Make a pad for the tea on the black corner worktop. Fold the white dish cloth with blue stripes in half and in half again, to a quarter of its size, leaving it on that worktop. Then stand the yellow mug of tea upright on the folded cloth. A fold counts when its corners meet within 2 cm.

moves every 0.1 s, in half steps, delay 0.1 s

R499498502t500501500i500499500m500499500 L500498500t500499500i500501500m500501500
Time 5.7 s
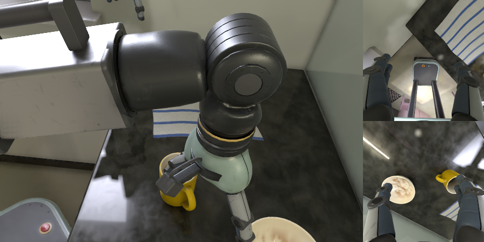C545 R514591299500600500436500576126t500425646i512574647m488574647e490535299 L465582446500600500564500424126t500575645i512426647m488426647e444526434

R507504526500508500500t500512500i500488500m500488500 L511510483500506500500t500488500i500512500m500512500
R523514564501518498500 L528528456500514500500i500512500m500512500
R535522601501530498500t500511499i500489499m500489499 L545544429501520498500t500489500i500511500m500511500
R543528625501536498500t500507499i500490499m500490499 L556556412501524498500t500493499i500511499m500511499
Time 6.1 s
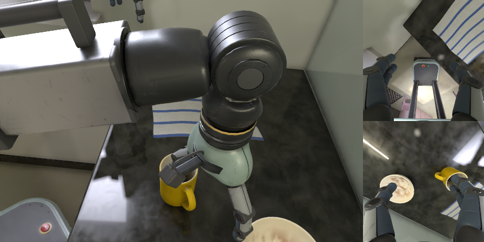C545 R516593303500600500439500579110t500436646i512562647m488562647e490536302 L467584443500600500562500421110t500564646i512437647m488437647e445527432

R547530635501538498500t500506500i500489500m500489500 L560558406501526498500t500494500i500511500m500511500
R547532637501540498500t500506500i500488500m500488500 L563560402501528498500t500494500i500511500m500511500
R546530639502540497500t500506500i500488500m500488500 L563560402501528498500t500494500i500512500m500512500
R546530639502540497500t500507500i500488500m500488500 L563560402501528498500t500493500i500512500m500512500
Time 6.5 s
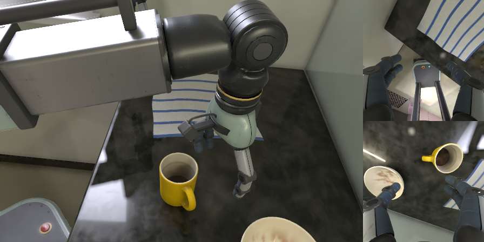C545 R523597323501600500456500590089t500444646i512550647m488550647e497539317 L476593429501600501550500414091t500557646i512449647m488449647e452535421

R546530639504540498500t500508500i500488500m500488500 L562560404501528498500t500492500i500512500m500512500
R546530639504540498500t500509500i500495500m500495500 L562560404501528498500t500491500i500505500m500505500
R546532639504540498500t500509500i500495500m500495500 L560560403501528498500t500491500i500505500m500505500
R546532639504540498500t500509500 L561560401501528498500t500491500
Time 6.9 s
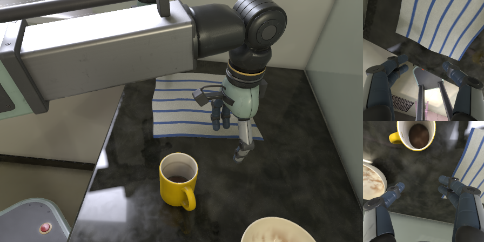C545 R531602344502600501476500597069t500453646i512539647m488539647e504543334 L486602415501600502537501407070t500548646i512461647m488461647e460542408

R546530636503540499500t500509500 L560560403501528498500t500491500i500503500m500503500
R545530633503538499500t500505499i500493499m500493499 L560558406501528498500t500498500i500505500m500505500
R543528622503536499500t500503500i500499500m500499500 L555552414501526498500t500491499i500510499m500510499
R538524607504530498500t500507499i500494499m500494499 L549546424501522498500t500495499i500503499m500503499
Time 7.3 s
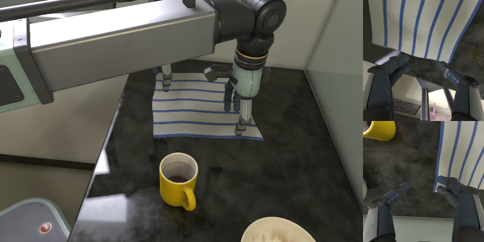C545 R538607364502600501496499600055t500462645i512534646m488534646e512547352 L495611400502600502523502403058t500540646i512465647m488465647e468550395

R526516581502524497500t500501500i500502500m500502500 L534534443501516498500t500498500i500498500m500498500
L520520465
R507502523 L508508484
Li500498500m500498500
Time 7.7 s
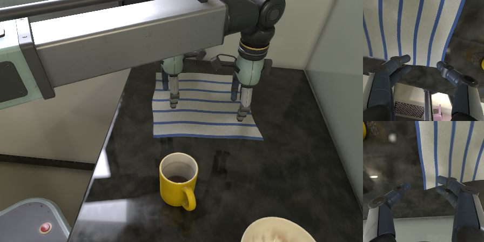C545 R542610376504600502509498600054t500464645i512534646m488534646e517550364 L500617391503600503515502401054t500536646i512465646m488465646e474556387

hold
R499498502
hold
hold
hold
R497496501 L499496502
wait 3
L497502501
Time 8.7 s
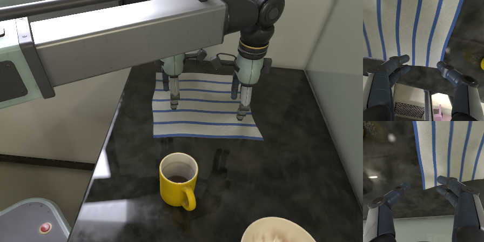C545 R542610377504600502509498600055t500463645i512535646m488535646e517550365 L500617391503600503515502401056t500537646i512464646m488464646e474556386

L496534500500502500500
L494568498
L492592497501502498500
L494594498
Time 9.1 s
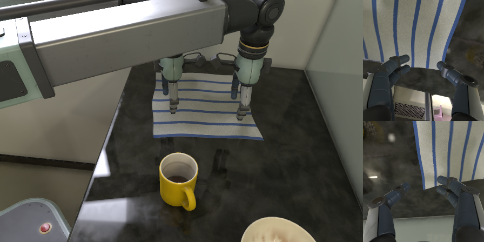C545 R542610377504600502509498600055t500463645i512535646m488535646e517550365 L500622391503600503514502401056t500537646i512464646m488464646e474559386

L496578500
L497560501
L497536501
L497518501
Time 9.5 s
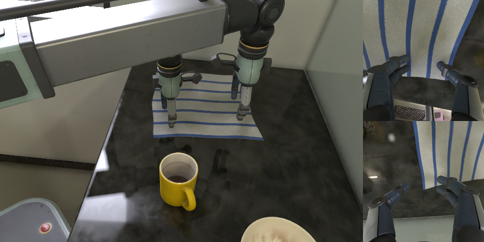C545 R542610377504600502509498600055t500463645i512535646m488535646e517550365 L500634391503600503514503401056t500537646i512464646m488464646e473570386

hold
hold
L484502492500502500500t500501500
L469502482500504500500
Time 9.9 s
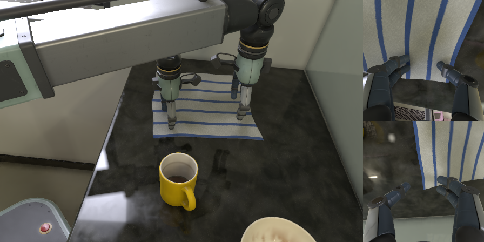C545 R542610377504600502509498600055t500463645i512535646m488535646e517550365 L499635391504600503514502401055t500536645i512464646m488464646e472572386

L448502469500506500500
L433502460502508501500
L423500453502508501500t500502500
L420502451502510501500
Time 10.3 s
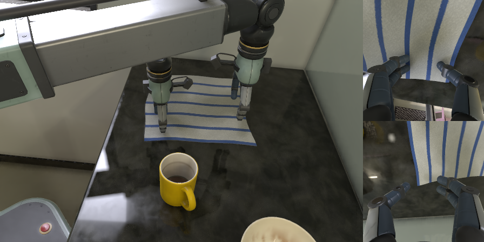C545 R542610377504600502509498600055t500463645i512535646m488535646e517550365 L493636387504600502511502401055t500536645i512464646m488464646e467572383

L419502448502510501500
L419502448502510501500
L427502455502508501500t500501501
L437498462499508502500
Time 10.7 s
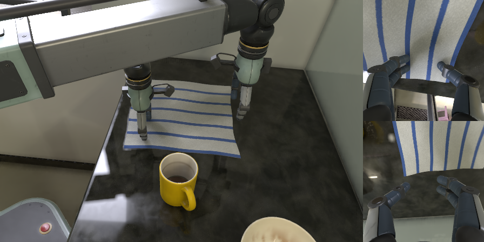C545 R542610377504600502509498600055t500463645i512535646m488535646e517550365 L481636379504600502506502400056t500537645i512464646m488464646e455572377

L457480475
R498500503 L473460490t500502501
R490506515 L479438518502506501500t500501500
R482512529 L474426545501508503500t500499500
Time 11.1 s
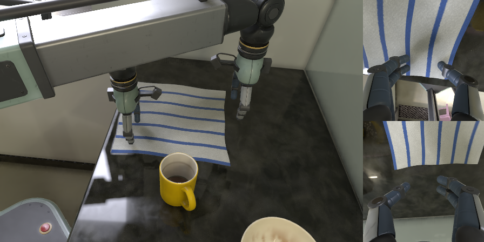C545 R542610377504600502509498600055t500463645i512535646m488535646e517550365 L474633375504600502503502400057t500538646i512464646m488464646e447570373

R471524545 L461426575500514504500
R463530557 L454432594500516504500
R461532561502500501500 L454442598500518504500
R464528556 L457452589500516504500
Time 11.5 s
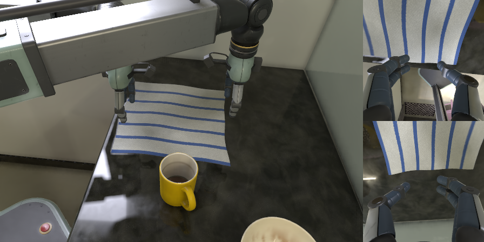C545 R538614383504600502509498600055t500463645i512535646m488535646e514553369 L469622386502600502497502400056t500537646i512464646m488464646e444561380

R475520539 L469468563
L482482536
R494504510500500500500 L492492516
R498500503
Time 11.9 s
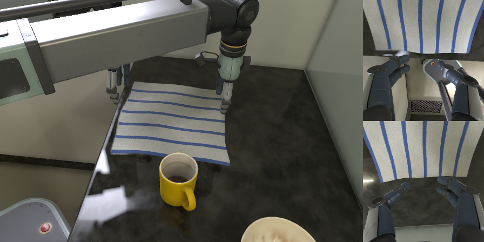C545 R535617389504600502509497600055t500463645i512535646m488535646e511556375 L465617395501600501491501400056t500537646i512464646m488464646e440557389

hold
hold
R498532503498500503500 L513532501
R496566507498500506500 L527566503502500501500
R496590509 L531590503
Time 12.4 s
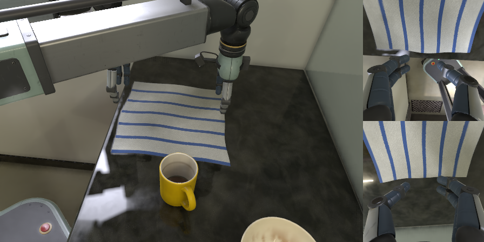C545 R535618389503600502509497600055t500463645i512535646m488535646e511556375 L465618396501600501491501400056t500537646i512464646m488464646e440557390

R497594508498500506500 L527592503
R497576505 L515578503
R498558503 L506558502
R497536501 L502536501
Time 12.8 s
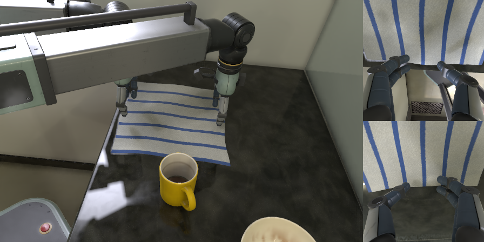C545 R534631391500600501509499600055t500463645i512535646m488535646e513568377 L469631396500600502491502400056t500537646i512464646m488464646e445568390

hold
hold
hold
hold
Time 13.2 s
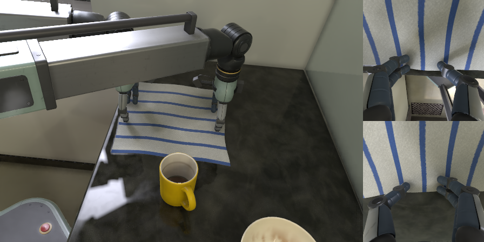C545 R534636391500600501509499600055t500463645i512535646m488535646e513572377 L469635396500600502491502400056t500537646i512464646m488464646e445571390

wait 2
R500500500
Rt500499501 Lt500500499
R500502500
hold
R500502500
hold
Rt500498500 Lt500500501
hold
Rt500505500i500496501m500496501 Lt500496501i500505500m500505500
Lt500495500
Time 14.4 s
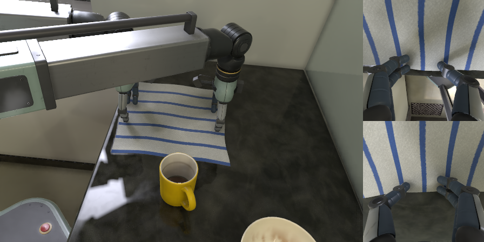C545 R534636391500600501509499600055t500463646i512535646m488535646e513572377 L469635396500600502491502400056t500537645i512464646m488464646e445571390

Ri500495500m500495500 L500502500
Rt500505500i500495500m500495500 Lt500495500i500505500m500505500
Rt500505500i500494500m500495500 Lt500495500i500505500m500505500
Rt500505500i500495500m500495500 Li500505500m500505500
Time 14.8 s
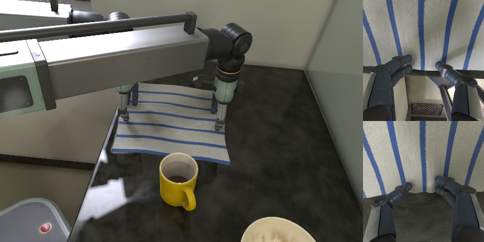C545 R534636390500600501509499600045t500468646i512530647m488530647e513572377 L469635396500600502491502400046t500533645i512470646m488470646e445571390

Rt500505500i500495500m500495500 L499502502t500495500i500505500m500505500
Rt500505500i500495500m500495500 Li500505500m500505500
Rt500505500i500495500m500495500 Lt500496500i500505500m500505500
Rt500505500i500495500m500495500 Lt500496500i500505500m500505500
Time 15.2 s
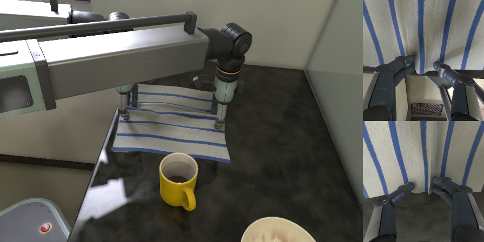C545 R534636390500600501509499600034t500474646i512524647m488525647e513572377 L469635396500600502491502400036t500528645i512476646m488475646e445571390

Rt500505500i500495500m500495500 Lt500496500i500505500m500505500
Rt500505500i500495500m500495500 Lt500496500i500505500m500505500
Rt500505500i500495500m500495500 Lt500496500i500505500m500505500
Rt500505500i500495500m500495500 Lt500496500i500505500m500505500
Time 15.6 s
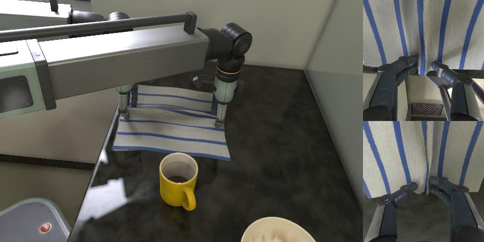C545 R534636390500600501509499600024t500479645i512519647m488520647e513572377 L469635396500600502491502400028t500525645i512481646m488480646e445571390

Rt500505500i500495500m500495500 Lt500496500i500505500m500505500
Rt500505500i500495500m500495500 Lt500502500i500505500m500505500
Rt500505500i500495500m500495500 Li500505500m500505500
Rt500504500i500495500m500495500 Lt500503501i500505500m500504500
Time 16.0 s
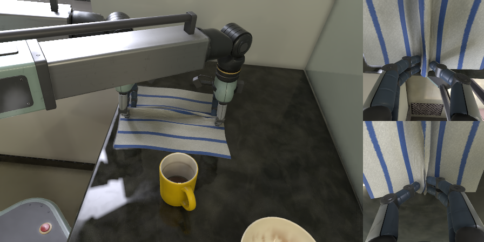C545 R534636391500600501509499600011t500485645i512513647m488514646e513572377 L469636396500600502491502400018t500522645i512487646m488486646e445571390

Rt500504500i500495500m500495500 Li500505500m500504500
Rt500504500i500495500m500495500 Li500505500m500504500
Rt500505500i500494500m500495500 Li500505500m500504500
Rt500505500i500494500m500495500 Li500505500m500504500
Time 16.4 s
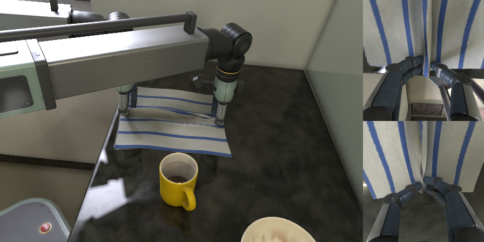C545 R534635391500600501509499600003t500488646i512509647m488509647e513572377 L469635396500600502491502400014t500522645i512493647m488491646e445571390

Rt500501500i500493500m500494500 Li500505500m500504500
Ri500493499m500494499 Li500505500m500504500
Rt500502499i500496499m500496499 Lm500504500
Rt500512495i500492496m500493496 Lm500504500
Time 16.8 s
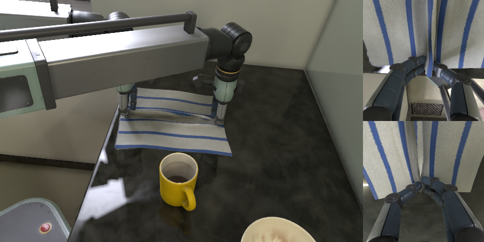C545 R534635391500600501509499600000t500488646i512504648m488504647e513572377 L469635397500600502491502400009t500523645i512498647m488495646e445571390

Rt500521490i500485492m500487493 Lt500497499i500503499m500502499
Rt500527485i500481489m500482490 Lt500487496i500509495m500508496
Ri500481489 Lt500479491i500515491m500514492
Lt500479491i500516491m500515492
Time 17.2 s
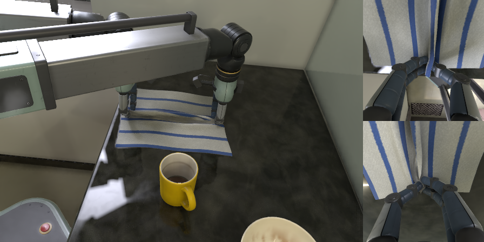C545 R534635391500600501509499600000t500490646i512503647m488504646e513572377 L469636396500600502491502400000t500516643i512503644m488501644e445572390

Lt500482492
hold
Lt500482492m500513493
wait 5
L500502500
hold
hold
R500486500 L500484500
R500466500 L499464502
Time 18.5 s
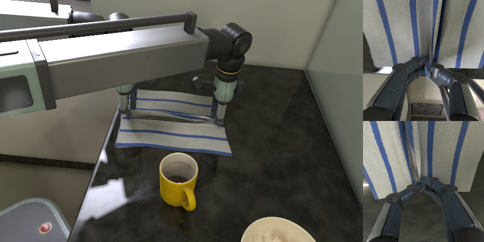C545 R534635391500600501509499600000t500491646i512503647m488504646e513572377 L469636396500600502491502400000t500515643i512504645m488502644e445572390

R502438497500504500500 L501436506500504500500
R504414491500510500500 L504414512499510497500
R503396481500518500500 L510398521502520494500
R504392472500526500500 L517392530503528492500
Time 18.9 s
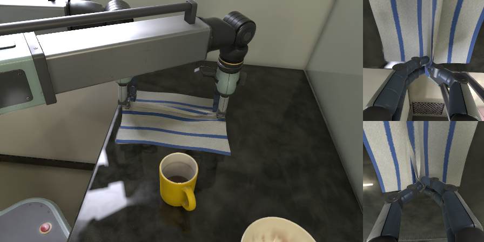C545 R534627390500600501511499599000t500491646i512503647m488504646e513566377 L470627397501600502488502401000t500515643i512504645m488502644e445566391

R503402462500536500500 L523402538505536489500
R500418455500544500500 L529418547508542488500
R499434450500548500500 L534434550509546487500
R496442450500548500500 L538442553509550487500
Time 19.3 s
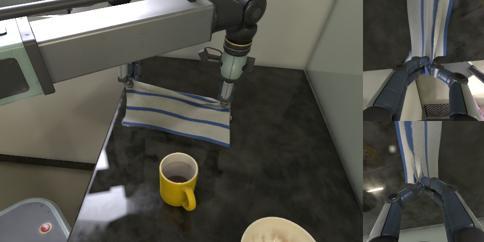C545 R535613384500600501529499596000t500491646i512503647m488504646e513553372 L474613403507600504471505405000t500515643i512504645m488502644e445554394

R498446451500550500500 L539446551510550488500
R495452452500550500500 L541452550511550486500
R490462456500550500500 L546462546513550487500
R483470460500550500500 L551472542513548487500
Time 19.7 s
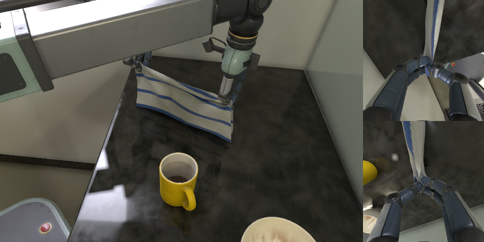C545 R534605377500600501553499585000t500491646i512503647m488504646e512547366 L480605410515599506448513416000t500515643i512504644m488502644e447547400

R479478463500550500500 L555480540515548488500
R477482466499550502500 L559484538516548486500
R477484466499550502500 L560484536518548487500
R477484466500550500500 L560484536518548487500
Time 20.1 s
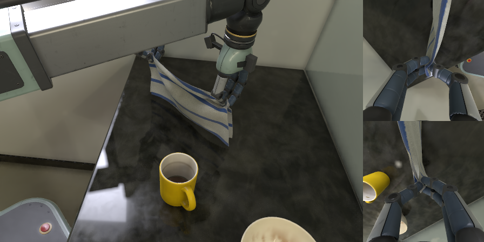C545 R531602371501600501573499568000t500491646i512503647m488504646e509543360 L489602417523597508429522433000t500515643i512504644m488502644e450545404

R477484466500550500500 L560486536519548489500
R474486467500550500500 L558486535519548489500
R473488471500550500500 L562488530519548489500
R469492478500550500500 L563490524522548488500
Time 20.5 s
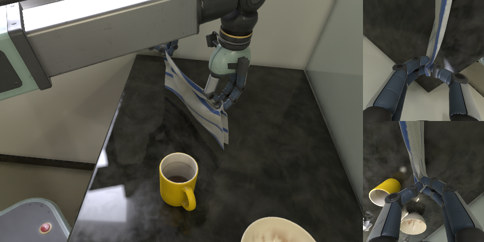C545 R528600366501600501588499547000t500491646i512503647m488504646e505542356 L498600422531594511417532455000t500515643i512504644m488502644e455545407

R466494486500550500500 L567494517522546488500
R465496492500550500500 L569496511524546489500
R464498493500550500500 L571498508525546490500
R463498495500550500500 L571498508525546490500
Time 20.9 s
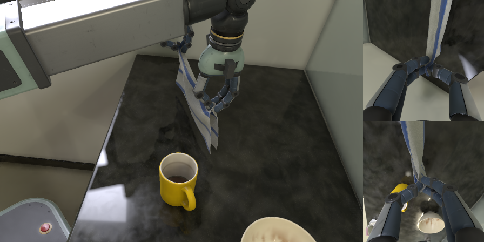C545 R523599364501600501597499523000t500491646i512503647m488504646e500541353 L509599424539591512411541480000t500515643i512504644m488502644e460545409

R463498495500550500500 L571498508527544491500
R464498496500550500500 L571498508527544491500
R467498496500546500500 L568498505527540491500
R469502497500540500500 L559500504523536493500
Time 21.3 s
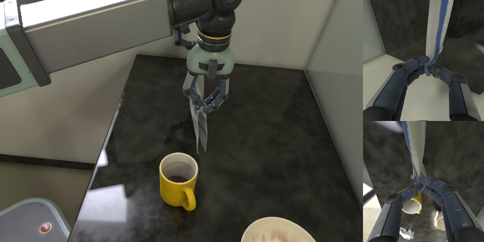C545 R518599363502600501600498497000t500491646i512503647m488504646e495541352 L520599426546587515411546507000t500515643i512504644m488502644e467547409

R467514500499528502500 L533512504514526500500
R463528502 L502526508506514509500
R450540508498508503500 L466540512498506518500
R434546510 L441546514494502527500
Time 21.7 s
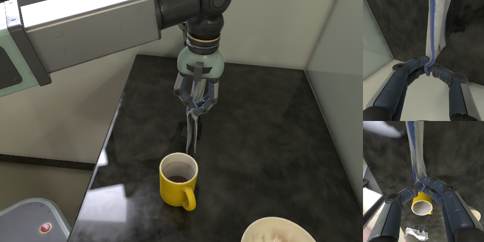C545 R513602363501600500598499482000t500491646i512503647m488504646e490543352 L525601426548586515413544523000t500515643i512504644m488502644e471549410

R420548513 L424548518490500534500
R412548515 L414548519490500538500
R408550517 L413550520490500538500
R409554516 L412554519488500537500
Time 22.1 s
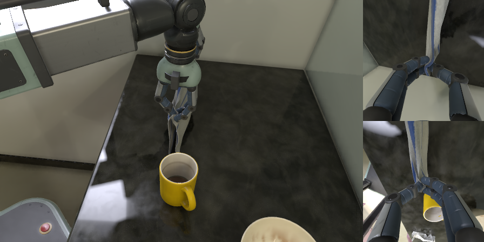C545 R503608365500600500598500481000t500491646i512503647m488504646e481549353 L516608428535593512408532522000t500515643i512504644m488502644e470552413

R411558517 L414560519489500536500
R415562514 L417564518487498535500
R419566515 L423568517488500533500
R422572514 L425572516491500530500m500513493
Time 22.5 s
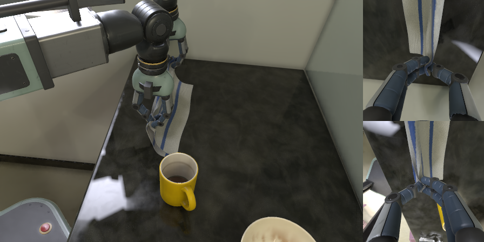C545 R488618368500600499598500481000t500491646i512503647m488504646e469556354 L501618431515599506403514520000t500515643i512504645m488502644e468557418

R426572512 L428574516491500525500
R428570513 L431570515493500519500t500482492
R436560511 L438560512494500513500
R447548509 L449546510497500508500
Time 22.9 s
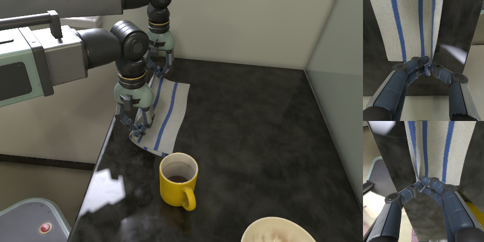C545 R477629370500600499598500481000t500491646i512503647m488504646e458565355 L490630434503600501402502520000t500515643i512504645m488502644e466566423

R463530505 L464530508m500514492
hold
hold
hold
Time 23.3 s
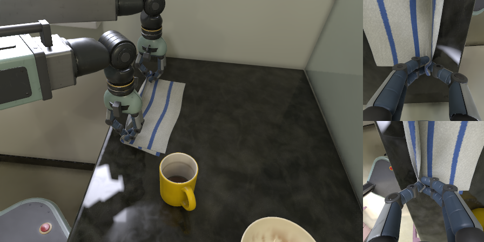C545 R472634371500600499598500481000t500491646i512503647m488504646e453569356 L484634435500600500402500520000t500514643i512504645m488502644e461571424

hold
hold
R502488501494498491500
R503478502487498482500
R502468504482498472500
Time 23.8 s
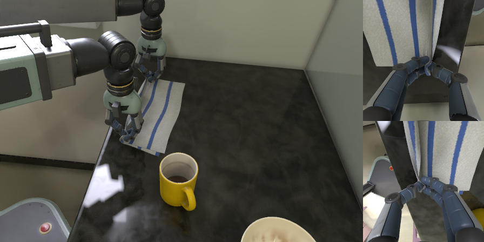C545 R472634371501600499598499481000t500491646i512503647m488504646e452570356 L484635435500600500402500520000t500514643i512504645m488502644e461571425

R501466506480498468500
R502464504478496467500
R504464505478496467500
R504464505477496466500
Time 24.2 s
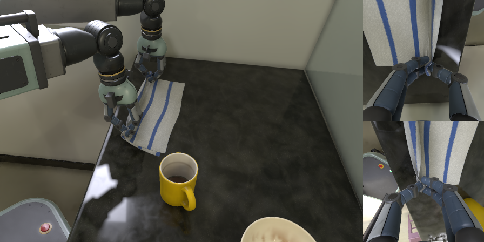C545 R472630371515598490597483483000t500491646i512503647m488504647e445567360 L484635435500600500402500520000t500514643i512504645m488502644e461571425

R504466505478498467500
R502474504485498476500
hold
hold
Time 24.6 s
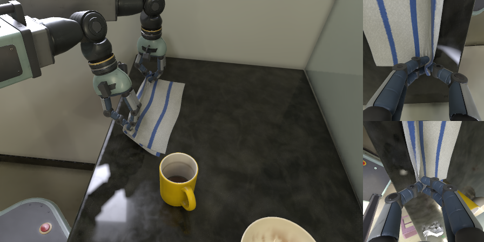C545 R474625372531593479593466488000t500491646i512503647m488504647e439566365 L484635435500600500402500520000t500514643i512504645m488502644e461571425

hold
R500498500498500499500
hold
hold
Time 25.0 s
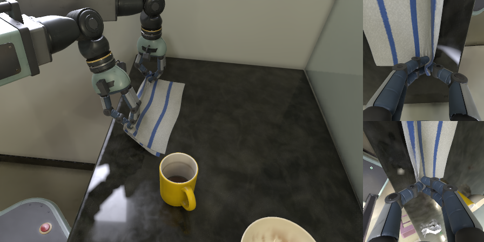C545 R474624372534592478592463488000t500491646i512503647m488504647e438565366 L484635435500600500402500520000t500514643i512504645m488502644e461571425

R496494500
R492490502
R489484502
R491484503
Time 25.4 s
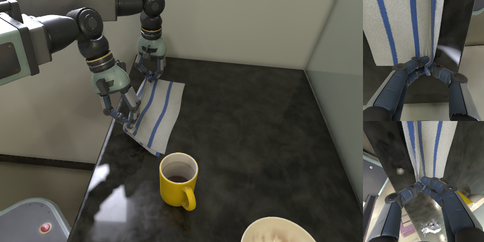C545 R473623372534591478592463489000t500491646i512503647m488504647e437565366 L484635435500600500402500520000t500514643i512504645m488502644e461571425

R492486502
hold
hold
hold
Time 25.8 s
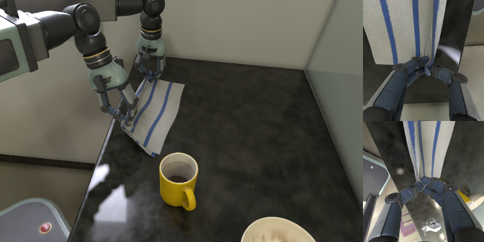C545 R472622372534591478592463488000t500491646i512503647m488504647e436564366 L484635435500600500402500520000t500514643i512504645m488502644e461571425

hold
R508496498499500497500 L508488498501500498500
R518494495500500496500 L519474496502500497500
R533492490501498491500 L536454492503500492500
R543490485502498489500 L547438490504500491500
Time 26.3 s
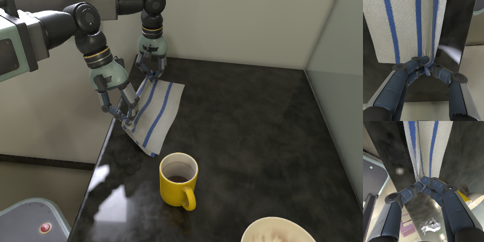C545 R473621372535591478592462489000t500491646i512503647m488504647e436564366 L486633434501600501402501520000t500514643i512504645m488502644e462570424

R551488483501498487500 L557426489503500488500
R558482483501498487500 L564420486504500486500
R566468483504500486500 L569420485507500481500
R571454482508500488500 L574422485509500475500
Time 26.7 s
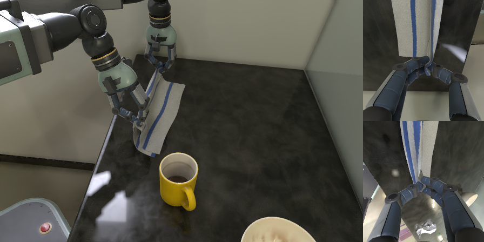C545 R481619370541589479589456489000t500491646i512503647m488504647e439563364 L494622433507600503402506519000t500514643i512504645m488502644e466562422

R576440482510500488500 L576422485511500472500
R578432481512498489500 L576426485511500469500
R583434482511498490500 L580430482511500464500
R587438480510500492500 L583438482510500462500
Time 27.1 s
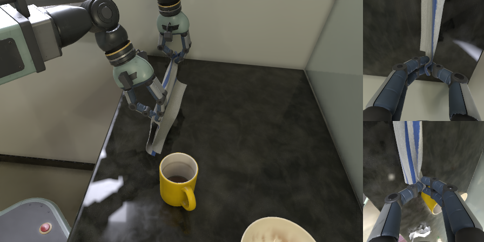C545 R493611367546587484587452487000t500491646i512503647m488504647e446558361 L506611430521597508404519520000t500514643i512504645m488502644e469553418

R591448480509500494500 L587446482511500460500
R588456481508500495500 L587454482511500460500
R580464482508500495500 L577464483510502462500
R566470485507500497500 L562472488509500468500
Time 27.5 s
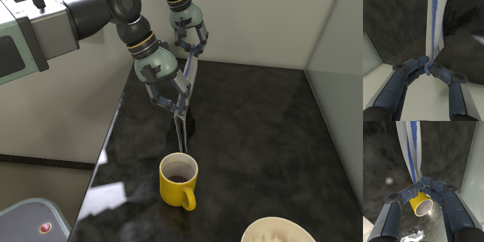C545 R506603364548587488585450485000t500491646i512503647m488504647e456552357 L520603427540591513410537522000t500514643i512504645m488502644e471549413

R544480490 L540480493505500477500
R525486495
hold
hold
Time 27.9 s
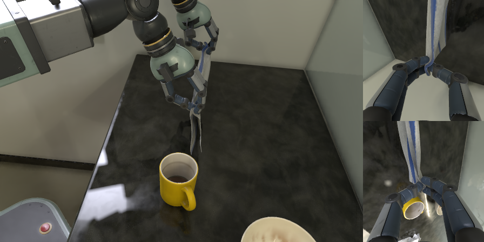C545 R513600363549587490585450483000t500491646i512503647m488504647e463549355 L526600426550585515414547523000t500515643i512504645m488502644e472549410

hold
hold
hold
hold
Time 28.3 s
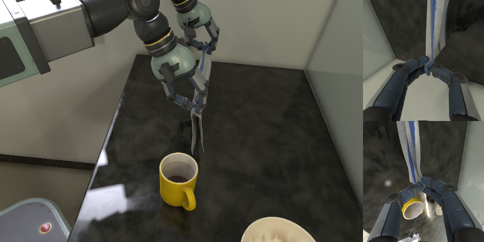C545 R514600363549587490585450483000t500491646i512503647m488504647e463549355 L527600426551585515415547523000t500515643i512504645m488502644e471549410

L500498500
hold
R492508502497500493500 L494506501501502503500
R479522503496500481500 L482518505499502509500
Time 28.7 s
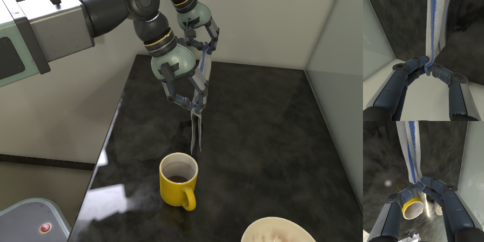C545 R514600363549587490585450483000t500491646i512503647m488504647e463549355 L527600426551585515415547523000t500515643i512504645m488502644e471549409

R458536506492500476500 L465532511498502518500
R436544511486500477500 L444540514495500526500
R418546516481500485500 L427544517493500533500
R409548520479500496500 L415546522490498538500
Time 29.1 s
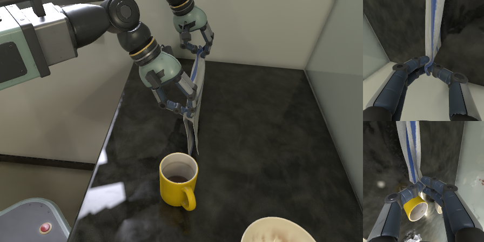C545 R508605364558580486579440486000t500491646i512503647m488504647e455555356 L521605427544589514411540523000t500515643i512504645m488502644e471551411

R407550519481500504500 L409550523489500540500
R410554518484502511500 L411556521489500540500
R413558518488502519500 L412562519488500537500
R415562517494504525500 L414566519489500536500
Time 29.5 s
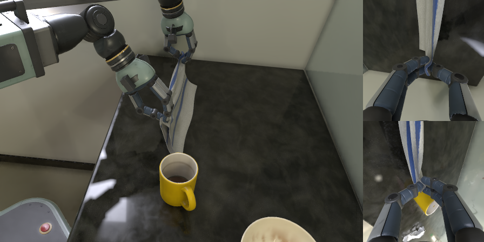C545 R494613367557579478580440492000t500491646i512503647m488504647e443562361 L508613430525596509405523521000t500514643i512504645m488502644e469554416

R422566514501504532500 L419568519488500533500
R430566512508506539500 L427568517489500531500
R441564507514506545500 L435566516491500525500
R451558506519506548500 L444560514493500522500
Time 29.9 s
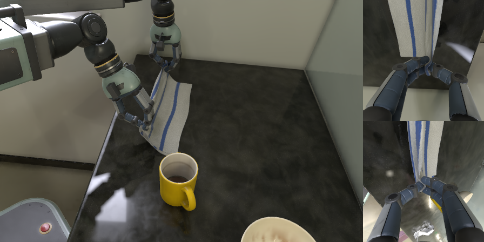C545 R482623369544587477588453490000t500491646i512503647m488504647e439567364 L496623432509600503402508520000t500514643i512504645m488502644e467561421

R459550505523504550500 L452552512495500516500
R465540503525504549500 L459540509
R470532502526504548500 L463532510
R475526503527504546500 L464528508
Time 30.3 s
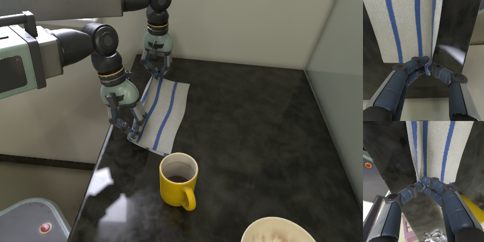C545 R475631370521597487596477484000t500491646i512503647m488504646e444569361 L489631434501600501402501520000t500514643i512504645m488502644e465567424

R479520503525502539500 L471522508
hold
hold
L496502502
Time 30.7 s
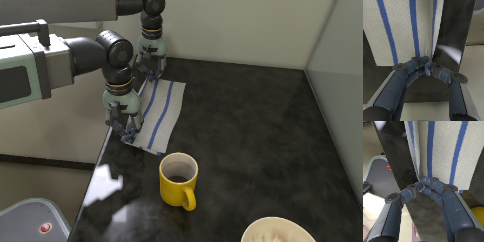C545 R472635371502600498598497481000t500491646i512503647m488504646e451570357 L485634435500600501402500520000t500514643i512504645m488502644e462571425

hold
hold
hold
R498498499502502501500t500523487i500483490m500484491 L497498498499498502500t500483492i500513492m500512493
R496496500t500509494i500497496m500498497 L494496498t500494497i500497499m500498499
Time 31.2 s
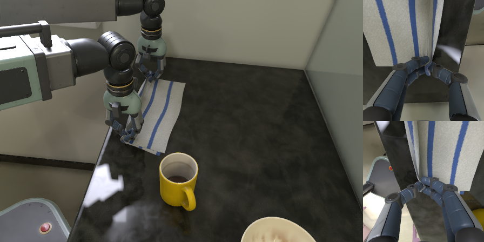C545 R472635371501600499598499481000t500491646i512503647m488504646e452570356 L484635435500600501402500520000t500514643i512504645m488502644e461571425

R490494501t500486499i500518500m500519500 L489496498t500512501i500478502m500481502
R485494502502500501500t500477500i500525500m500530500 L486494500t500522502i500465502m500468502
R479494503t500471502i500533501m500530501 L480494501t500525503i500468502m500469502
R475496505t500480501i500521500m500519500 L476494504t500515501i500477500m500476500
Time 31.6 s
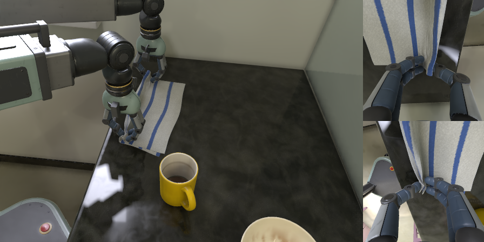C545 R471634371500600500598500480018t500482645i512515646m488517646e451570355 L483634435500600500402500519018t500523644i512487646m488488646e460571425

R470496507t500490500i500511500m500508500 L471496505t500505500m500487500
R467496507499500502500t500497500 L465498506
R462496507497500505500 L461498508
R461496508494500506500 L459498509
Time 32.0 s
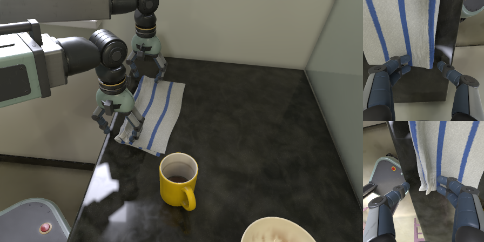C545 R467634372500600500598500480056t500463646i512536647m488536647e448569356 L479634436500600500402500519055t500537645i512465646m488465646e457570425

R461496508493500507500 L460498507
R464492508493500507500 L462494507
R475476505 L473478504
R487460506498504503500 L484460499500504500500
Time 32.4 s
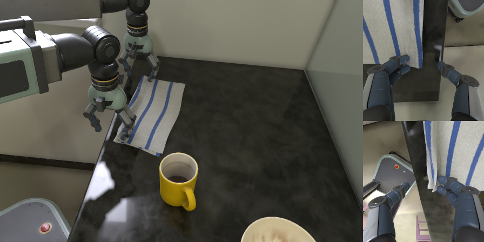C545 R462634373497600498598502480056t500463646i512536647m488536647e445569358 L474634437500600500402500519056t500537645i512464646m488464646e451570426

R506450509497516501500 L495450490500516500500
R524452515498530499500 L500450478500528500500
R536462521498540499500 L502462471500540500500
R543474525499546497500 L503474466499546502500
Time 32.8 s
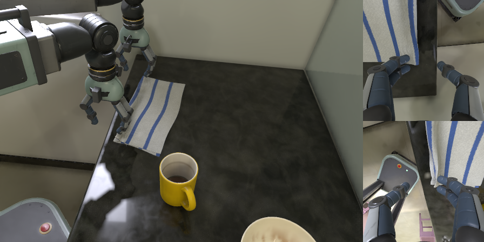C545 R460627374495600496597503475056t500463646i512536647m488536647e445564359 L471628436500600500403500525056t500537645i512464646m488464646e449565425

R545482526499548497500 L502482463497550501500
R545488529498550496500 L502486463497550501500
R547488527498550496500 L502488463498550499500
R547490527499550497500 L503488462500550500500
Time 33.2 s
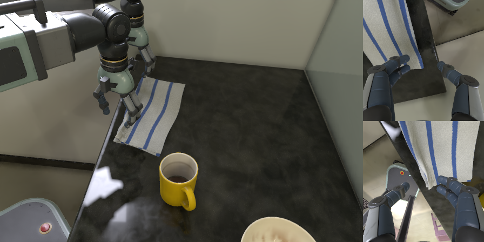C545 R467624378496600496588502452056t500463646i512536647m488536647e451562363 L472624431500600499412500548056t500537645i512464646m488464646e449562421

R547488527499550497500 L503490462500550500500
R545490526500550496500 L502490463500550500500
R545490526500550496500 L502490463498550499500
R545490526500550496500 L500488462498550499500
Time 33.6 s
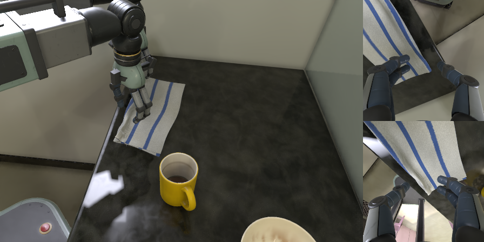C545 R474623382496600497572500431056t500463646i512536647m488536647e458561367 L472623425500600500427500569056t500537645i512464646m488464646e449561416

R547488527499550497500 L500488462498550499500
R547488527499550497500 L502488463500548500500
R547488527499550497500 L502488463500550500500
R547490527499550497500 L503488462500550500500
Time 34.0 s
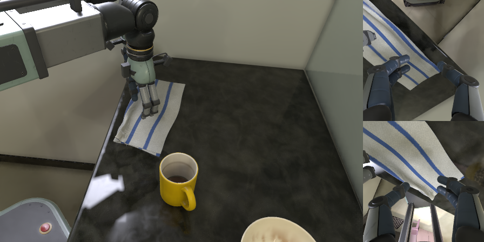C545 R481621386497600497552499414056t500463646i512536647m488536647e464560371 L472622420500600499448501585056t500537645i512464646m488464646e449560411

R545490529499550497500 L503488462498550499500
R544490531499550497500 L503488459498550499500i500497500
R544488535499550497500 L504490453498552499500i500499500
R544488531498550496500t500497499 L503490459503552499500m500494500
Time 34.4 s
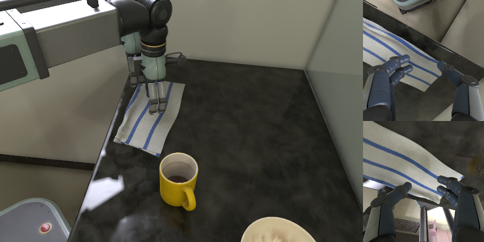C545 R488620389498600498531499405052t500467646i512536647m488536647e471559374 L472620416499600498467502594053t500537645i512465646m488470647e449559408

R545488526499550497500t500499500 L502490463500550500500m500498500
R545490526499550497500 L502490463500550500500
R545490526499550497500 L502488463500550500500
R543490525499548497500 L502488463500548500500
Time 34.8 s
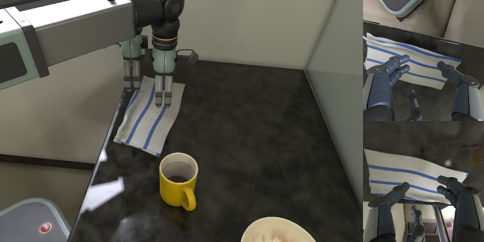C545 R495619394498600498502498400056t500463646i512536647m488536647e477557379 L473619408499600498497502600056t500537645i512464646m488464647e449558402

R533492519501534498500 L500490474500536500500
R519494512501520498500
R508496505
hold
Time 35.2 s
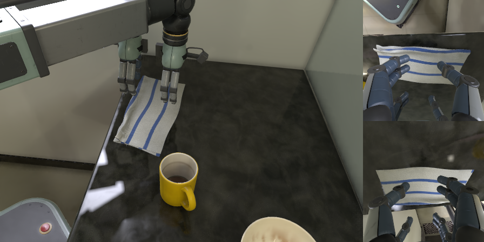C545 R501618397499600498482498402056t500463646i512536647m488536647e482557382 L473617404499600498518502598056t500537645i512464646m488464647e450556398

hold
hold
R494532491500502500500 L498534492498502499500
R490564482500506500500 L496566483499504497500
R488588478 L496590481
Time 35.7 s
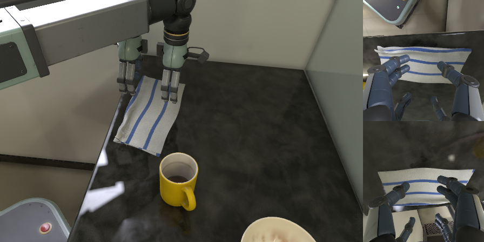C545 R501618398499600499480498402056t500463646i512536647m488536647e482557382 L473618403499600498519502598056t500537645i512464646m488464647e450557398

R490590482 L496590483501504498500
R493574488 L497576491
R497556493 L496558495500502500500
R499534497 L497534498
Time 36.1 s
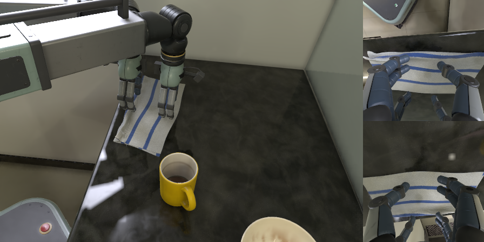C545 R500631395499600498478498402056t500463646i512536647m488536647e481568380 L473631401500600498521502598056t500537645i512464646m488464647e449568396

L498518499
hold
R500502500
hold
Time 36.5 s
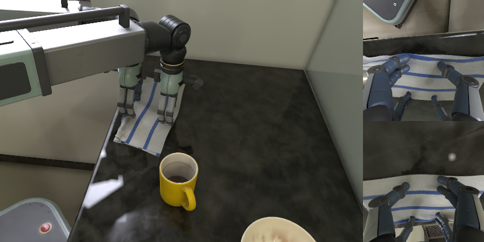C545 R499635394499600499478499402056t500463646i512536647m488536647e481571380 L473635401500600498522502598056t500537645i512464646m488464647e448571396

hold
Rt500505500i500495500m500495500 Lt500495500i500505500m500505500
hold
Rt500505500i500495500m500495500 Lm500505500
Rt500505500i500495500m500495500 Lt500495500i500505500m500505500
Rt500505500i500495500m500495500 Li500505500m500505500
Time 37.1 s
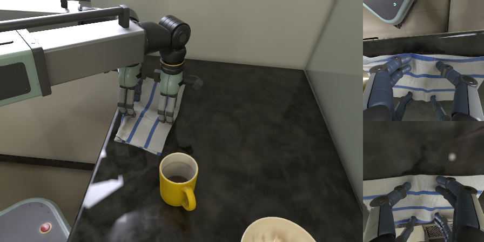C545 R500635394500600499478499402049t500466646i512532647m488532647e481571379 L473635401500600499522501598049t500534645i512468646m488467647e448571396

Rt500505500i500495500m500495500 Lt500496500m500505500
Rt500505500i500495500m500495500 Lt500496500i500505500m500505500
Rt500505500i500495500m500495500 Lt500496500i500505500m500505500
Rt500505500i500495500m500495500 Lt500496500m500505500
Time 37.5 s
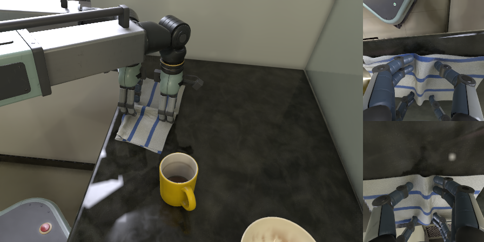C545 R500635394500600499478499402039t500471646i512527647m488526647e481571379 L473635401500600499522501598041t500530645i512473646m488472647e448571396

Rt500505500i500495500m500495500 Lt500496500i500504500m500505500
Rt500505500i500495500m500495500 Lt500496500i500504500m500505500
Rt500505500i500495500m500495500 Lt500496500i500504500m500505500
Rt500505500i500495500m500495500 Lt500501500i500504500m500505500
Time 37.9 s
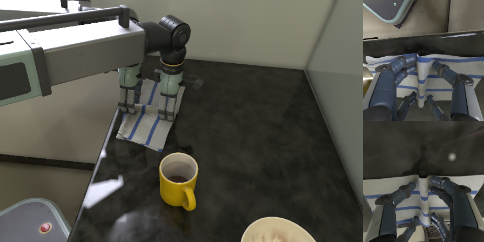C545 R500635395500600499478499402028t500476646i512522647m488521647e481571379 L473635401500600499522501598032t500526645i512478646m488478647e448571396

Rt500505500i500495500m500495500 Li500504500m500505500
Rt500505500i500495500m500495500 Li500504500m500505500
Rt500505500i500495500m500495500 Li500504500m500505500
Rt500505500i500495500m500495500 Li500504500m500505500
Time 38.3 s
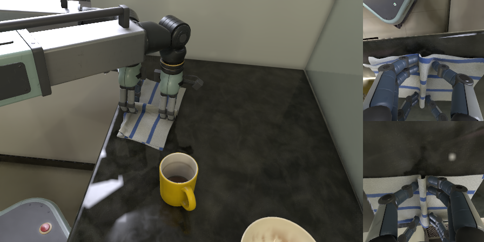C545 R500635394500600499478499402017t500482645i512516646m488515647e481571379 L473635400500600498522502598026t500526645i512482646m488483646e448571396

Rt500504500i500495500m500495500 Li500504500m500505500
Rt500504500i500495500m500495500 Li500504500m500505500
Rt500504500i500495500m500495500 Li500498501
Rt500504500i500495500m500495500 Lm500504501
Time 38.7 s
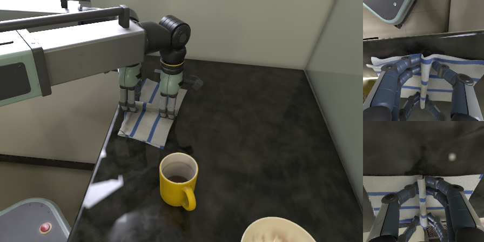C545 R500635394499600499478499402006t500487645i512510646m488510647e481571379 L473635400500600498522502598021t500526645i512487646m488489646e448571396

Rt500504500i500495500m500494500 Lm500504501
Rt500504500i500495500m500494499 Lm500505500
Rt500501500i500495500m500493499 Li500498500m500506500
Rt500500499i500494499 Lm500506500
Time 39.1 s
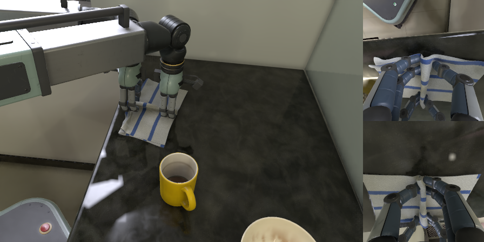C545 R499635394499600499478499402000t500489646i512507647m488506648e481571380 L473635400500600498522502598020t500527645i512485647m488493647e448571396

Rt500506498i500495498m500494498 Lm500505500
Rt500517493i500489494m500488494 Lt500492498i500507498m500505497
Rt500525488i500483491m500482490 Lt500483495i500514495m500510494
Rt500527485i500481489m500480488 Lt500476491i500519492m500515490
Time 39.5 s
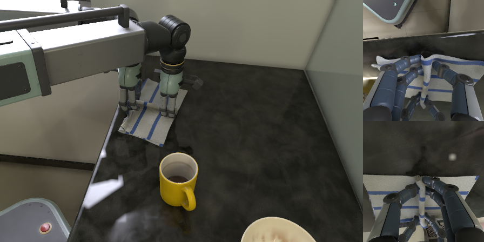C545 R499635394499600499478499402000t500488646i512505647m488504648e481571379 L473635400500600498522502598016t500526645i512485646m488499646e448572396

Li500515494m500513493
Rt500525486m500480489 Lt500484494i500510496m500514493
Ri500482490
Li500508497m500515492
Lt500484493i500509497m500516492
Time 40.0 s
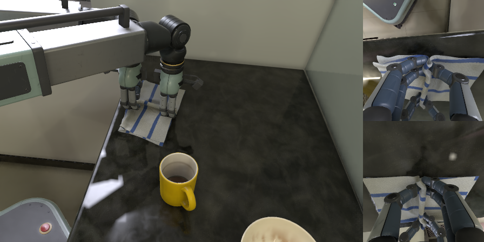C545 R499635395499600499478499402000t500490646i512504646m488504647e481571380 L473636400500600498522502598000t500515643i512499642m488502645e449572396

Li500509496
Li500510496
Lt500483492
Lt500482492
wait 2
R500486500 L500484500i500510495
R500468500 L500466500
R501442498 L500440500
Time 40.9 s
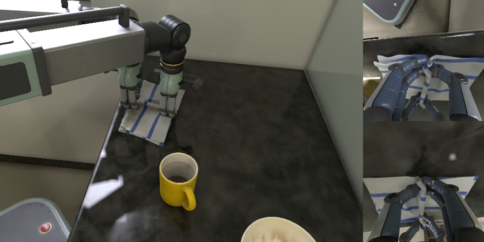C545 R499635395499600499478499402000t500490646i512504646m488504647e481571380 L473635400500600498522502598000t500515643i512500643m488502645e448571396

R500418496 L499418497
R499400490 L498400492
R501388484 L500388486501500498500
R503382473502502501500 L500384474499500497500
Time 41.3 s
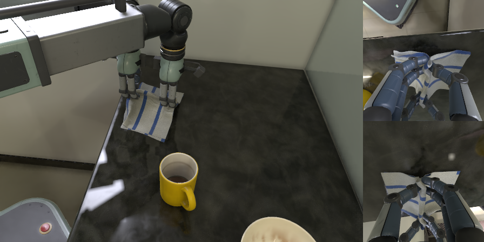C545 R499623394499600499478499402000t500490646i512504646m488504647e480563379 L473623400500600498522502598000t500515643i512500643m488502645e448563395

R504384460 L502384461500500496500
R504394441503502502500 L502394442500500493500
R505406425504500505500 L504406427500500493500
R507430412504500505500 L505430415499500490500
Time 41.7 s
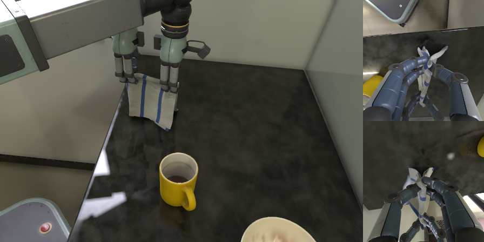C545 R500606388499600500477500403000t500490646i512504646m488504647e481549374 L473606394503600498522501598000t500515643i512500643m488502645e447549391

R507452407504500505500 L506452409499500490500
R507474414504500505500 L505472415499500490500
R507488431 L504488431500500493500
R507508464 L505508466
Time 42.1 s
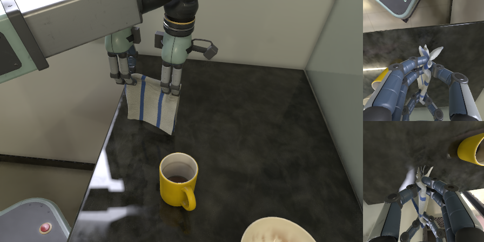C545 R501599375496600502477502403000t500490646i512504646m488504647e482542362 L474599381508600498522500598000t500515643i512500643m488502645e445542380

R508526498501500503500 L506526499500500500500
R512542534498500503500 L511542535
R515548562 L513548561
R518550580 L516550579499500502500
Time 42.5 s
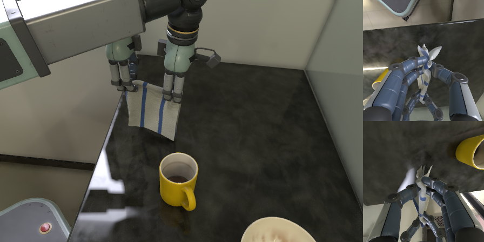C545 R502603374494600503477501403000t500490646i512504646m488504647e484544359 L475603380508600499522500597000t500515643i512500643m488502645e445544378

R519548588 L517548589501500503500
R518552590499500497500 L517552592501500506500
R518554590499500494500 L518556590502500508500
R518560587497500491500 L518562587502500511500
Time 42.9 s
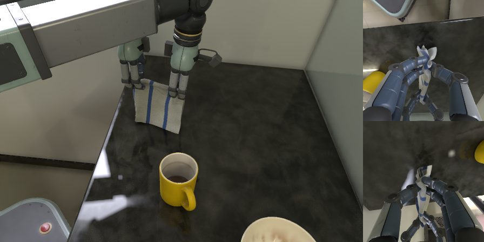C545 R505611387494600502477500403000t500490646i512504646m488504647e488550370 L478611393506600498522500597000t500515643i512500643m488502645e449550388

R517564585498500489500 L519564586502498511500
R516568582 L516568582
R517570577500500493500 L516570579501500506500
R516570575 L514572575
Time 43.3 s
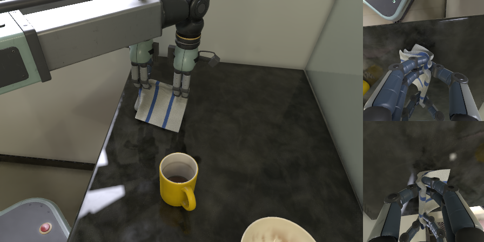C545 R508620399499600500478500403000t500490646i512504646m488504647e489558382 L481620405501600499522500598000t500515643i512500643m488502645e456558398

R516568572 L514570571
R514560564 L511560564
R511548552 L509548553
R507530533 L505530537
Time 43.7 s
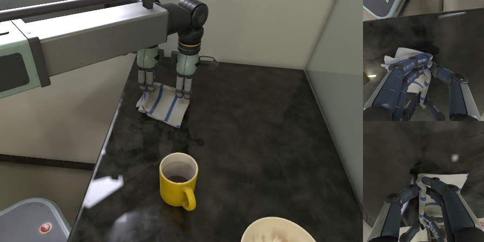C545 R510631410500600500478500403000t500490646i512504646m488504647e491567393 L484631416500600499523501597000t500515643i512500643m488502645e460567408

hold
hold
R501500503 L499500502
hold
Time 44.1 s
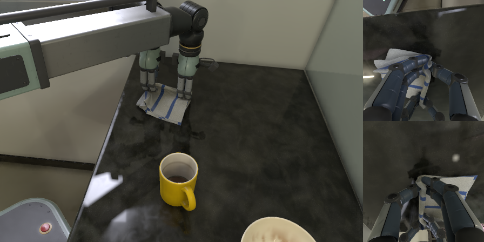C545 R511634413500600500478500403000t500490645i512504646m488504647e492570396 L484634419500600499523501597000t500515643i512500643m488502645e461570412

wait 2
R501496498t500524487i500483491m500481490
R502494501t500508495i500499498m500497497 L497496501503498499500t500489495i500501498m500505495
R502494504t500475503i500525504m500530503 L498494506t500503500i500485502m500485500
R503492509t500452501i500550502m500548502 L500494512t500513502i500479503m500472501
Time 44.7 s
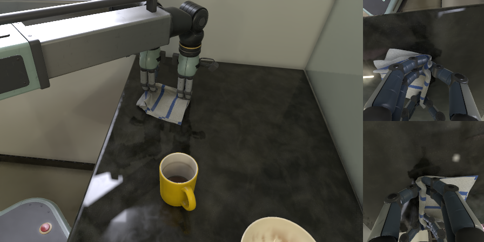C545 R511634414500600500478500403000t500490645i512505646m488504647e493570397 L484634420500600500522500597000t500515643i512499643m488502645e461570412

R504492517t500452501i500548501m500553499 L504494517t500517503i500475503m500473502
R504492524t500467497i500531498m500535496 L505494522500500500500t500513502i500482502m500480501
R505494529501500498500t500486497i500518496 L506494528t500505501i500490501m500491501
R506494532505500496500 L506496535m500497500
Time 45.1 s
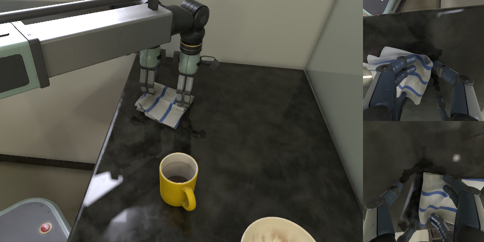C545 R512633416500600500478500403092t500444647i512551649m488554648e493570399 L485633422500600501522499598036t500528645i512476646m488475646e461570413

R505494537508500491500 L507496538
R507494538511500490500 L507498540
R507494538512500489500 L508496539
R506490535511500490500 L508492536
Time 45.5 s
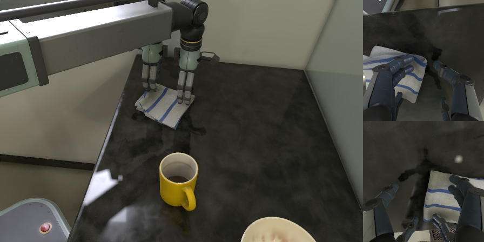C545 R513633421503600503478504403104t500439645i512560646m488560646e493569402 L486633427500600500522500598040t500529646i512472647m488472646e462570418

R504474524507500493500 L504476527
R502454508 L500456514
R496438476501504498500 L497440505
R493434441500506500500 L493436500
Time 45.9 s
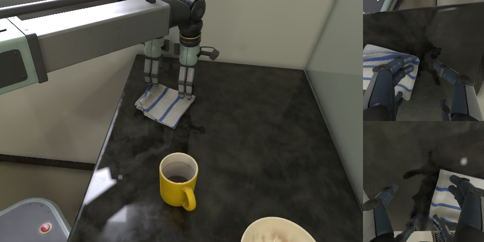C545 R514630425508599508478509403105t500438645i512560646m488560646e492567403 L487631432500600500522500598040t500529646i512472647m488472646e464568422

R490440404499510502500 L488444500
R489448376498512503500 L486454500
R486456358497514505500 L484462499
R486460351497514505500 L483466501
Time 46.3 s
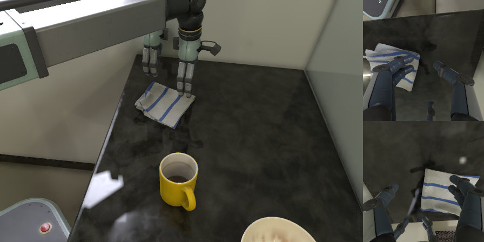C545 R513621414508599507474509404105t500438645i512560646m488560646e490560393 L486622432500600500522499598040t500529646i512472647m488472646e462560422

R486462348497516505500 L483466501
R487462347497516505500 L483468501
R487462347497516505500 L483468501
R487462347497516505500 L483468501
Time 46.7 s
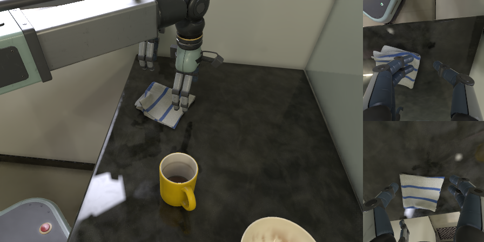C545 R511615392506600506466507406105t500438645i512560646m488560646e487555374 L483617432500600500522499598040t500529646i512472647m488472646e460556422

R486464348497514505500 L483468501
R486462348495514504500 L481468500
R486464348495514504500 L483470501
R486464348495516504500 L483470501
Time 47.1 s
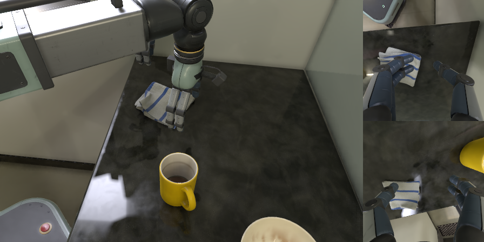C545 R509610369503600504459505409105t500438645i512560646m488560646e485550354 L481613432500600500522499598040t500529646i512472647m488472646e458552422

R486464351495516504500 L483470501
R485464357495516504500 L484470499
R486468370495514504500 L486472500
R487472390495510504500 L488476500
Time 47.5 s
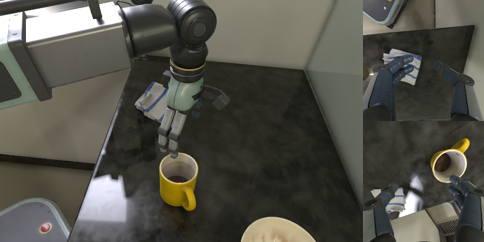C545 R507605346502600502451503413105t500438645i512560646m488560646e482546336 L478608432500600501522499598040t500529646i512472647m488472646e455549422

R492480424
R495488459499504502500 L494490501
hold
hold
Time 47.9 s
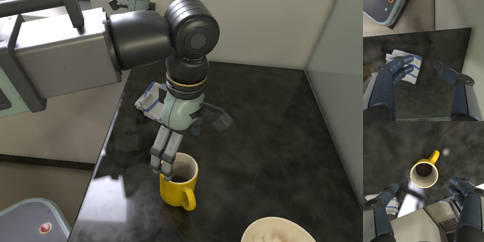C545 R505601332500600500448500415105t500438645i512560646m488560646e481543326 L477606432500600501522499598040t500529646i512472647m488472646e454547422

hold
hold
R499534502497510501500t500505501i500497501m500497501
R500570504497520501500t500511501i500493501m500493501
R498596506497520501500t500505501i500497501m500497501
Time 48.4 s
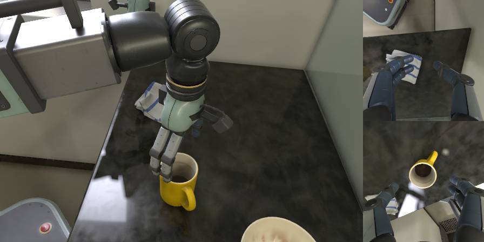C545 R505602331500600500446500416104t500439645i512560646m488560646e481544325 L477606432500600501522499598040t500529646i512472647m488472646e454546422

R500602504t500510501i500493501m500493501
R498588503500508500500t500515500i500488501m500488501
R499572502t500516500i500487501m500487501
R499546502t500491499i500504499m500504499
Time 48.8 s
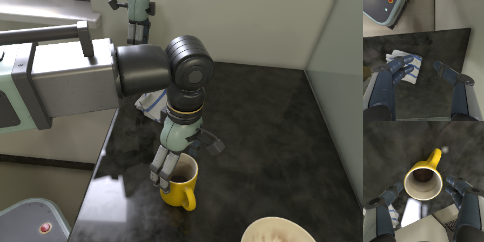C545 R505616332499600499439499421083t500452647i512552648m488552648e481555326 L477606432500600501522499598040t500529646i512472647m488472646e454546422

Rt500485499 L498498499
R498510499t500484498i500510498m500510498
Rt500494499i500504499m500505499
Rt500500499m500502500
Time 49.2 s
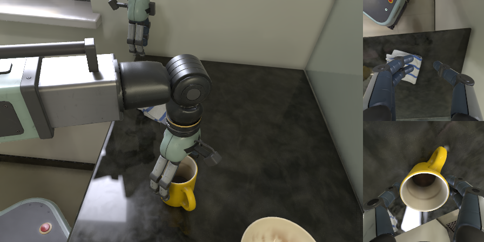C545 R505622332500600500439499421095t500443646i512555647m488554647e481560326 L477606432500600501522499598040t500529646i512472647m488472646e454546422

Rt500502500
Rt500511500i500494500m500493500
Rt500514500i500488500m500488500
Rt500511500i500488500m500488500
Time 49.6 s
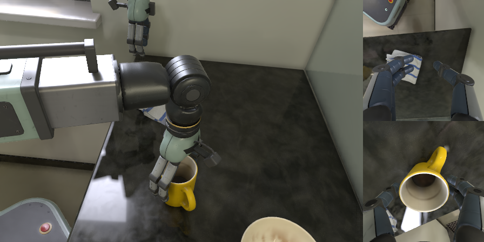C545 R505622332500600500439499421094t500445645i512555646m488555647e481560326 L477606432500600501522499598040t500529646i512472647m488472646e454546422

Ri500495500m500495500
Rt500499500i500495500m500495500
Rt500496501
Rt500507500i500488499m500489499
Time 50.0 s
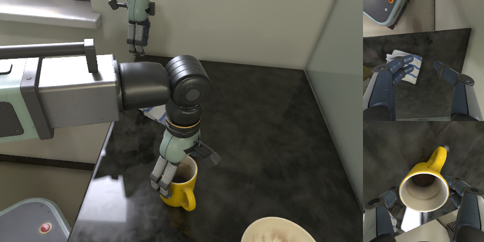C545 R505622332500600500439499421075t500454645i512546646m488546647e481560326 L477606432500600501522499598040t500529646i512472647m488472646e454546422

Rt500519498i500482498m500482498
Rt500522497i500482498m500482498
Rt500525496i500478497m500478497
R500496500t500522497i500480497m500480497
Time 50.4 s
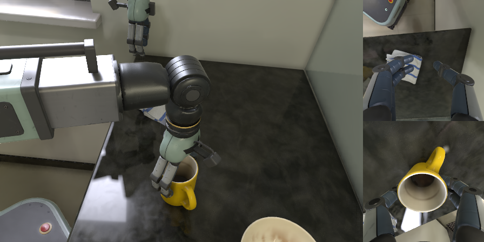C545 R505622332500600500439499421071t500454646i512541646m488542646e481560326 L477606432500600501522499598040t500529646i512472647m488472646e454546422

R500488500t500520498i500483498m500483498
R500480500t500517498i500485498m500485498
R499466502t500516499i500486499m500486499
R497456501501500498500t500515499i500487499m500487499
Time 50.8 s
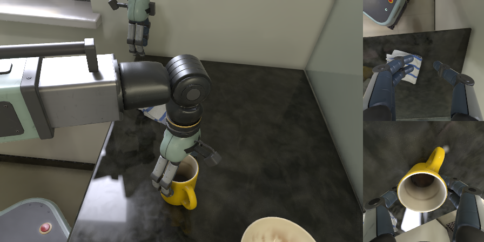C545 R505622332500600500439499421070t500454645i512541646m488541646e481560326 L477606432500600501522499598040t500529646i512472647m488472646e454546422

R497446501t500514499
R498446499
R500456500
hold
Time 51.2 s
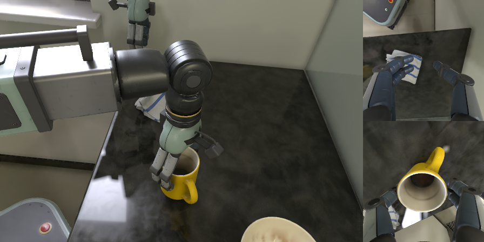C545 R505616332500600500439500421071t500453645i512541647m488541647e481555326 L477606432500600501522499598040t500529646i512472647m488472646e454546422

hold
hold
hold
hold
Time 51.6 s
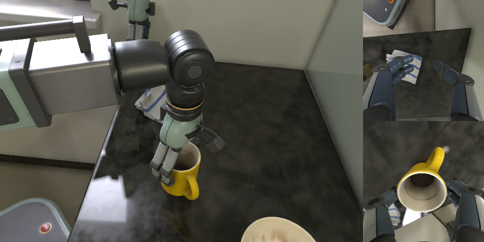C545 R505612332500600500439500421071t500453645i512541647m488541647e481552326 L477606432500600501522499598040t500529646i512472647m488472646e454546422

R496496517500498500500
R493496536500494500500
R491496563500490500500
R488496582500488500500
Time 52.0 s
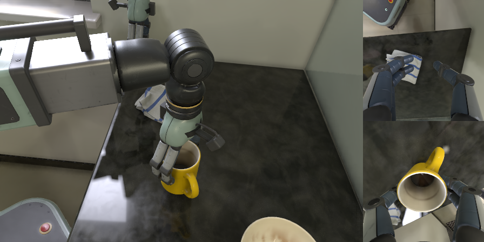C545 R505612334500600500439500421071t500453645i512541647m488541647e481552327 L477606432500600501522499598040t500529646i512472647m488472646e454546422

R487496601500486500500
R485496616500484500500
R484496625500482500500
R482496631500482500500
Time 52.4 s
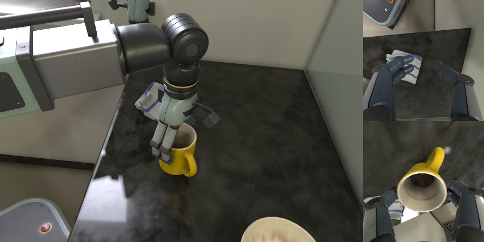C545 R503612347500600500445500417071t500453645i512541647m488541647e480552338 L477606432500600501522499598040t500529646i512472647m488472646e454546422

R482496631500482500500
R482494631500482500500
R482494631503482499500
R482494631503482499500
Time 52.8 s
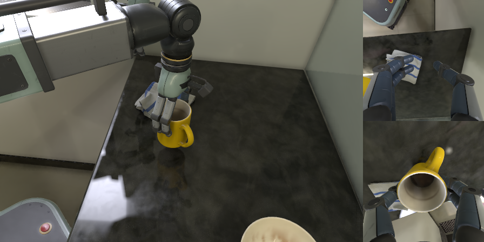C545 R501612367500600499453499412071t500453645i512541647m488541647e479552355 L477606432500600501522499598040t500529646i512472647m488472646e454546422

R481496633503482499500
R482496631500482500500
R482502628500482500500
R484510618500482500500
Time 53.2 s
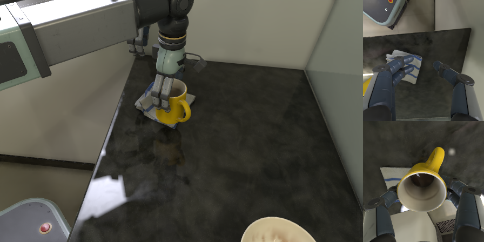C545 R499612387500600500461500408071t500453645i512541647m488541647e479552372 L477606432500600501522499598040t500529646i512472647m488472646e454546422

R487528591
R491542563
R496546533502496501500
R497540515
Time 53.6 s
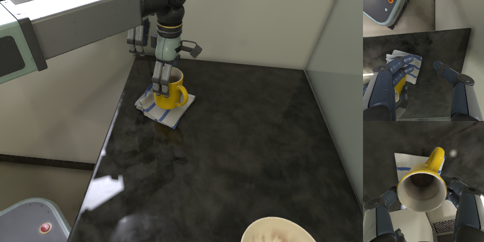C545 R497616402500600499469499405071t500453645i512541647m488541647e479555386 L477606432500600500522499598040t500529646i512472647m488472646e454546422

R500526504
hold
hold
R498498499
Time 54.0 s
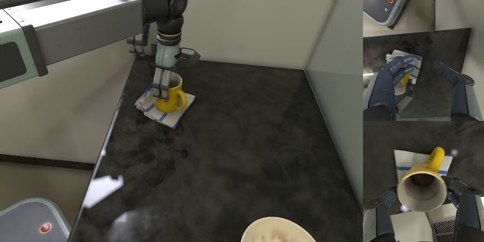C545 R497621404499600500469500405071t500453645i512541647m488541647e479560387 L477606432500600500522500598040t500529646i512472647m488472646e454546422

hold
L500498500
Rt500512500i500490499m500490499
Rt500505500i500496500m500496500
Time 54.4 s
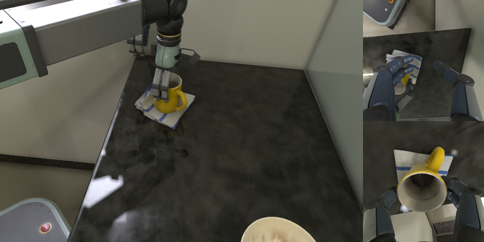C545 R497621404499600500469500405071t500453645i512540647m488541647e479560387 L477606432500600500522500598040t500529646i512472647m488472646e454546422

Rt500499500i500501500m500501500
Rt500497500i500503500m500503500
Rt500496500i500505500m500505500
Rt500487500i500517500m500517500
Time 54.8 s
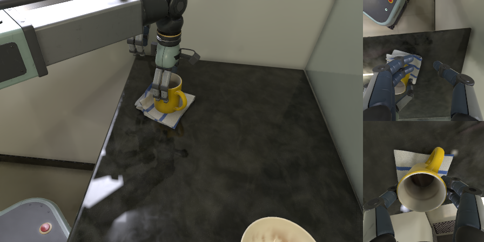C545 R497621404499600500469500405076t500450646i512543647m488543647e479560387 L477606432500600500522500598040t500529646i512472647m488472646e454546422

Rt500487500i500515500m500515500
Rt500494500
Rm500503499
hold
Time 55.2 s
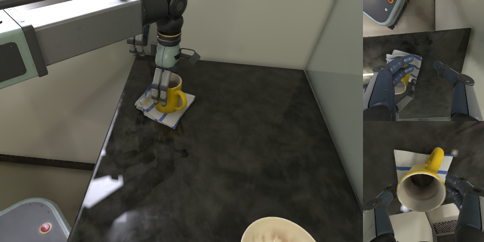C545 R497621404499600500469500405101t500439646i512557647m488558647e479560387 L477606432500600500522499598040t500529646i512472647m488472646e454546422

hold
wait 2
R500488500
R500472500
R500450500
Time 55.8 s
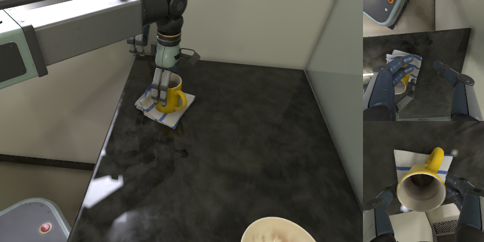C545 R497621404499600500469500405100t500441646i512558647m488558646e479559387 L477606432500600500522500598040t500529646i512472647m488472646e454546422

R500432500
R499416502
R497404501
R497406501
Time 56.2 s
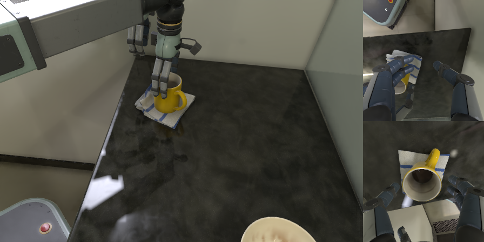C545 R497613404500600500469500405100t500441646i512558647m488558646e479552387 L477606432500600500522500598040t500529646i512472647m488472646e454546422

R498414499
R498436499
hold
R500482500
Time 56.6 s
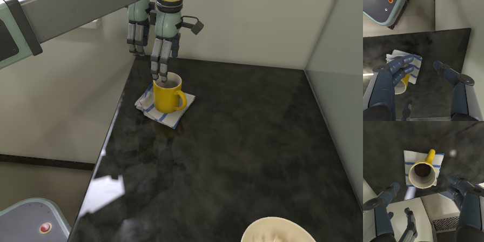C545 R497600404500600500469500405100t500441646i512558647m488558646e479542387 L477606432500600500522500598040t500529646i512472647m488472646e454546422

hold
hold
hold
hold
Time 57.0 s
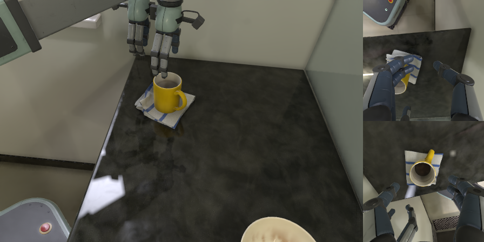C545 R497598404499600500469500405100t500441646i512558647m488558646e479540387 L477606432500600500522500598040t500529646i512472647m488472646e454546422

hold
hold
hold
hold
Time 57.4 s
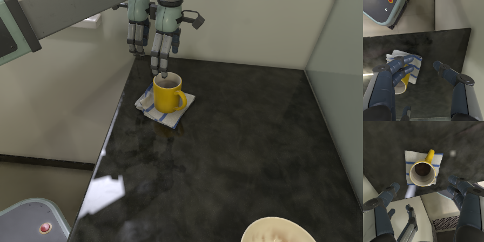C545 R497598404499600500469500405100t500441646i512558647m488558646e479540387 L477606432500600500522499598040t500529646i512472647m488472646e454546422

hold
hold
hold
hold
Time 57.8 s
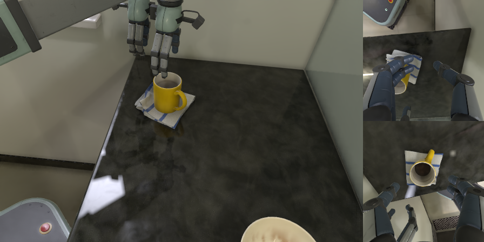C545 R497598404499600500469500405100t500441646i512558647m488558646e479540387 L477606432500600500522499598040t500529646i512472647m488472646e454546422

done
